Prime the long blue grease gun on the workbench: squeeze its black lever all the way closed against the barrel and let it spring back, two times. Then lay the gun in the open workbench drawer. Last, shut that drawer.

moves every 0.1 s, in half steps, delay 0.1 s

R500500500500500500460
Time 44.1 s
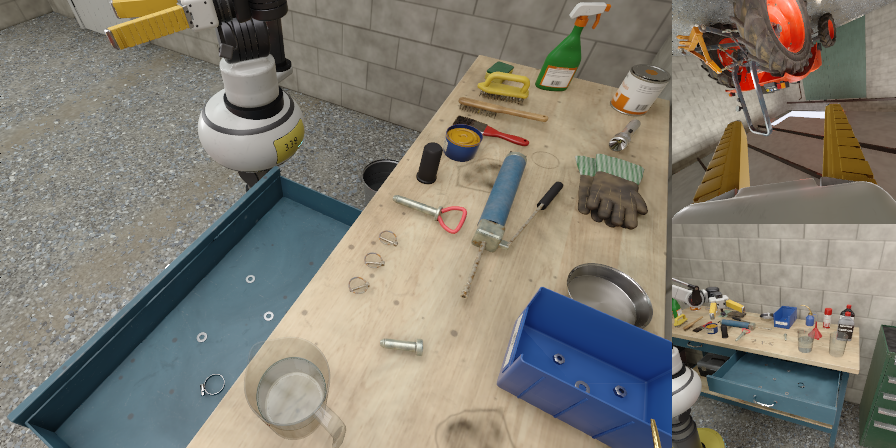C549 R411564407406507466534497406111e431517521

R510504497501498498460
R527512492502496493460
R550520486503494489500
R573530479505490482460
R589536477507488479460
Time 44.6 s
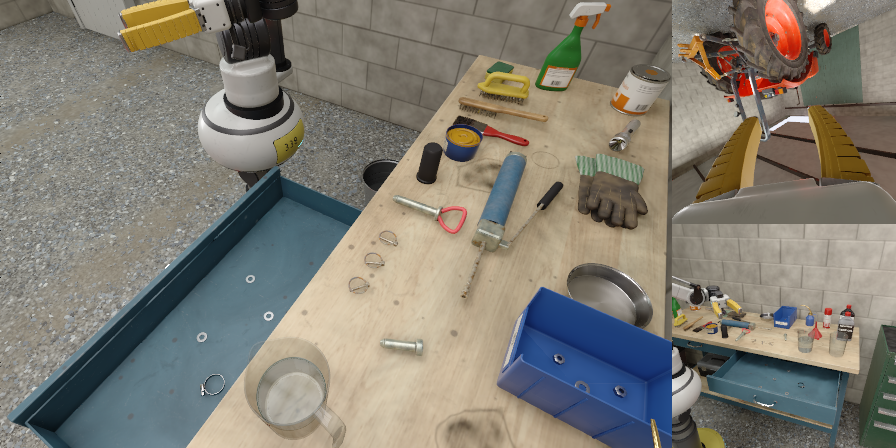C549 R418567406408513463536496407068e431517518

R600542480508488477500
R605544482510488476500
R608544486510486476500
R609544490510486476500
R606544493510488478500
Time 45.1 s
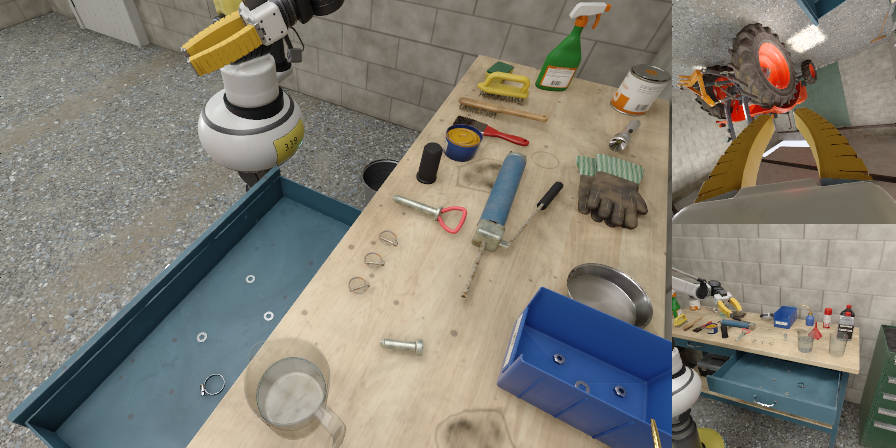C549 R447579401418534454547495412032e435514506

R608546492512488478500
R609548494510488478500
R607546495510488476500
R609546494510488476500
R608546492510488476500
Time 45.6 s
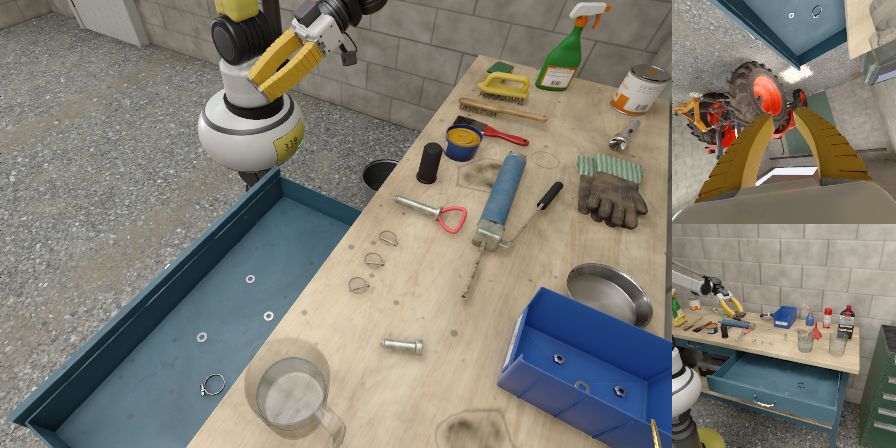C549 R474591399430552450555493416032e444514497

R610546492510488476500
R610544492510488476500
R610542492510488476500
R610540492510488476500
R612540491510488476500
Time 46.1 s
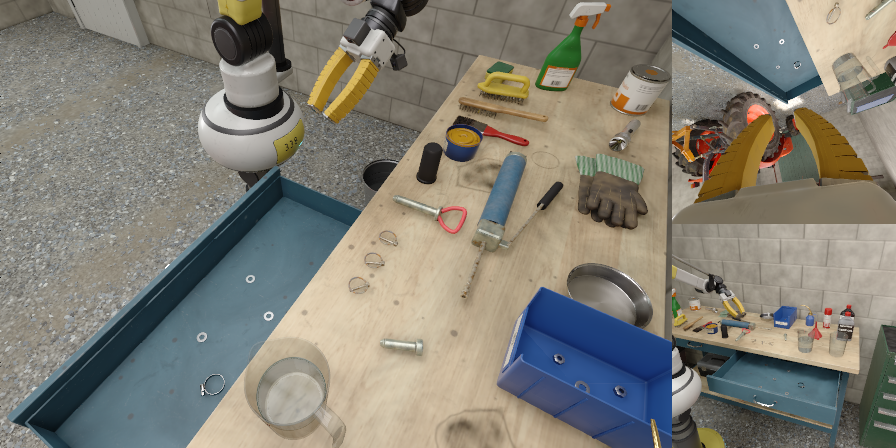C549 R502602397447567449561489421032e455516489

R612538491508490477500
R609536490508490477500
R612534491509488474500
R612532491509488474500
R612530493509488474500
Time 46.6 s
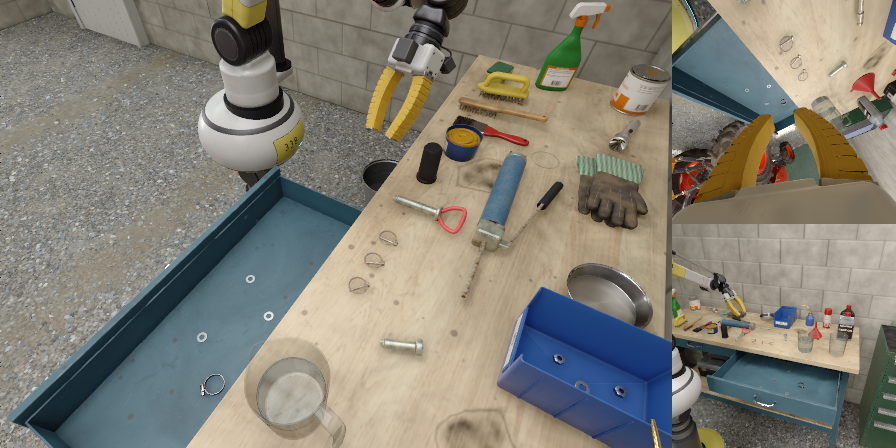C549 R531611395465580451565482426032e468520482

R613532495510488476500
R613534495510488476500
R611534495510488476500
R611536495509488474500
R613538497509488474500
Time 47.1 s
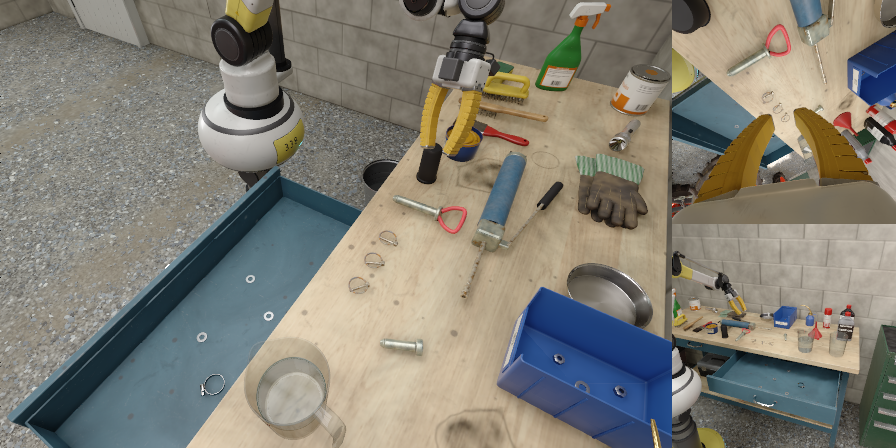C549 R560619394486588455568475431032e480526476

R610542498510490476500
R610544500510490476500
R608548498510488476500
R606552499510488476500
R603556498510490476500
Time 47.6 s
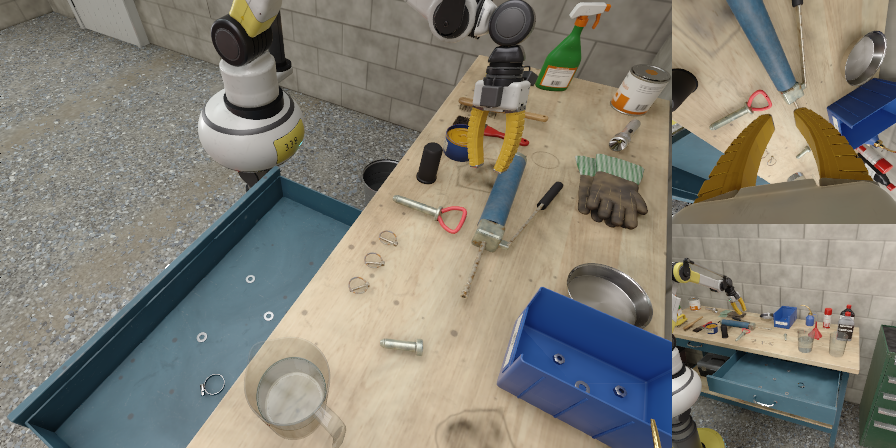C549 R584630394505592462568469434032e490533471

R603560498510490476500
R597560497508492477500
R590558495508492477500
R576548495507494481500
R555536495504494486500
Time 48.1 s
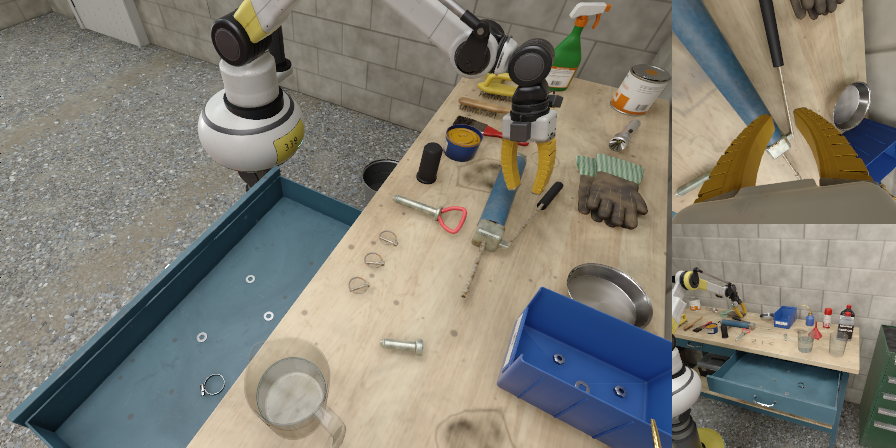C549 R610646393525592471567462436032e504549463

R533522499501496489500
hold
R502502499501500498500
hold
hold
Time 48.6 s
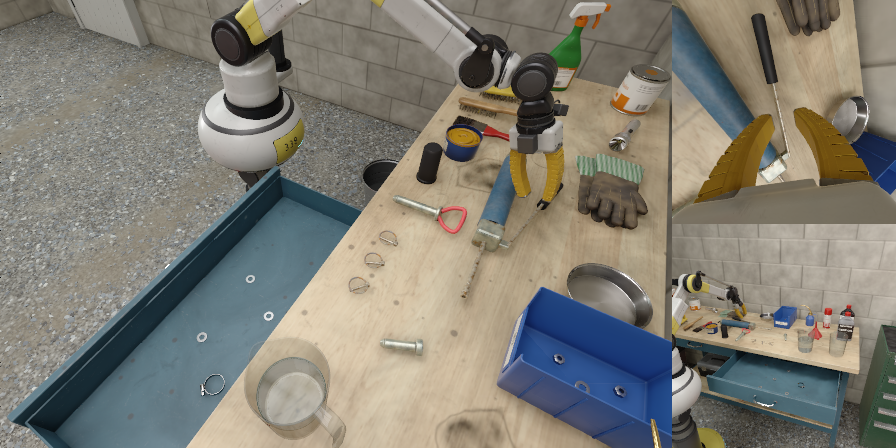C549 R615648393529591472566459437032e506552462

R501512498
R505532495
R511554488500502500500
R516568485
R520568482
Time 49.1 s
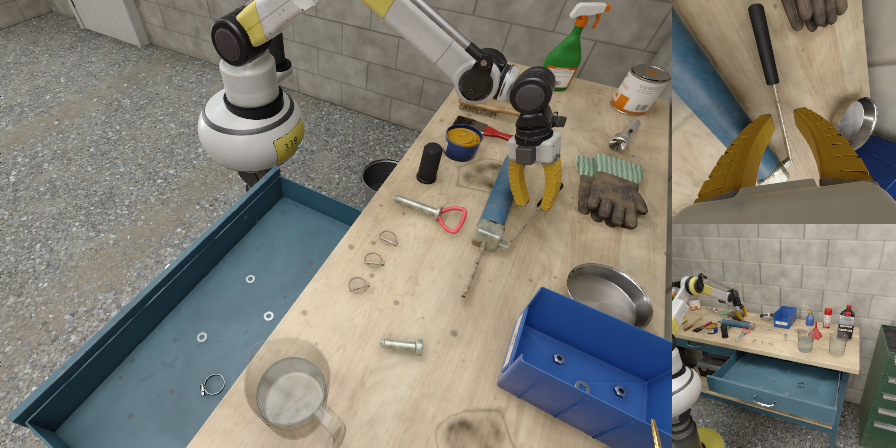C549 R616656392529591472565459436032e508555461

R525558478500498500500
R533540476500496500500
R541516478500492500500
R546502479500492500500
R545500477499492498500
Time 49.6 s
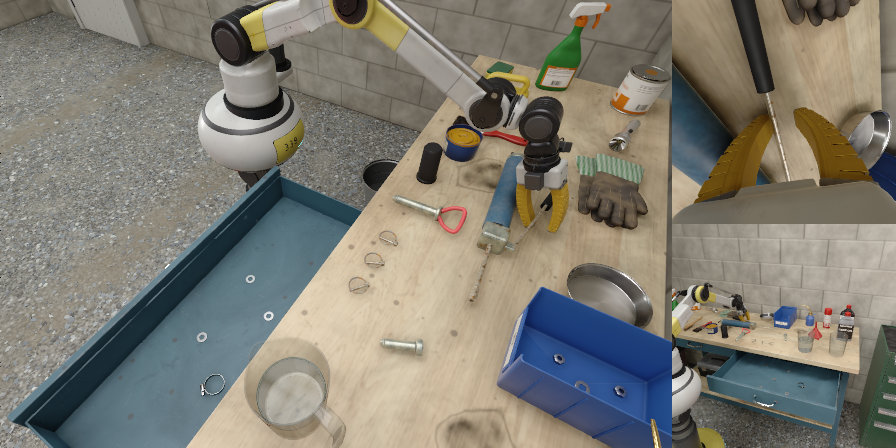C549 R625667386530592473568460439032e516573455

R533500493499494498500
R519500515
R515498537
R516498548
R522500548
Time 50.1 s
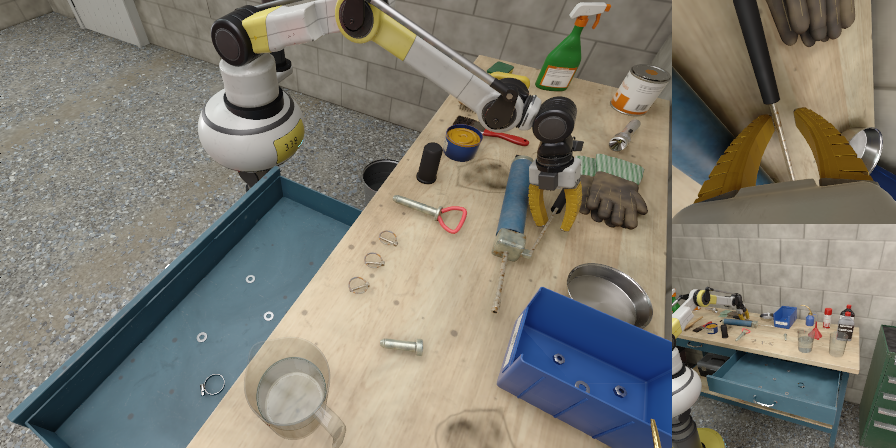C549 R631667390531591474570459441032e518576457

R530500548
R535500544
R534500538
R521500523
R510500512
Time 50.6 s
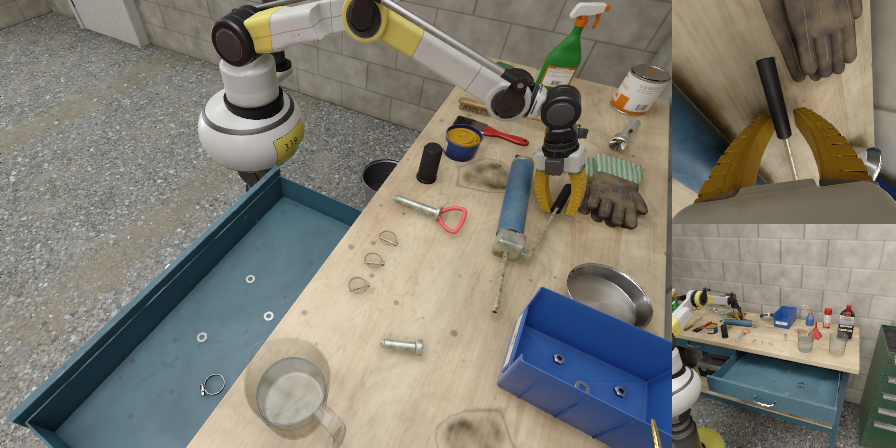C549 R639667400531591474570460441032e522579462

hold
hold
R499500498500500500485
hold
hold
hold
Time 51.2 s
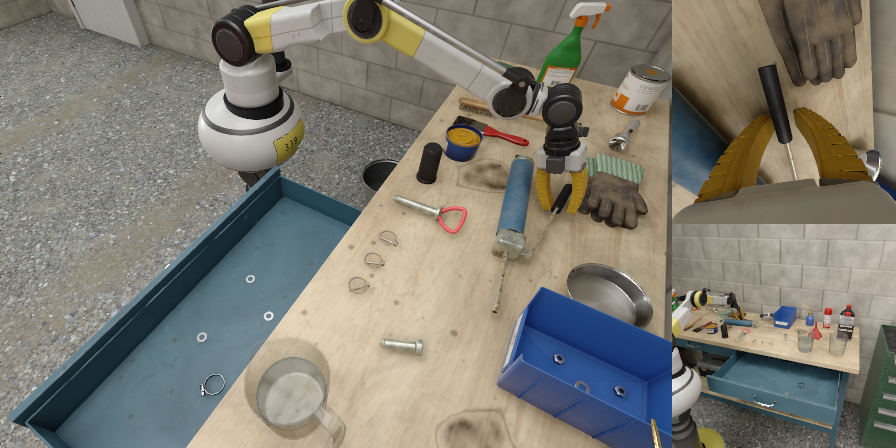C549 R639667400531591474570459441032e522579462

hold
hold
hold
R496492501501498498500
R488482501505496496500
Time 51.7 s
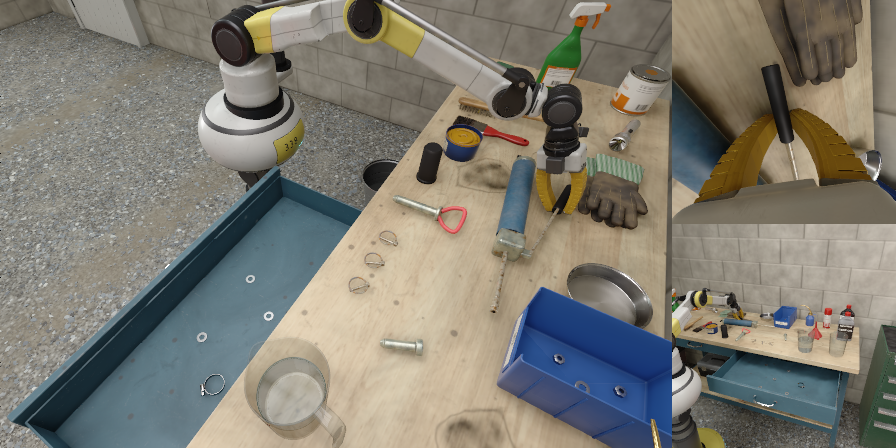C549 R639667400531591474570459441018e522579462

R478466504507496494500
R473454508510498493497
R466446514512496492500
R459442518514494492500
R446442522516492489500
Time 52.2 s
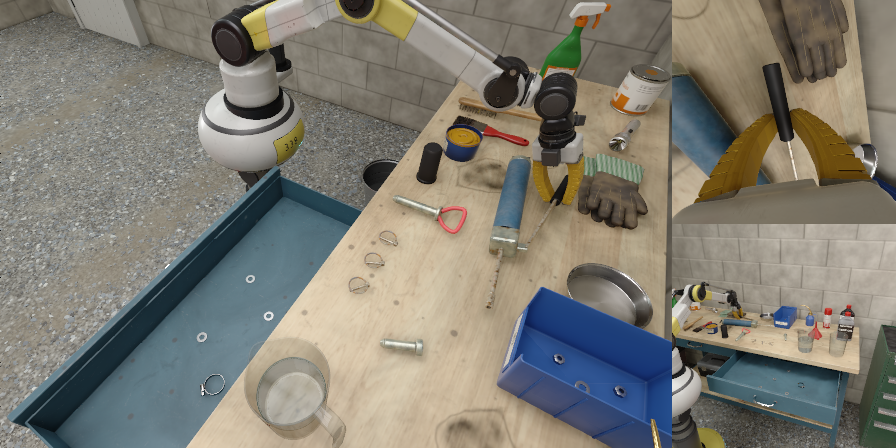C549 R634659402537591481569459440019e516567461

R439444528516490491500
R432452530515486494500
R430460532512484497500
R432472532510484497500
R449484525506488498500
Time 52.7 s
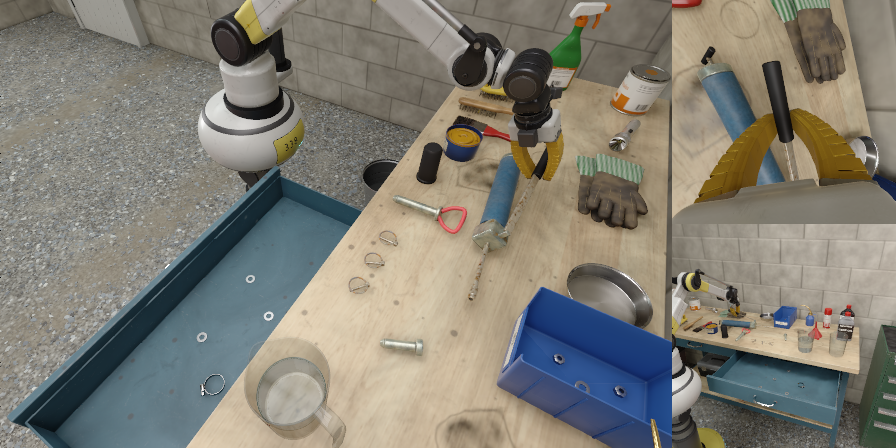C549 R619646409545589496572461443017e503547463

R472492512
hold
R500500500
hold
R500500500500500500513
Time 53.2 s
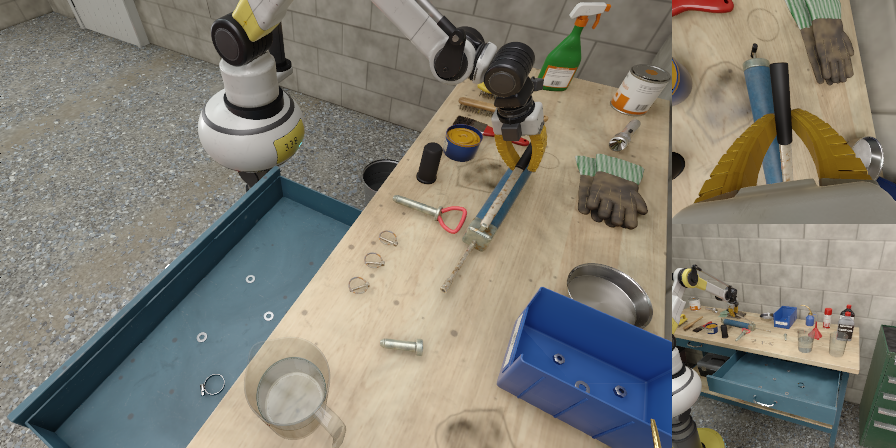C549 R612644412546589500575462446016e498542464

hold
hold
hold
hold
hold
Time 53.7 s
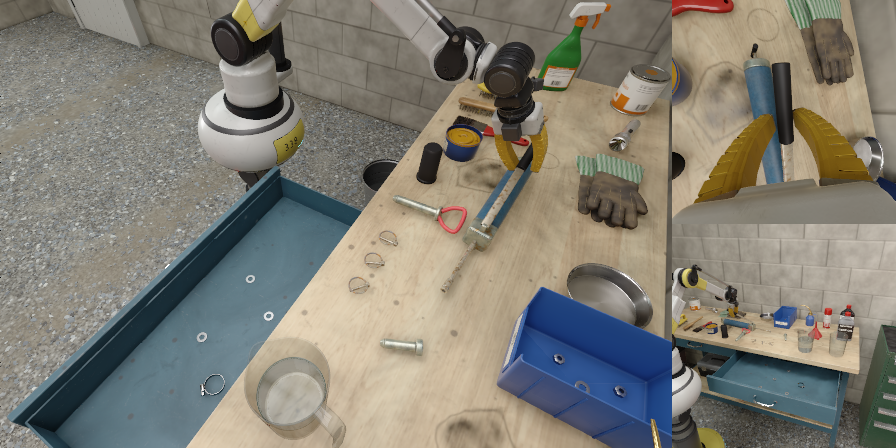C549 R612644412546589500575462446030e498542464

hold
R496490499500504500500
R490478501500512500500
R494462514502516499500
R502448530502518499500
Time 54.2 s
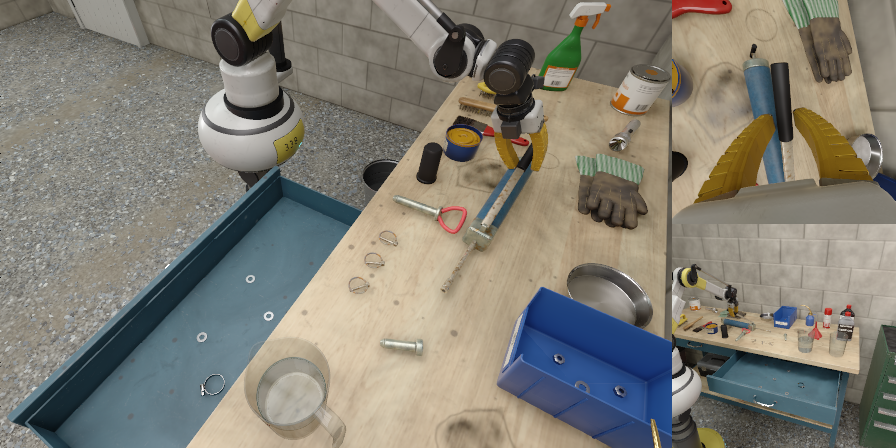C549 R611641412546589498572462442030e496539466

R515452537502514499500
R523468537500508500500
R520484526
hold
hold
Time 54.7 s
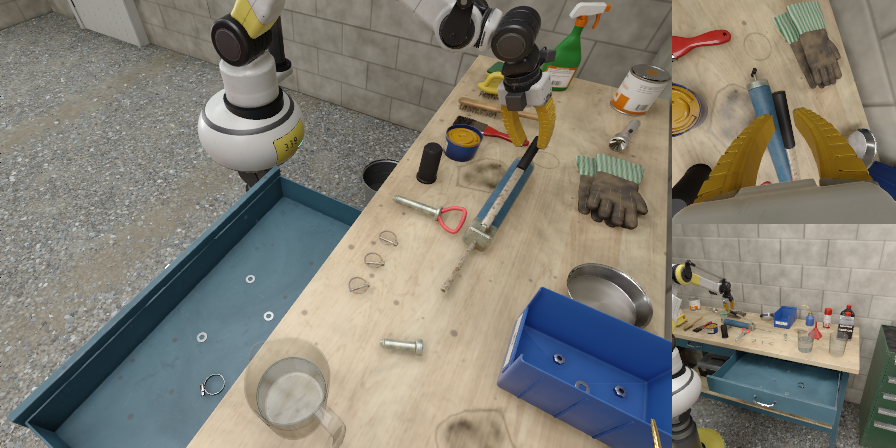C549 R615632420545589495567462436030e495536471

hold
R502502499500500500470
hold
hold
hold
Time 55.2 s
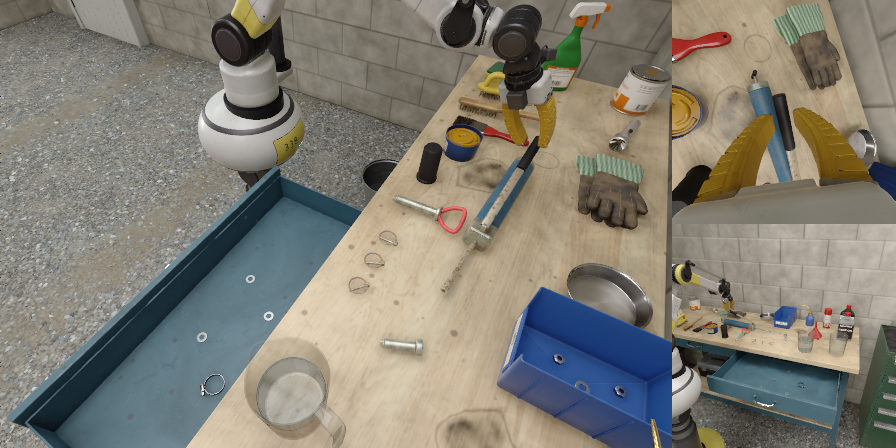C549 R615632420545589495567462436026e495536471

hold
hold
hold
R502504501
R505508505
R509524508
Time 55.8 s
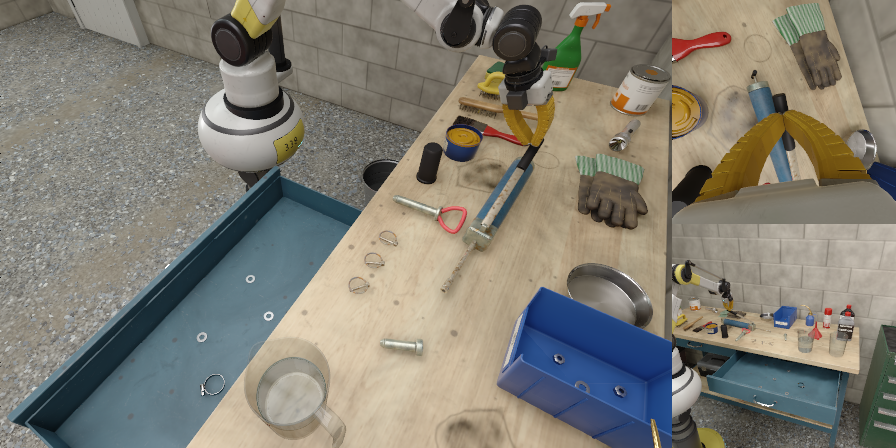C549 R615633420545589495567462436000e495537471

R507542510
R503554510
R503564510
R502570506
R499568502
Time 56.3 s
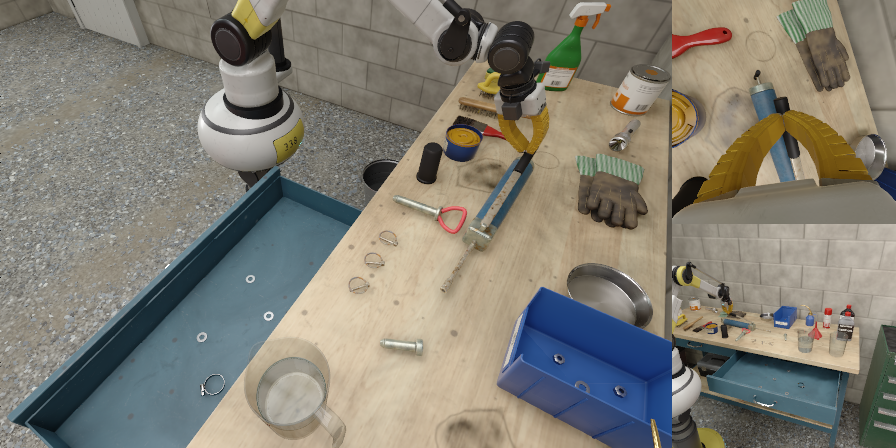C549 R617643423546589494566461436000e499540470

R498556499
R498542494
hold
hold
hold
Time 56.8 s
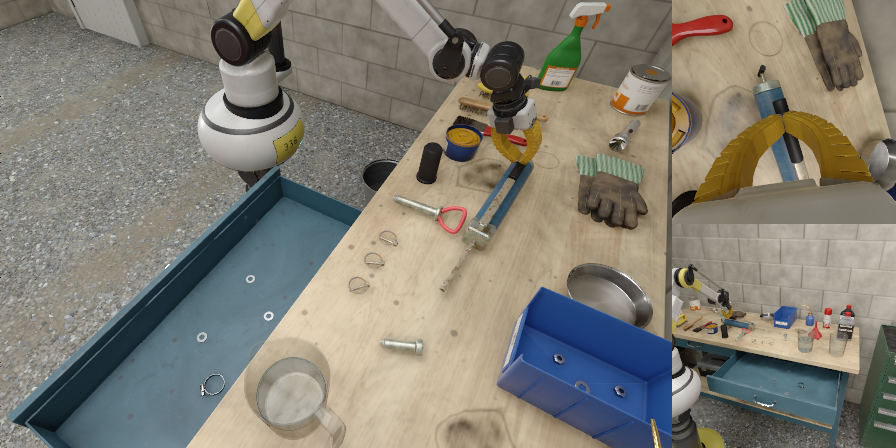C549 R616650425546588494567461436000e501542470

R501502489
R501482489
R501456487
R498438486
R497436482
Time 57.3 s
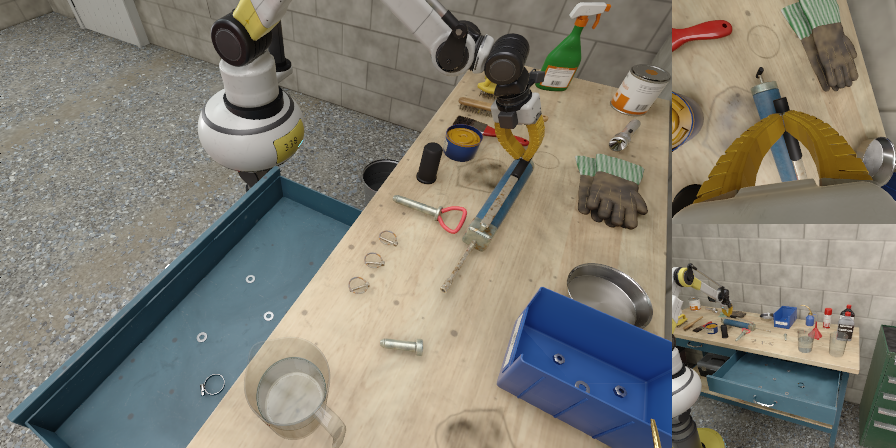C549 R616642423546589494567462436000e498539471

R495440483
R497464490
R499492498
R504526505
R505550511
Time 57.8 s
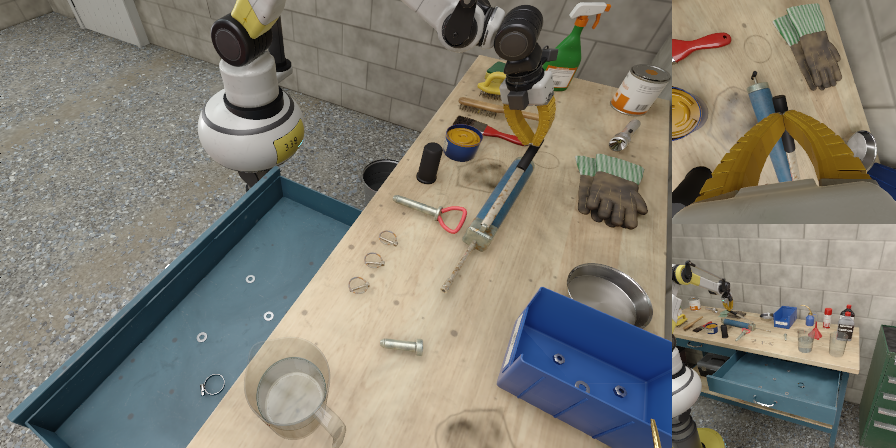C549 R616633421545589495567462436000e495537471

R504562513
R503568512
R502568506
R501564502
R499550498
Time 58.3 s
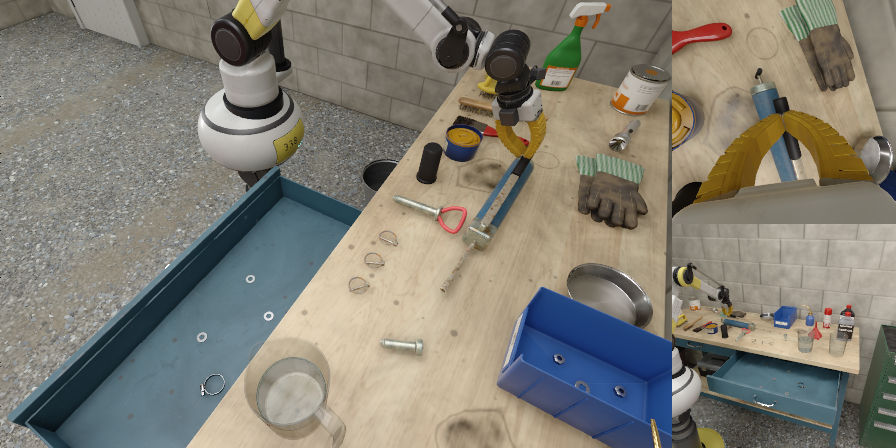C549 R616646424546588494566461436000e500541470

R498538494
hold
R500518492
R502502491
R503482489
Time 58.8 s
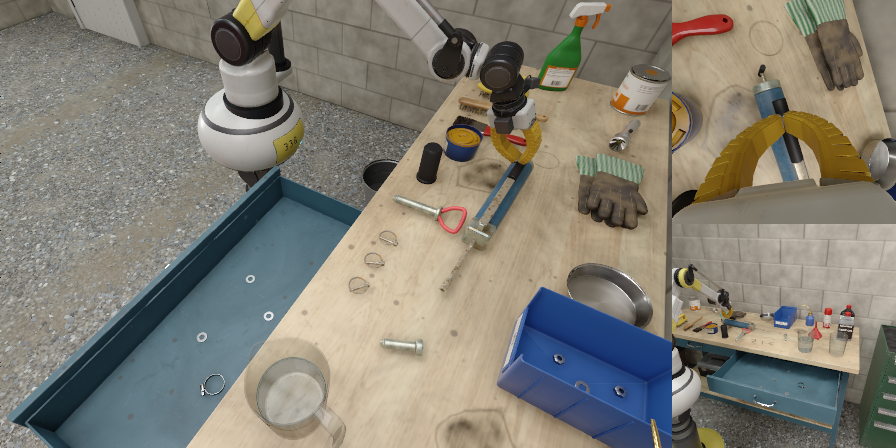C549 R616650424546589494567461436000e501542470

R501456487502500501500
R498438486
R498434484
R496440485
R497464490
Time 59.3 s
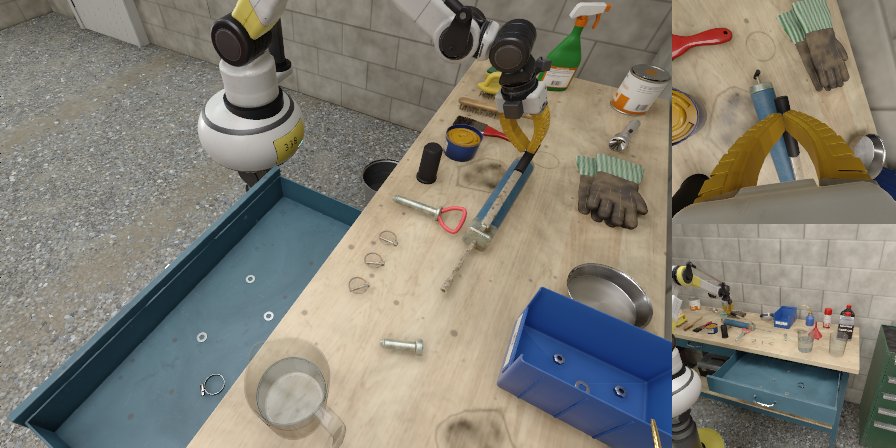C549 R616637422546589495567462436000e497538471

R499486496
hold
hold
R500500500500500500532
hold
hold
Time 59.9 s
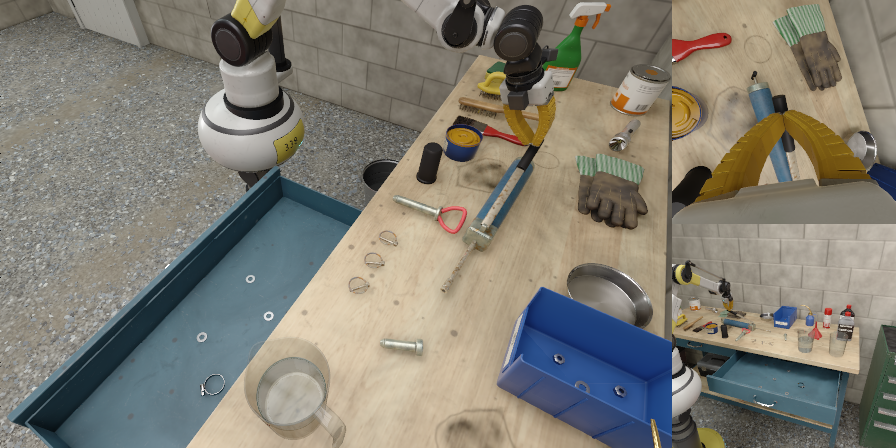C549 R616632421545589495567462436000e495537471

hold
hold
hold
R500502500
R500512494
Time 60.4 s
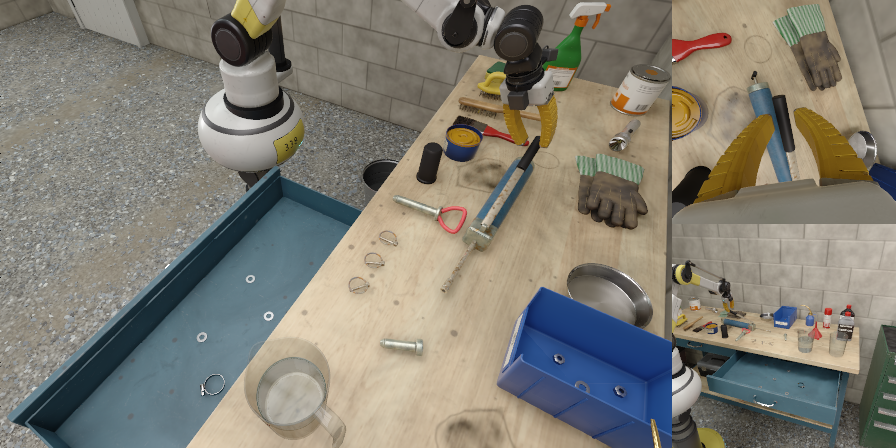C549 R616632421545589495567462436032e495537471

R498522486
R496532478
R493538475500502500500
R493536477
R495528483
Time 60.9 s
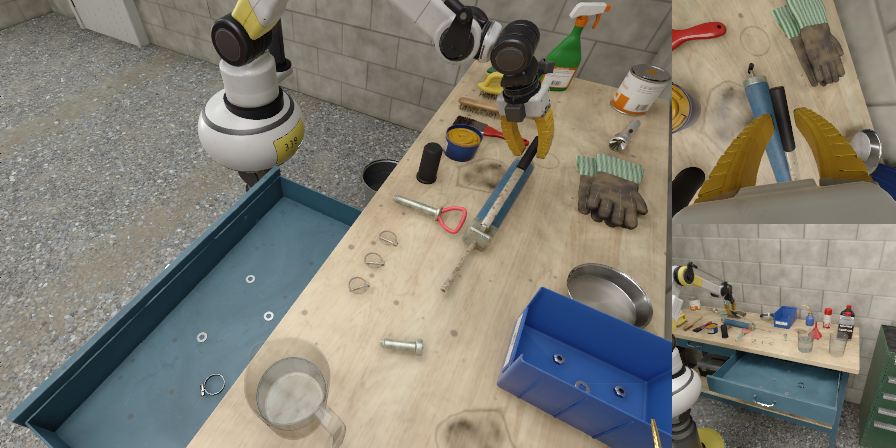C549 R615639416546589495566462435032e497540468

R497516490
hold
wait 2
R500500500500500500484
hold
hold
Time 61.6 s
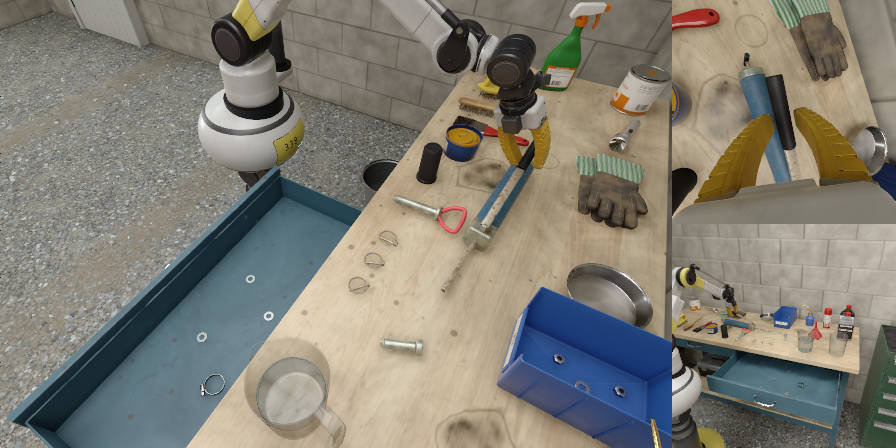C549 R614642414545589495566462435032e498541467

hold
hold
hold
R505500495500502500500
R513500482500504500500
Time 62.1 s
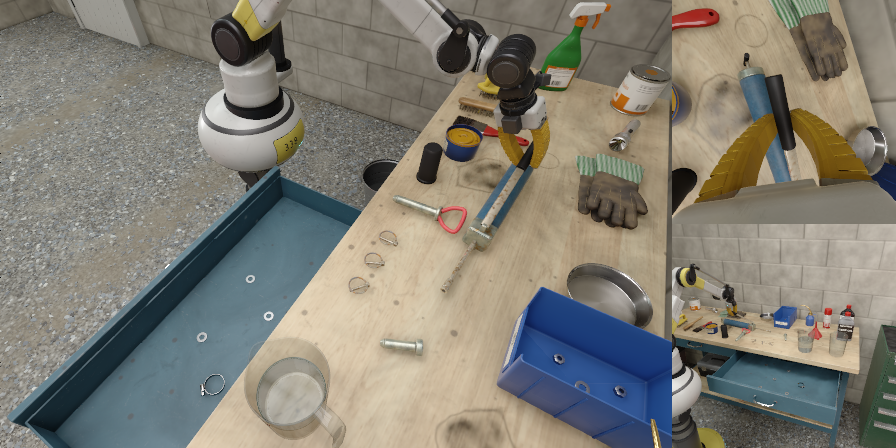C549 R615642414545589495566462435017e498541467

R529504469498508501500
R543508461496512501500
R552516458495514504500
R556524457493514504500
R560534454491516507500
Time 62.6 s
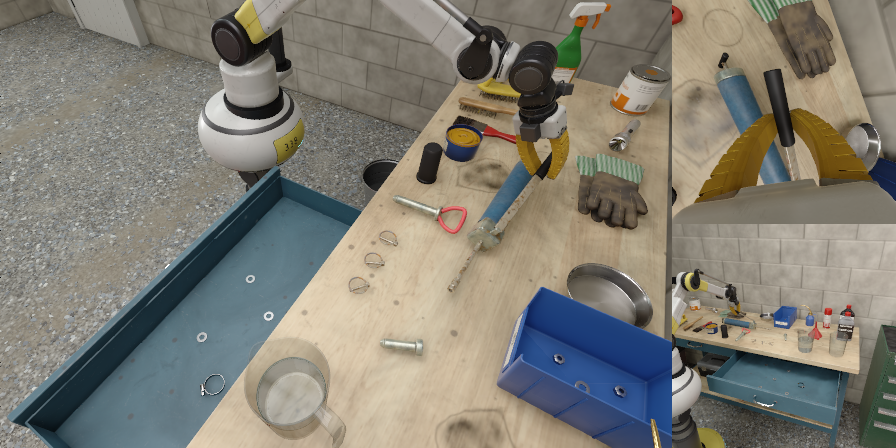C549 R625645405542590488561462430017e507552463

R558544456490514507500
R552552464486510510500
R541556476486504510500
R527556492486496510500
R513556509488488508500
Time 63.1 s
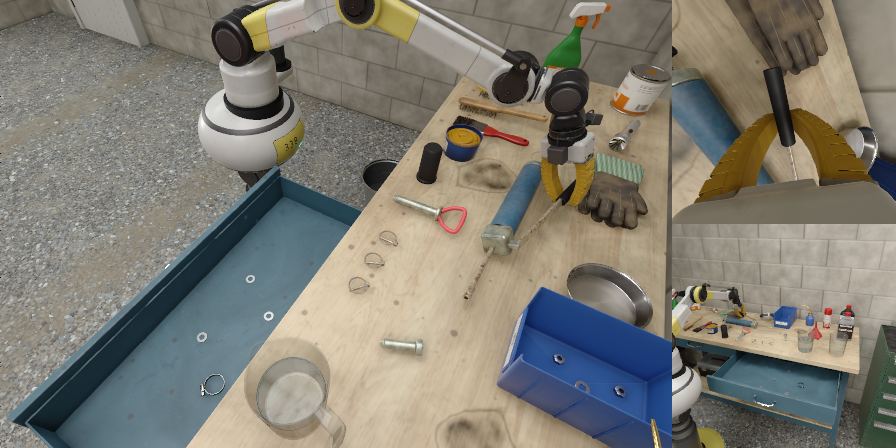C549 R637658396533591476560460431018e519575460

R504550513488486508500
R500538508491490507500
R501524504493494506500
hold
hold
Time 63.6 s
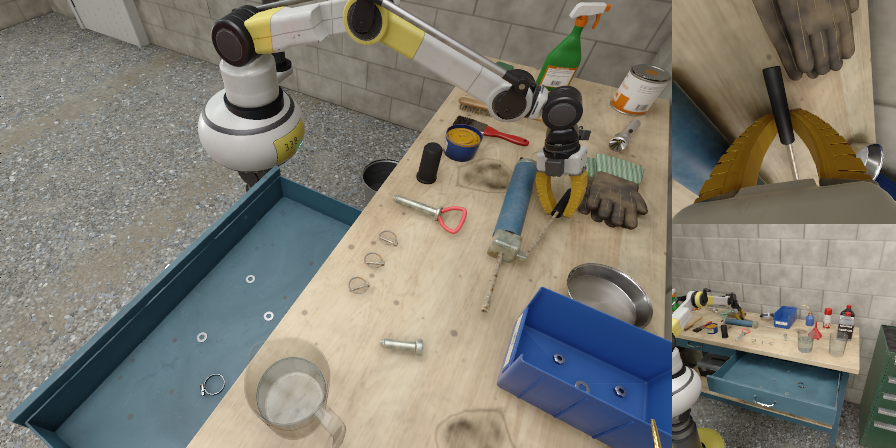C549 R638667398530591472567459439017e522580461

R499500502
hold
R499500502502500499514
hold
hold
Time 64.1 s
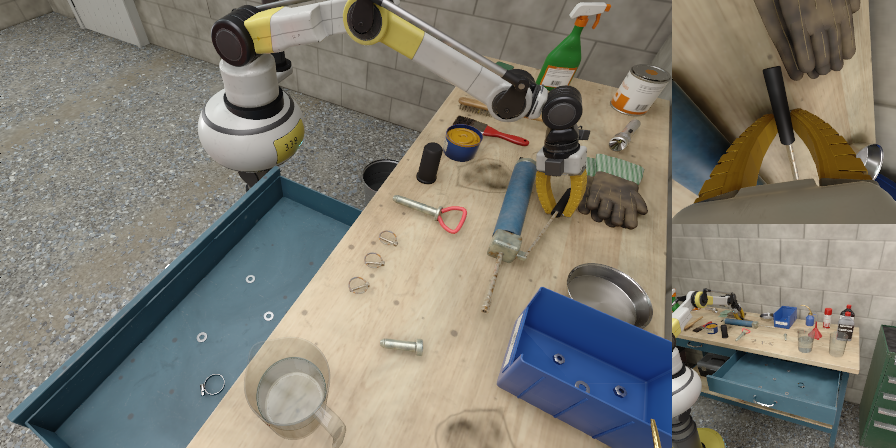C549 R638667398530591473567459438018e522580461

hold
hold
hold
R499492502
R494476508
R483458513497500505500
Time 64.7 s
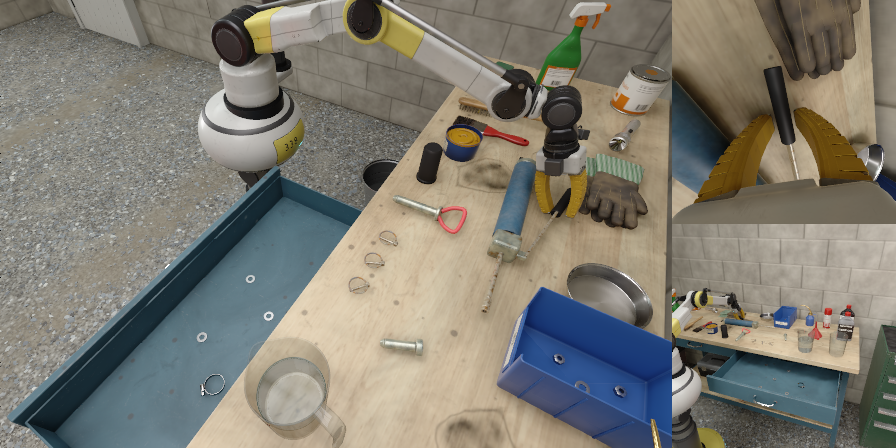C549 R638667398530591473567459438032e522579461

R470442519495498510500
R460438522495496518500
R454444521493494525500
R453454518490492530500
R457462516490492530500
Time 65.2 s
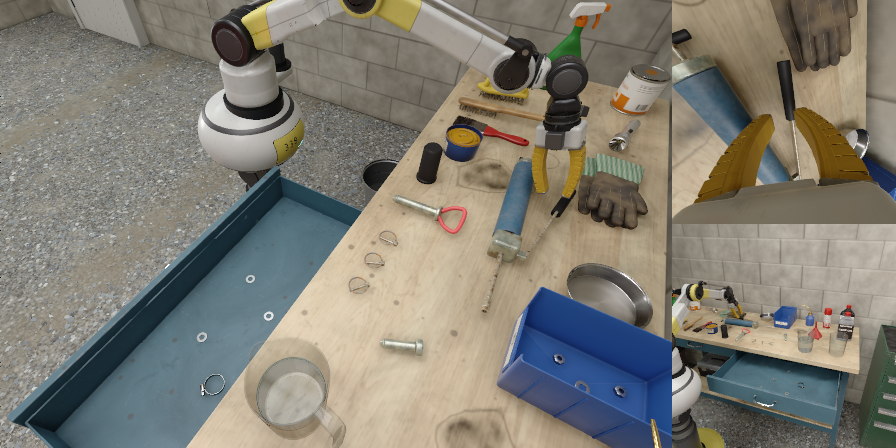C549 R629652403518593469575466443032e518566466

R462470513491492527500
R471478508493494521500
R483486505496498514500
hold
hold
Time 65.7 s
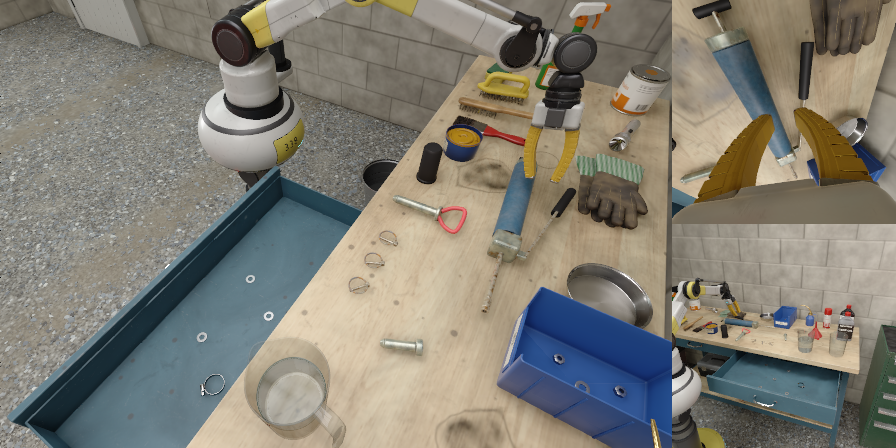C549 R621646406503593464582477448032e518564469

R500502500
hold
hold
R490502503498498507539
R481506505496496514500
R467516507492494523500
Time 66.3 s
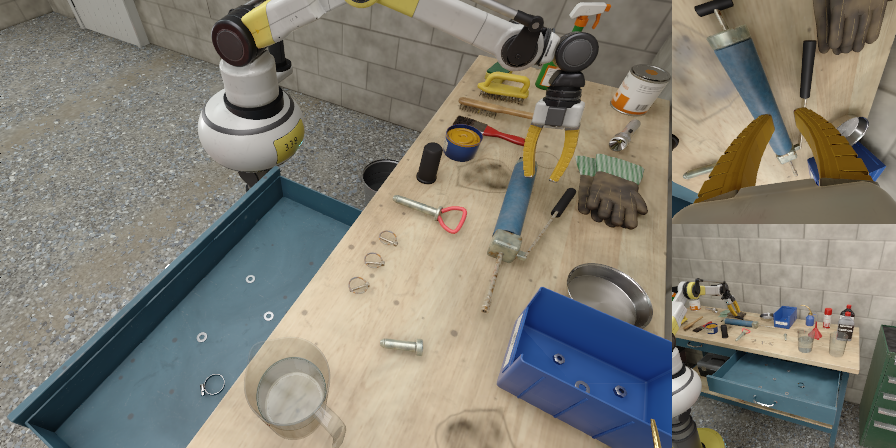C549 R620646407500593463584479449033e518564470

R459528503491494527500
R464546491494494523500
R473562479496496514500
R482568472
R488562472
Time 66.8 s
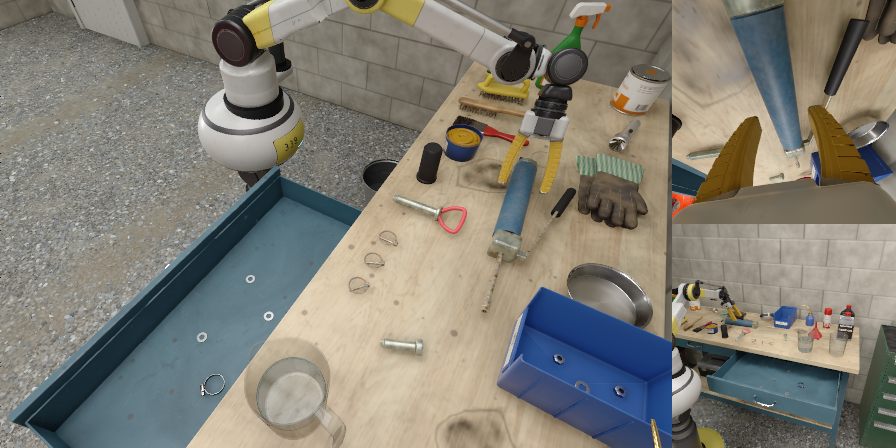C549 R612655405488590458588490454072e520568470

R493550477
R495540481
R497522490
hold
R500500500
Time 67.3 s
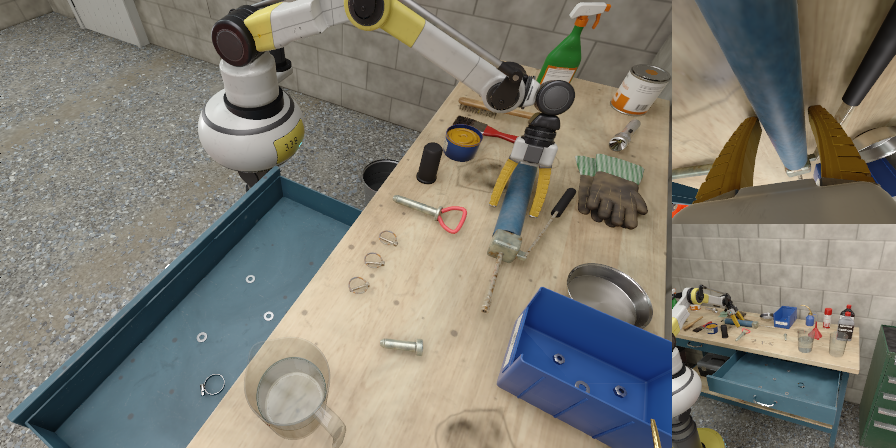C549 R610667400487590458588491454072e522575466

hold
R500500500500500500460
R500500500500500500460
R499502498500500500460
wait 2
R499500502500500500460
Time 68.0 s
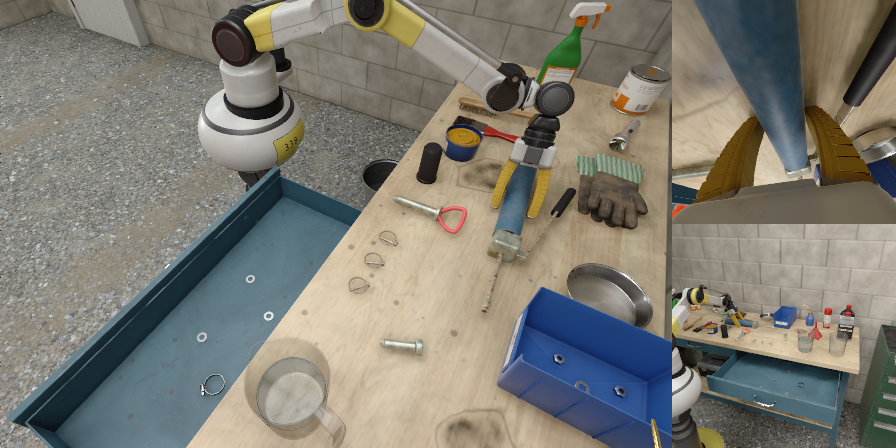C549 R610668399487590458588491454052e522575466

R499498502500500500490
R501498502500500500490
R501494502500500500490
R501482502
R499466502
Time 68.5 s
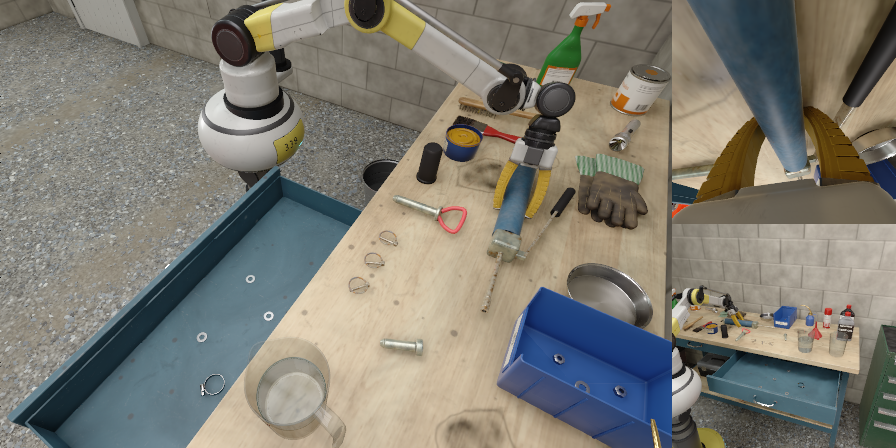C549 R610668400486590458588492454051e522575466

R494446500
R489434499
R483424499
R478428496
R478440496
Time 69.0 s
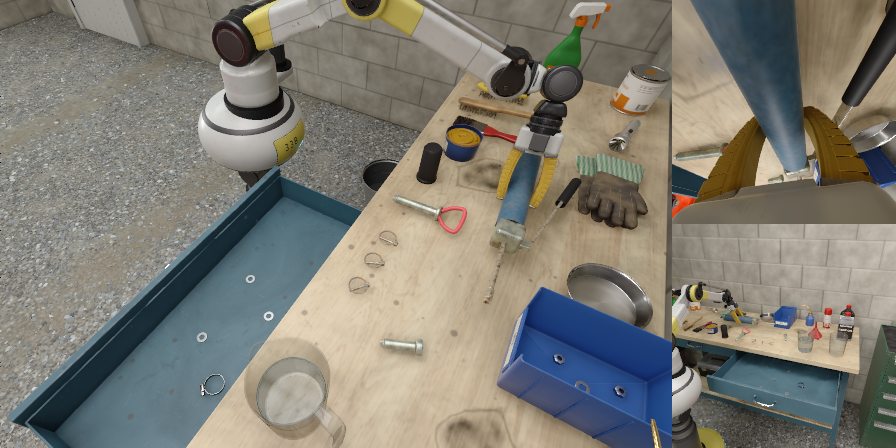C549 R608655399486590458588492454052e518565467

R482458497
R491474498
hold
R499490502
hold
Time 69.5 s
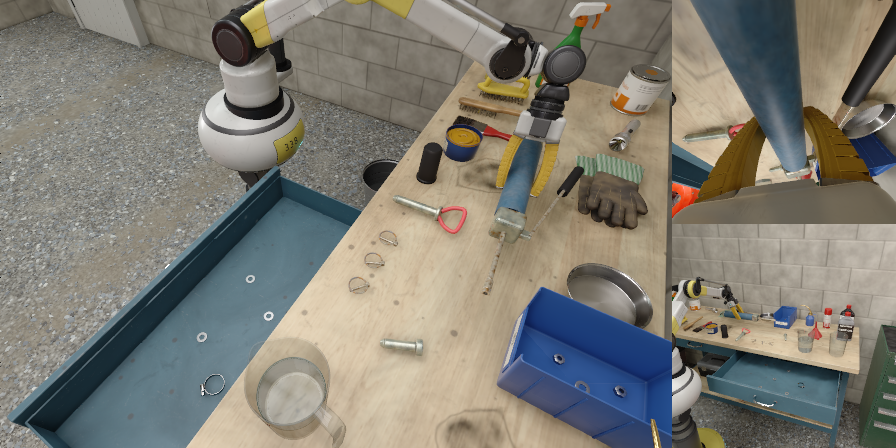C549 R605649398486590458588492454052e516562467

R499490502498500499500
hold
R491488498
R476480496
R453468488
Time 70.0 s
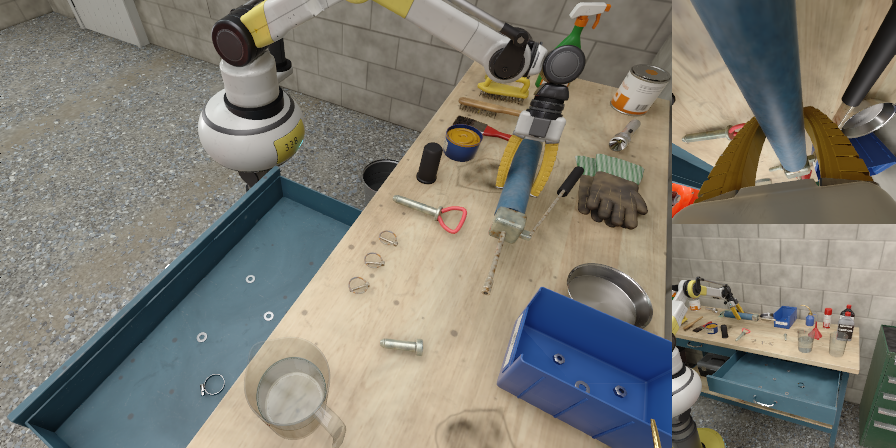C549 R605649398486590458588492454052e515561467

R432456482
R416450474
R407446473
R402446470498504501500
R398450469
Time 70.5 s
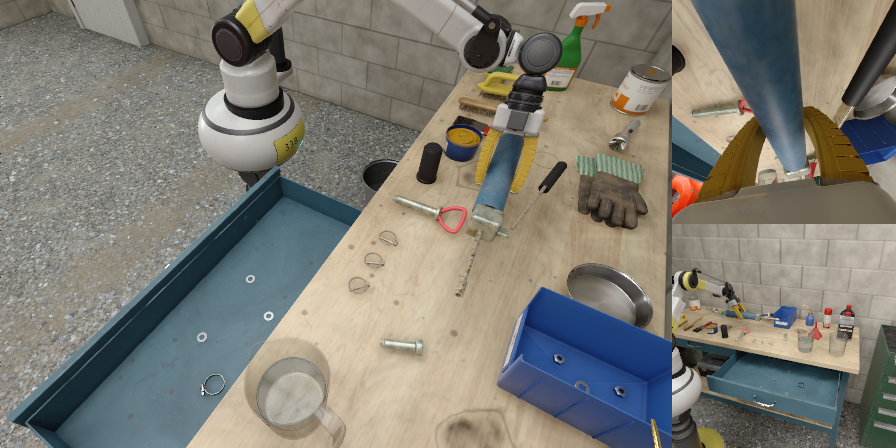C549 R587640392487590458588491454052e503546467

R398458469
R395468468
R393476468
R393484468500502500500
R393488468
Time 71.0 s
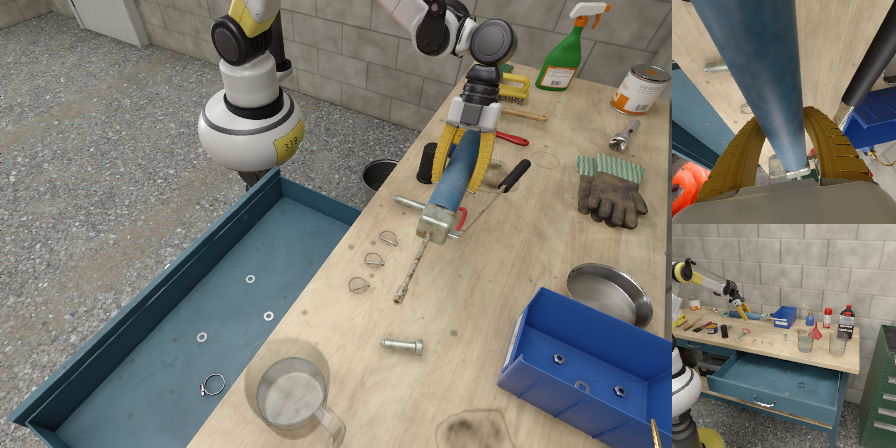C549 R558632383487590458588491453052e483530468

R393490466498504501500
R393492466
R391492467
R393490468
R391490469
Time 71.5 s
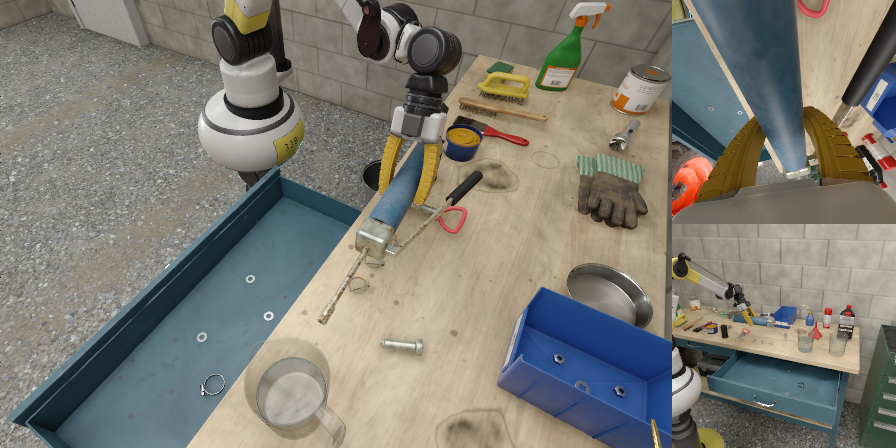C549 R530632374487590458587491452052e469524469

R395492468498504501500
R393492468
R395492468
R393492468
R393496468
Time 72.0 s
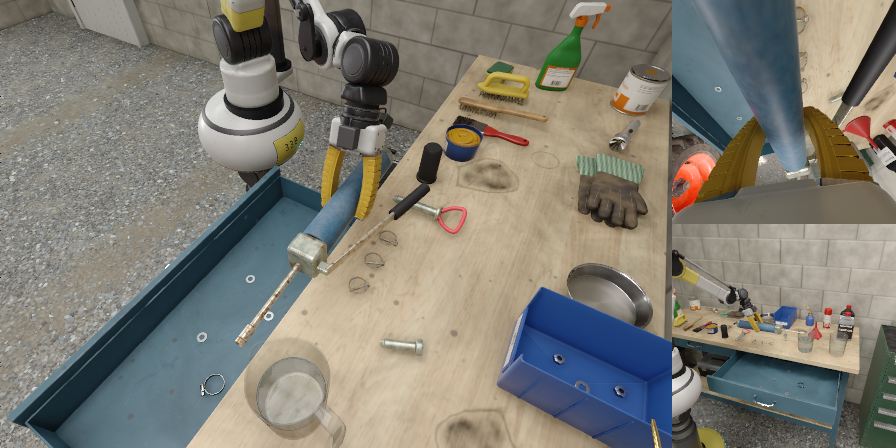C549 R505632366486590458587491451052e461521470

R393502468499504502500
R395510468
R397516467
R397522467
R399526468
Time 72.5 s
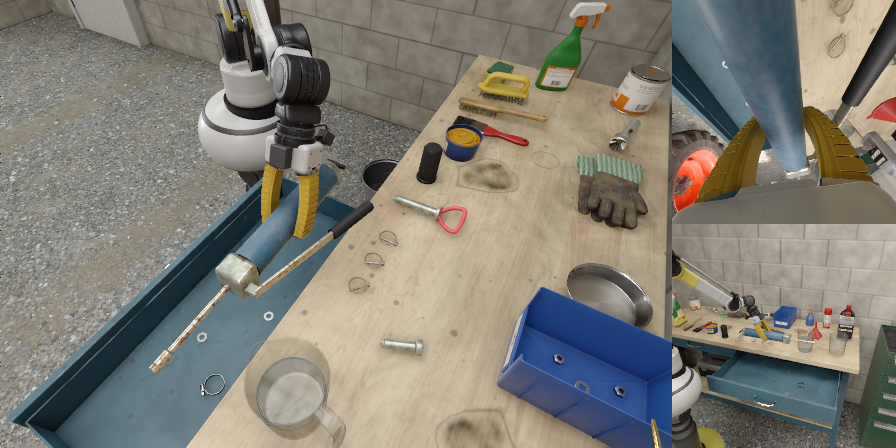C549 R477636357485590458587491451052e453520468

R402530470498504501500
R401532468
R402536470
R407542473
R418552476
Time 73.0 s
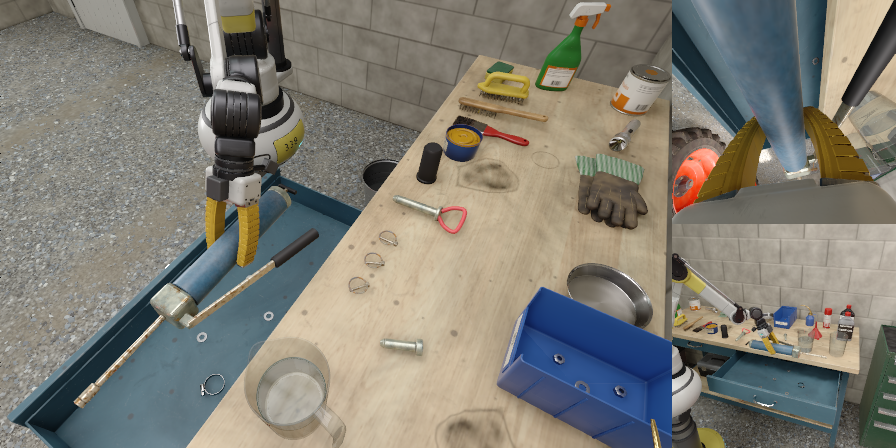C549 R449647347485590458586491450052e446525455

R436566481
R457580487
R477590494500502500500
R496590499
R501594502
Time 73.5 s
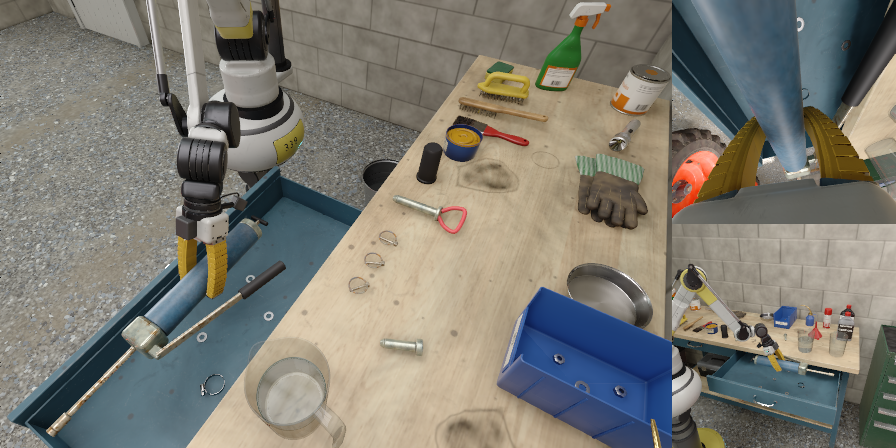C549 R436669343484589458586491449052e443538437

R502590501
R501588504
R501572504
R501550504
R501528504
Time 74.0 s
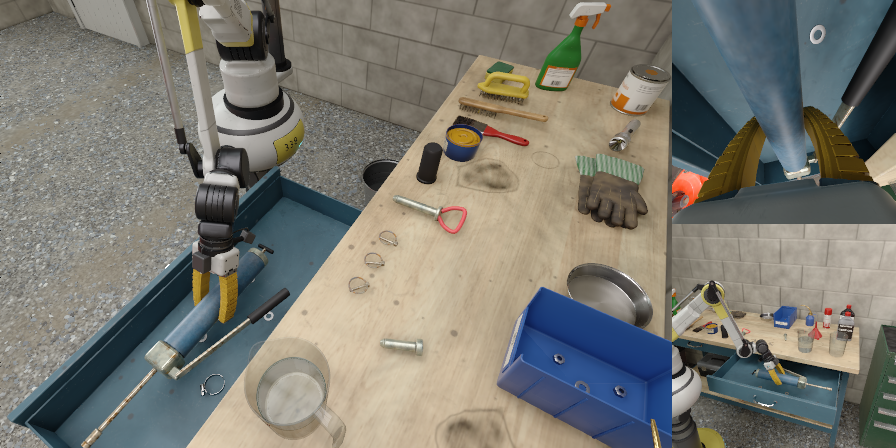C549 R436691343484589458586491449052e444552424

hold
R501494504
hold
hold
hold
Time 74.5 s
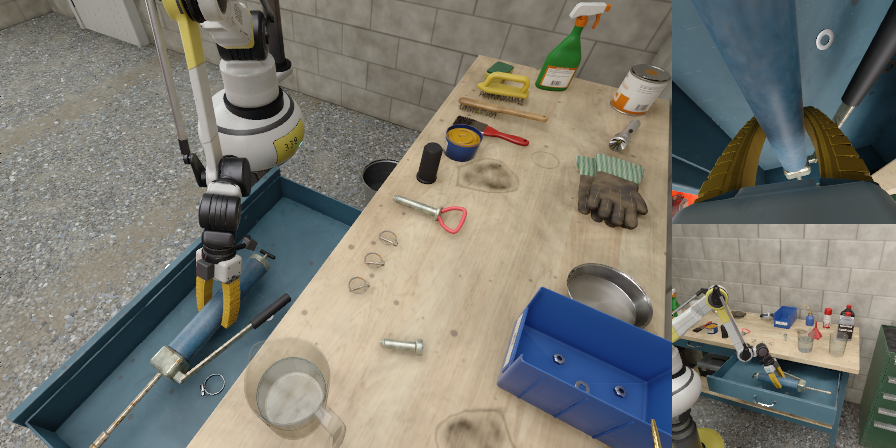C549 R436696343484590459586491449052e444555422

hold
hold
R501490502
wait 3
R501496504
R501510504e501512504
R501526502e499528504
R501538502e499540504
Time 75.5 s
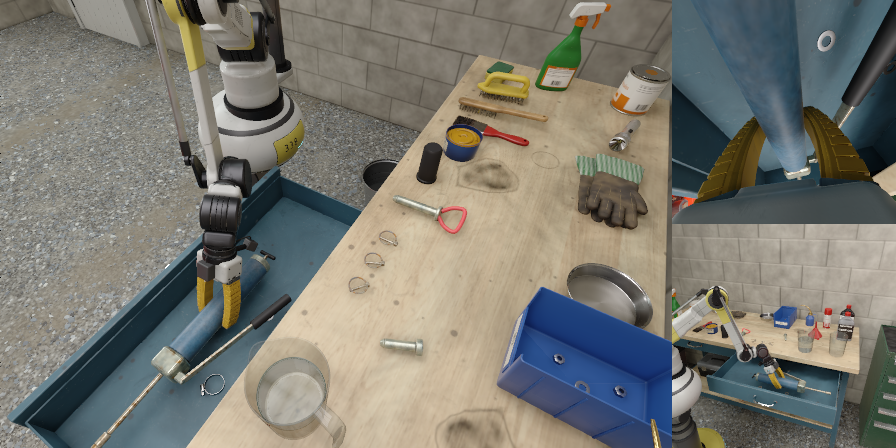C549 R436700343484590459586491449052e444559421

R501532502e500536506
R501520504e500524508
Re500506506
hold
hold
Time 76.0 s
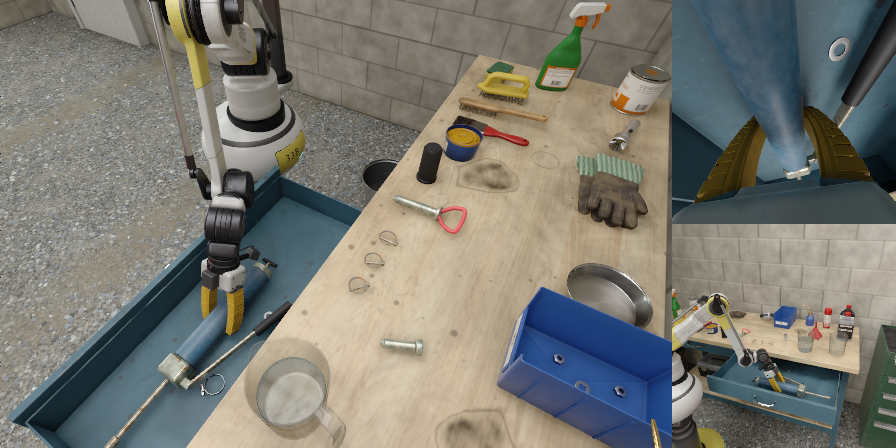C549 R436705343484590459586491449052e444565422

hold
hold
R500500500500500500517
hold
hold
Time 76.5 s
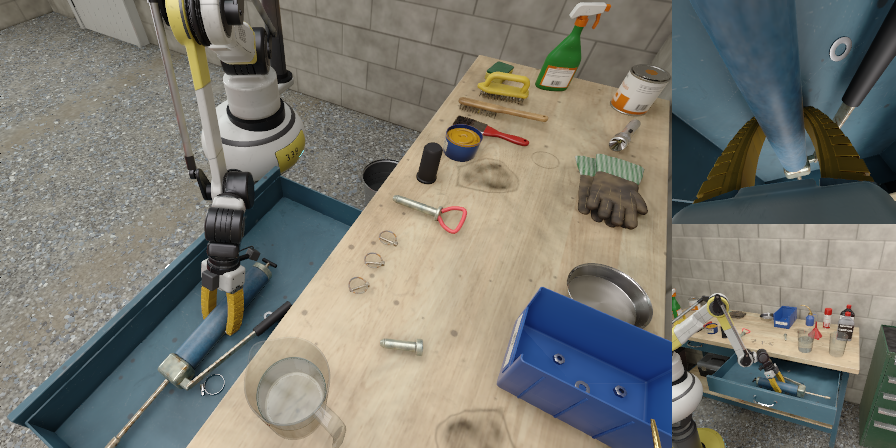C549 R436706343484590459586492449051e444566421

hold
hold
hold
R501494502
R502476506499502498500
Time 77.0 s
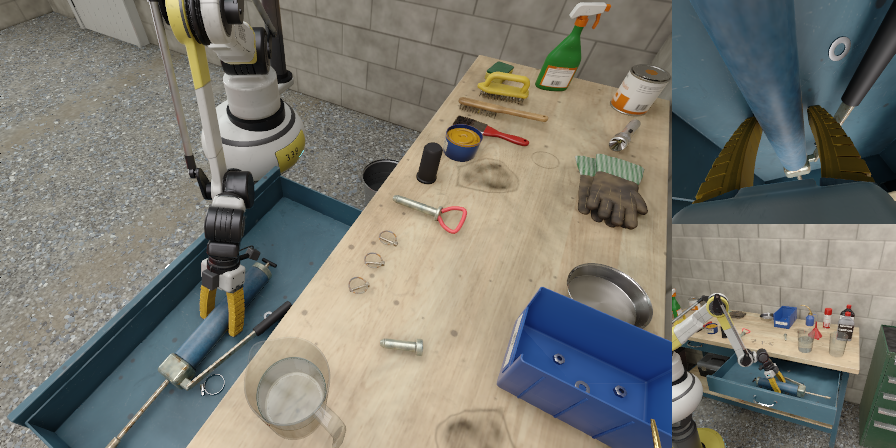C549 R436706343484590459586491449070e444565422

R503450512499504498500
R505422517501506496500
R507402523502508493500
R506390527502510491500
R499396532503514489500
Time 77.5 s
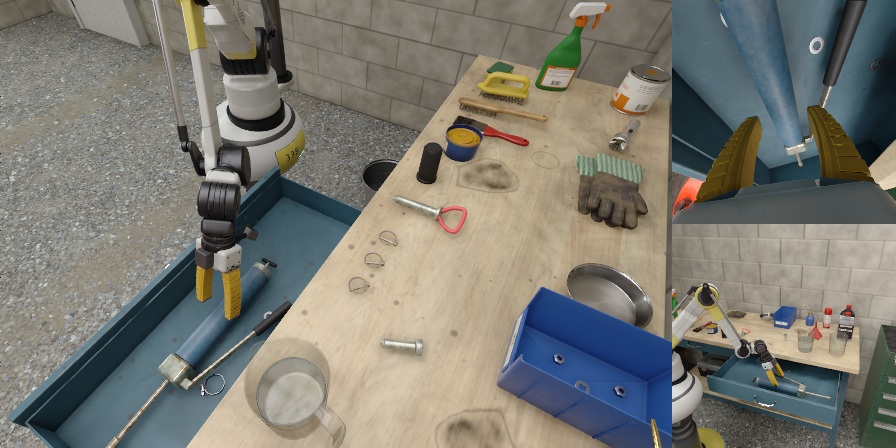C549 R437685348486591461582488444070e444548437

R483420534506522484500
R467442537507528479500
R456468535506532477500
R454486534507532475500
R453496532507532475500
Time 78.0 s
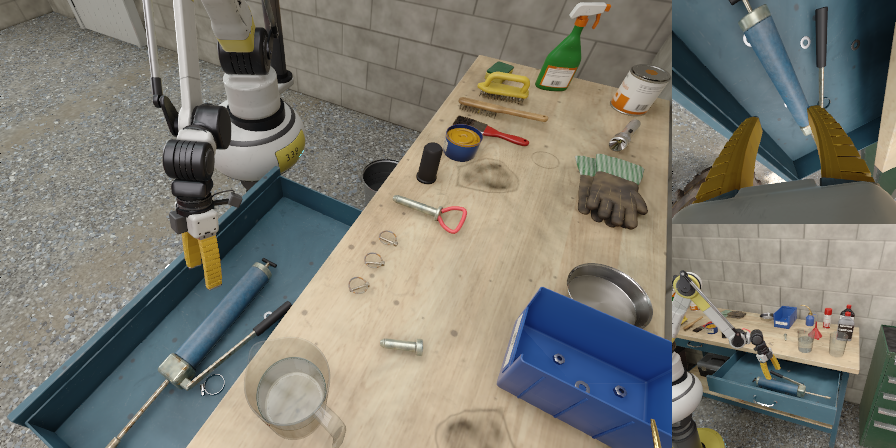C549 R430672357495595468563479425070e438538450

R453500532508532477500
R453500532508530477500
R452500530510530476500
R451500531510532476500
R453500532510532476500
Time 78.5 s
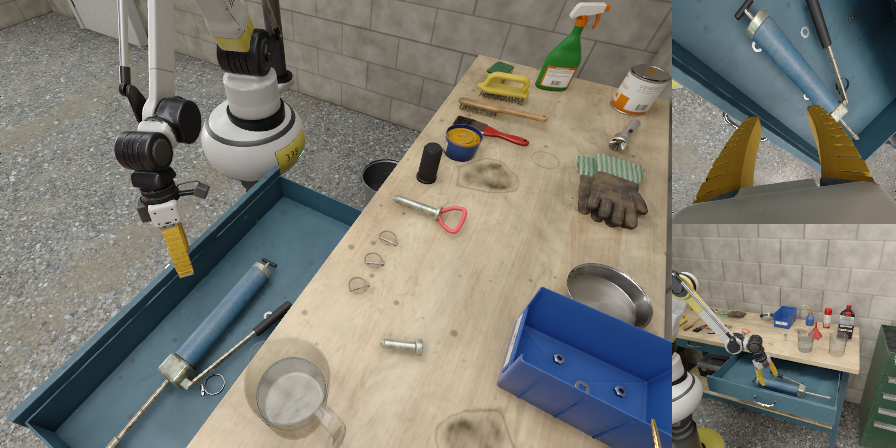C549 R417671365508597475534474410070e430537453

R455500532508530477500
R451500531508532477500
R451500531510532476500
R453500532510532476500
R452502530509532474500
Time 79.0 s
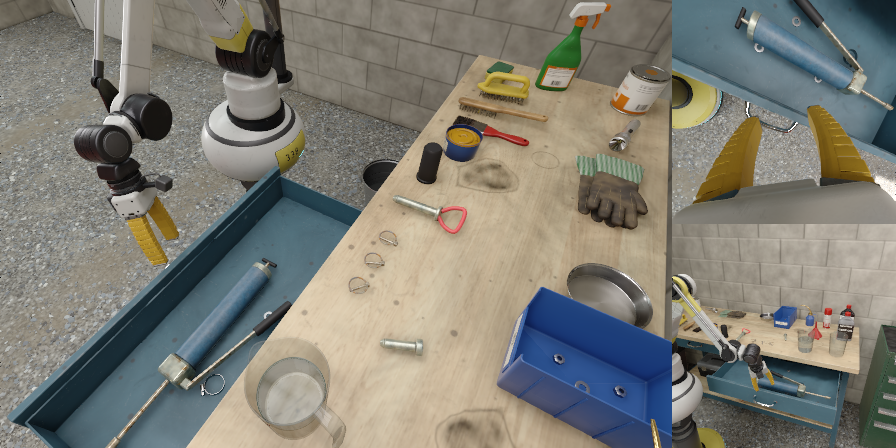C549 R405671374522595478502477403070e421538455

R452504530508530477500
R452506530508530477500
R453510532510532476500
R454514530510532476500
R456520527510530476500
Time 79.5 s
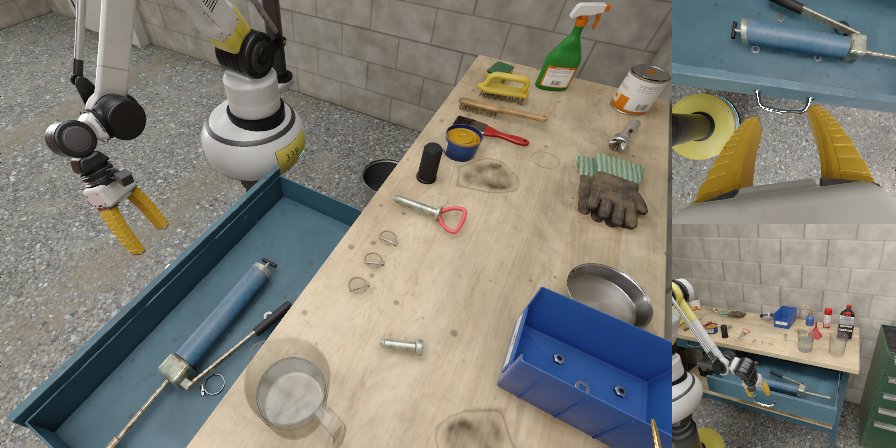C549 R394673381534591477473486405070e412540455

R458522527508530477500
R461522524509528479500
R469520521508522483500
R479514512505514488500
R491506507
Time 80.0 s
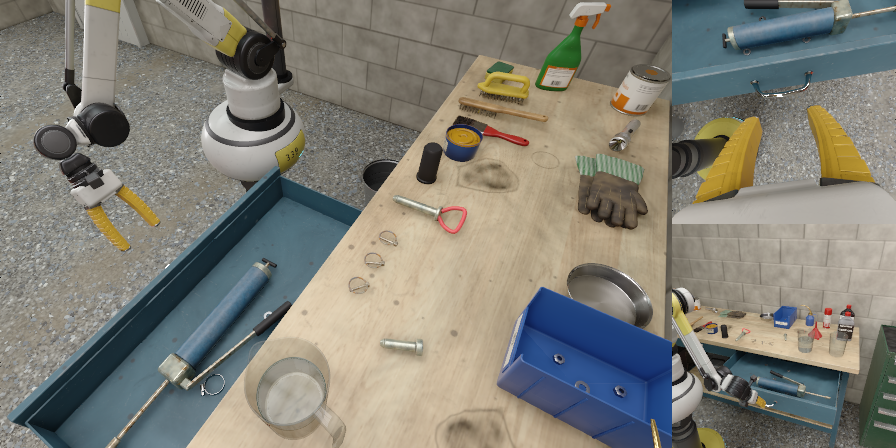C549 R384678387545585473450499414070e399547454

hold
R500500500
hold
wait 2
R500502500
hold
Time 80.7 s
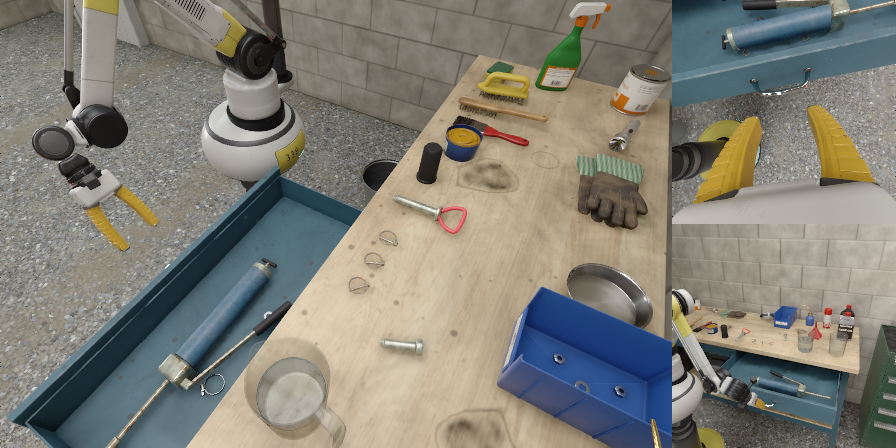C549 R384679387546585473449500414070e399548453

hold
hold
R506518498500500500460
R510536497500502500460
R515554494500500500460
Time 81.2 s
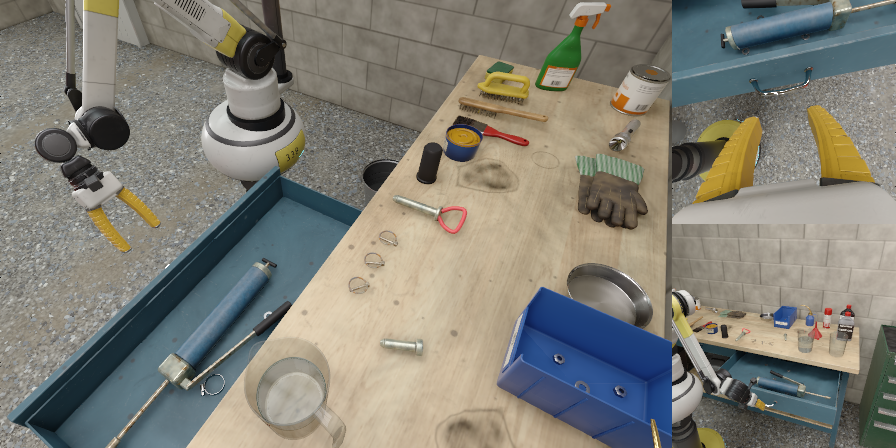C549 R385681387546585473449500414070e398548453

R519562495500500500500
R521570494500500500460
R521568494500500500468
R528560490
R537546483
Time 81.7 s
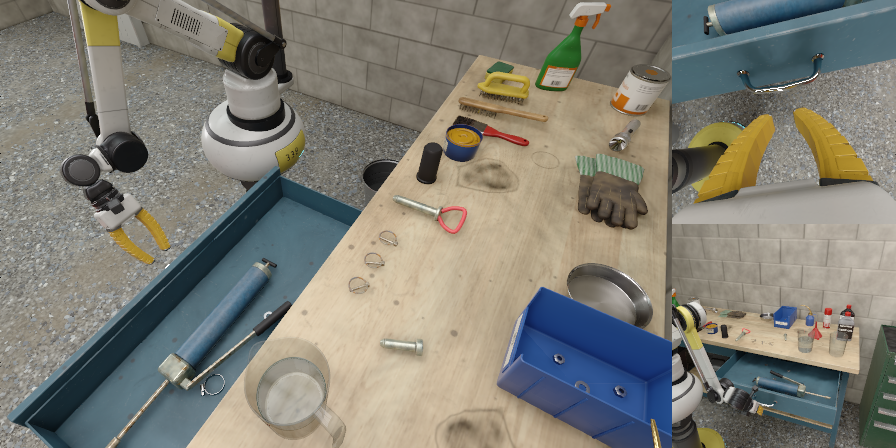C549 R389698386546584472449499414030e393559444

R545526477
R550510471
R553502468
R557500465499502498500
R577500455499502496500
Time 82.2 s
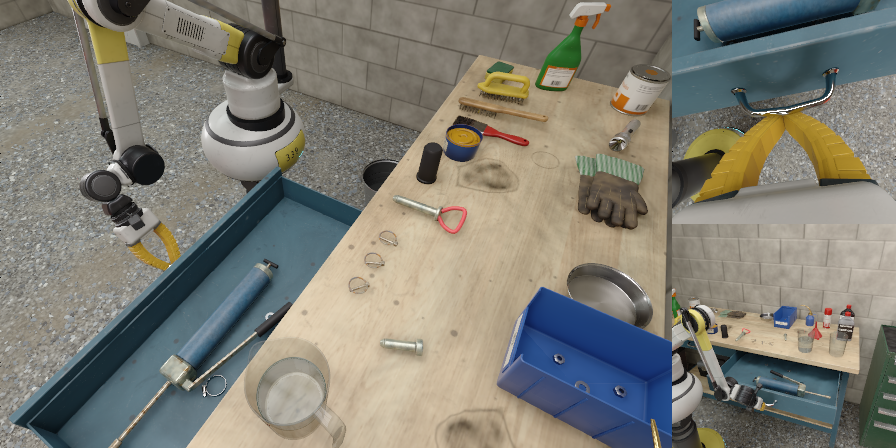C549 R403703378546584472448500415000e399564435

R589500448496502495500
R594500444496502495500
R594498444497502497500
R594498444497502497500
R598498441496502495500
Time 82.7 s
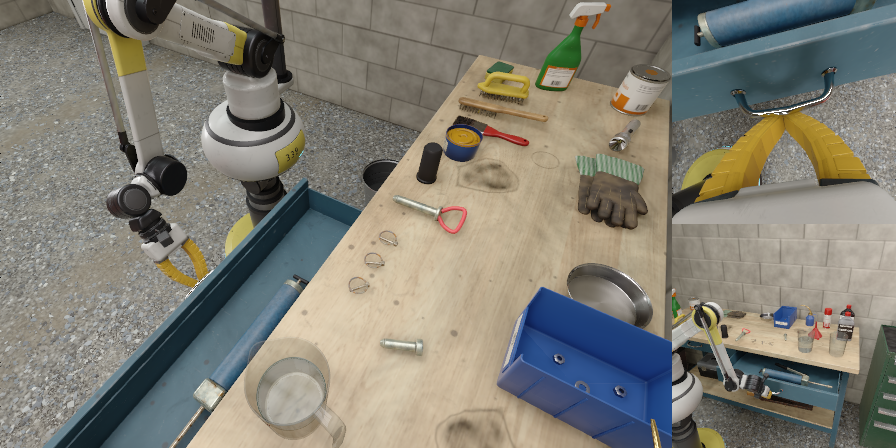C549 R425703365548582469446500416000e411566427

R596498443496502495500
R596498442496502495500
R596498442496502495500
R594498442496504495500
R594498442
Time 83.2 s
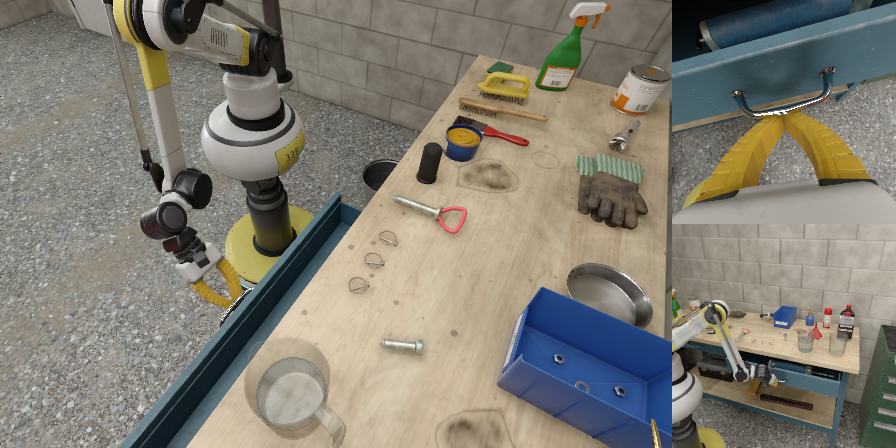C549 R449703351550579466444500417000e426568421

R594498444497502497500
R590498445496502495500
R583498449496502495500
R567498458497502497500
R551498469
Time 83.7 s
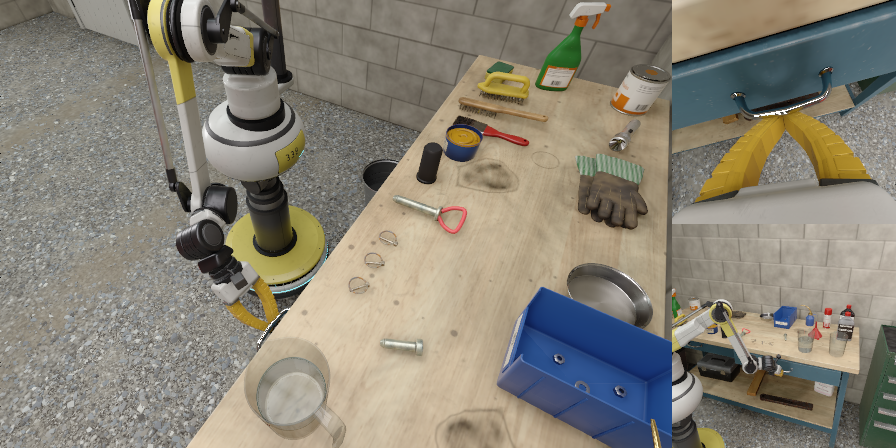C549 R470703338552577463442500419000e438572418

R540498474
R537498477
R535498477499502498500
R530498481
R519498486
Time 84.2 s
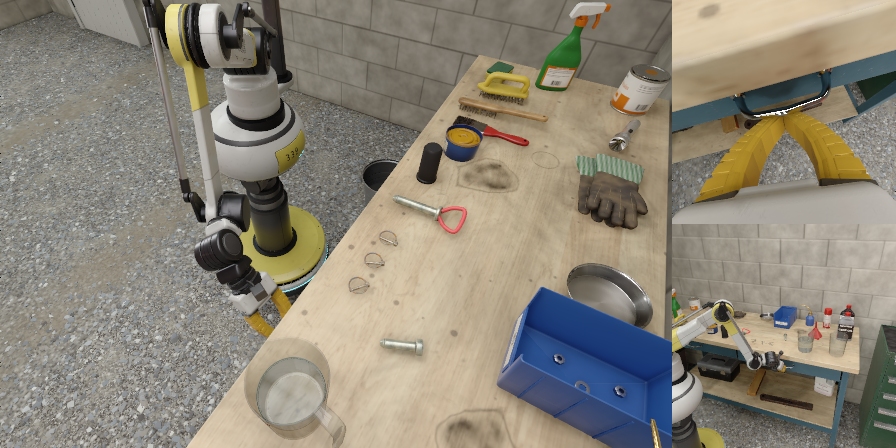C549 R480703332552577462441500419000e444574416

hold
hold
hold
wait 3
R498500501
hold
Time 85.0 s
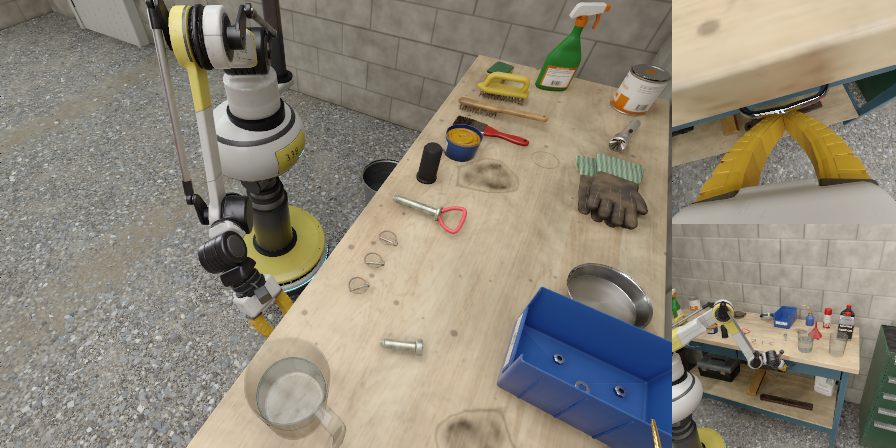C549 R480703332552577462441500419000e444574416

hold
hold
R486492510500500500540
R468484519500500500540
R445470532500500500540
R432464540500500500540
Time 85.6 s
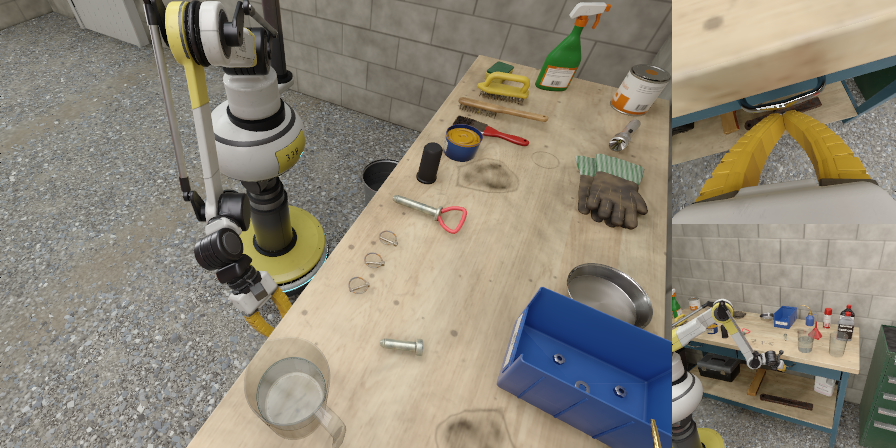C549 R476700335552577462441500419000e441570419

R424460547500498500540
R423460545500498500540
R440468536500500500540
R457478525502500499526
R477490515
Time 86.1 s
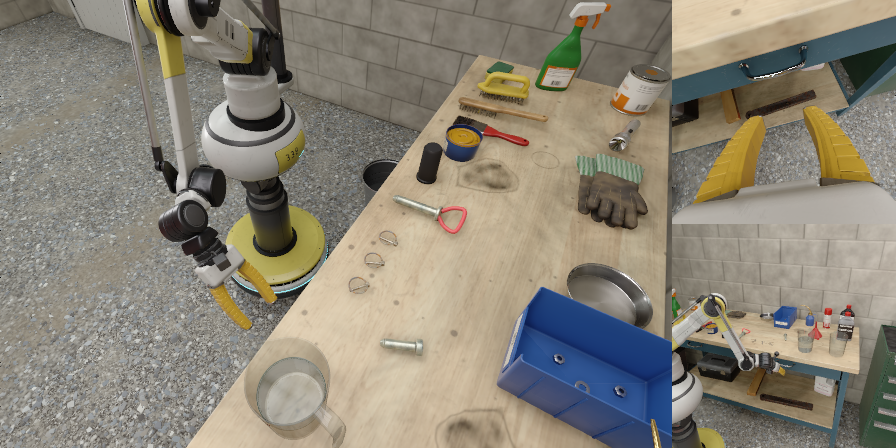C549 R460692344552576462442499419069e432562425

hold
R500500500
hold
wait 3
R502500499
hold
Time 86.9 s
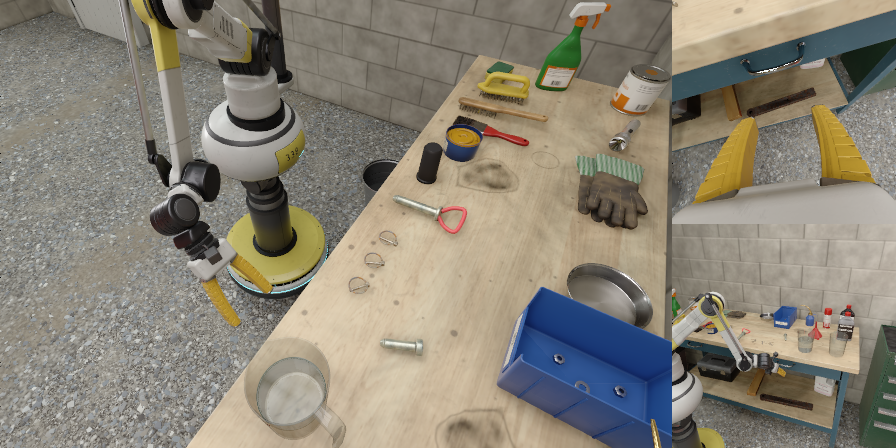C549 R457690346552577463442500419081e430560426

hold
hold
hold
hold
hold
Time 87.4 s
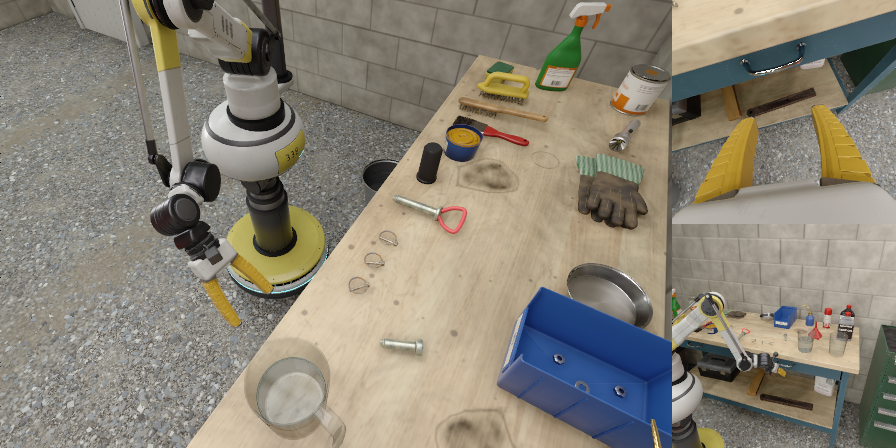C549 R457690346552577463442500419081e431560426

hold
hold
hold
hold
hold
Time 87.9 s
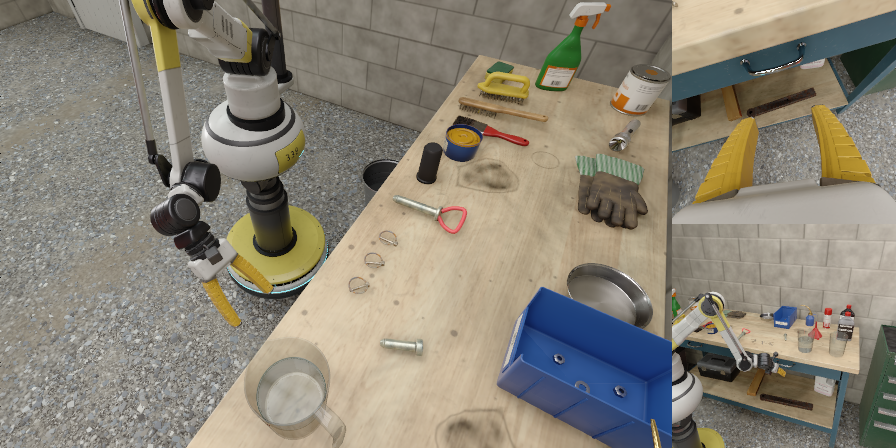C549 R457690346552577463442500419081e431560426

done
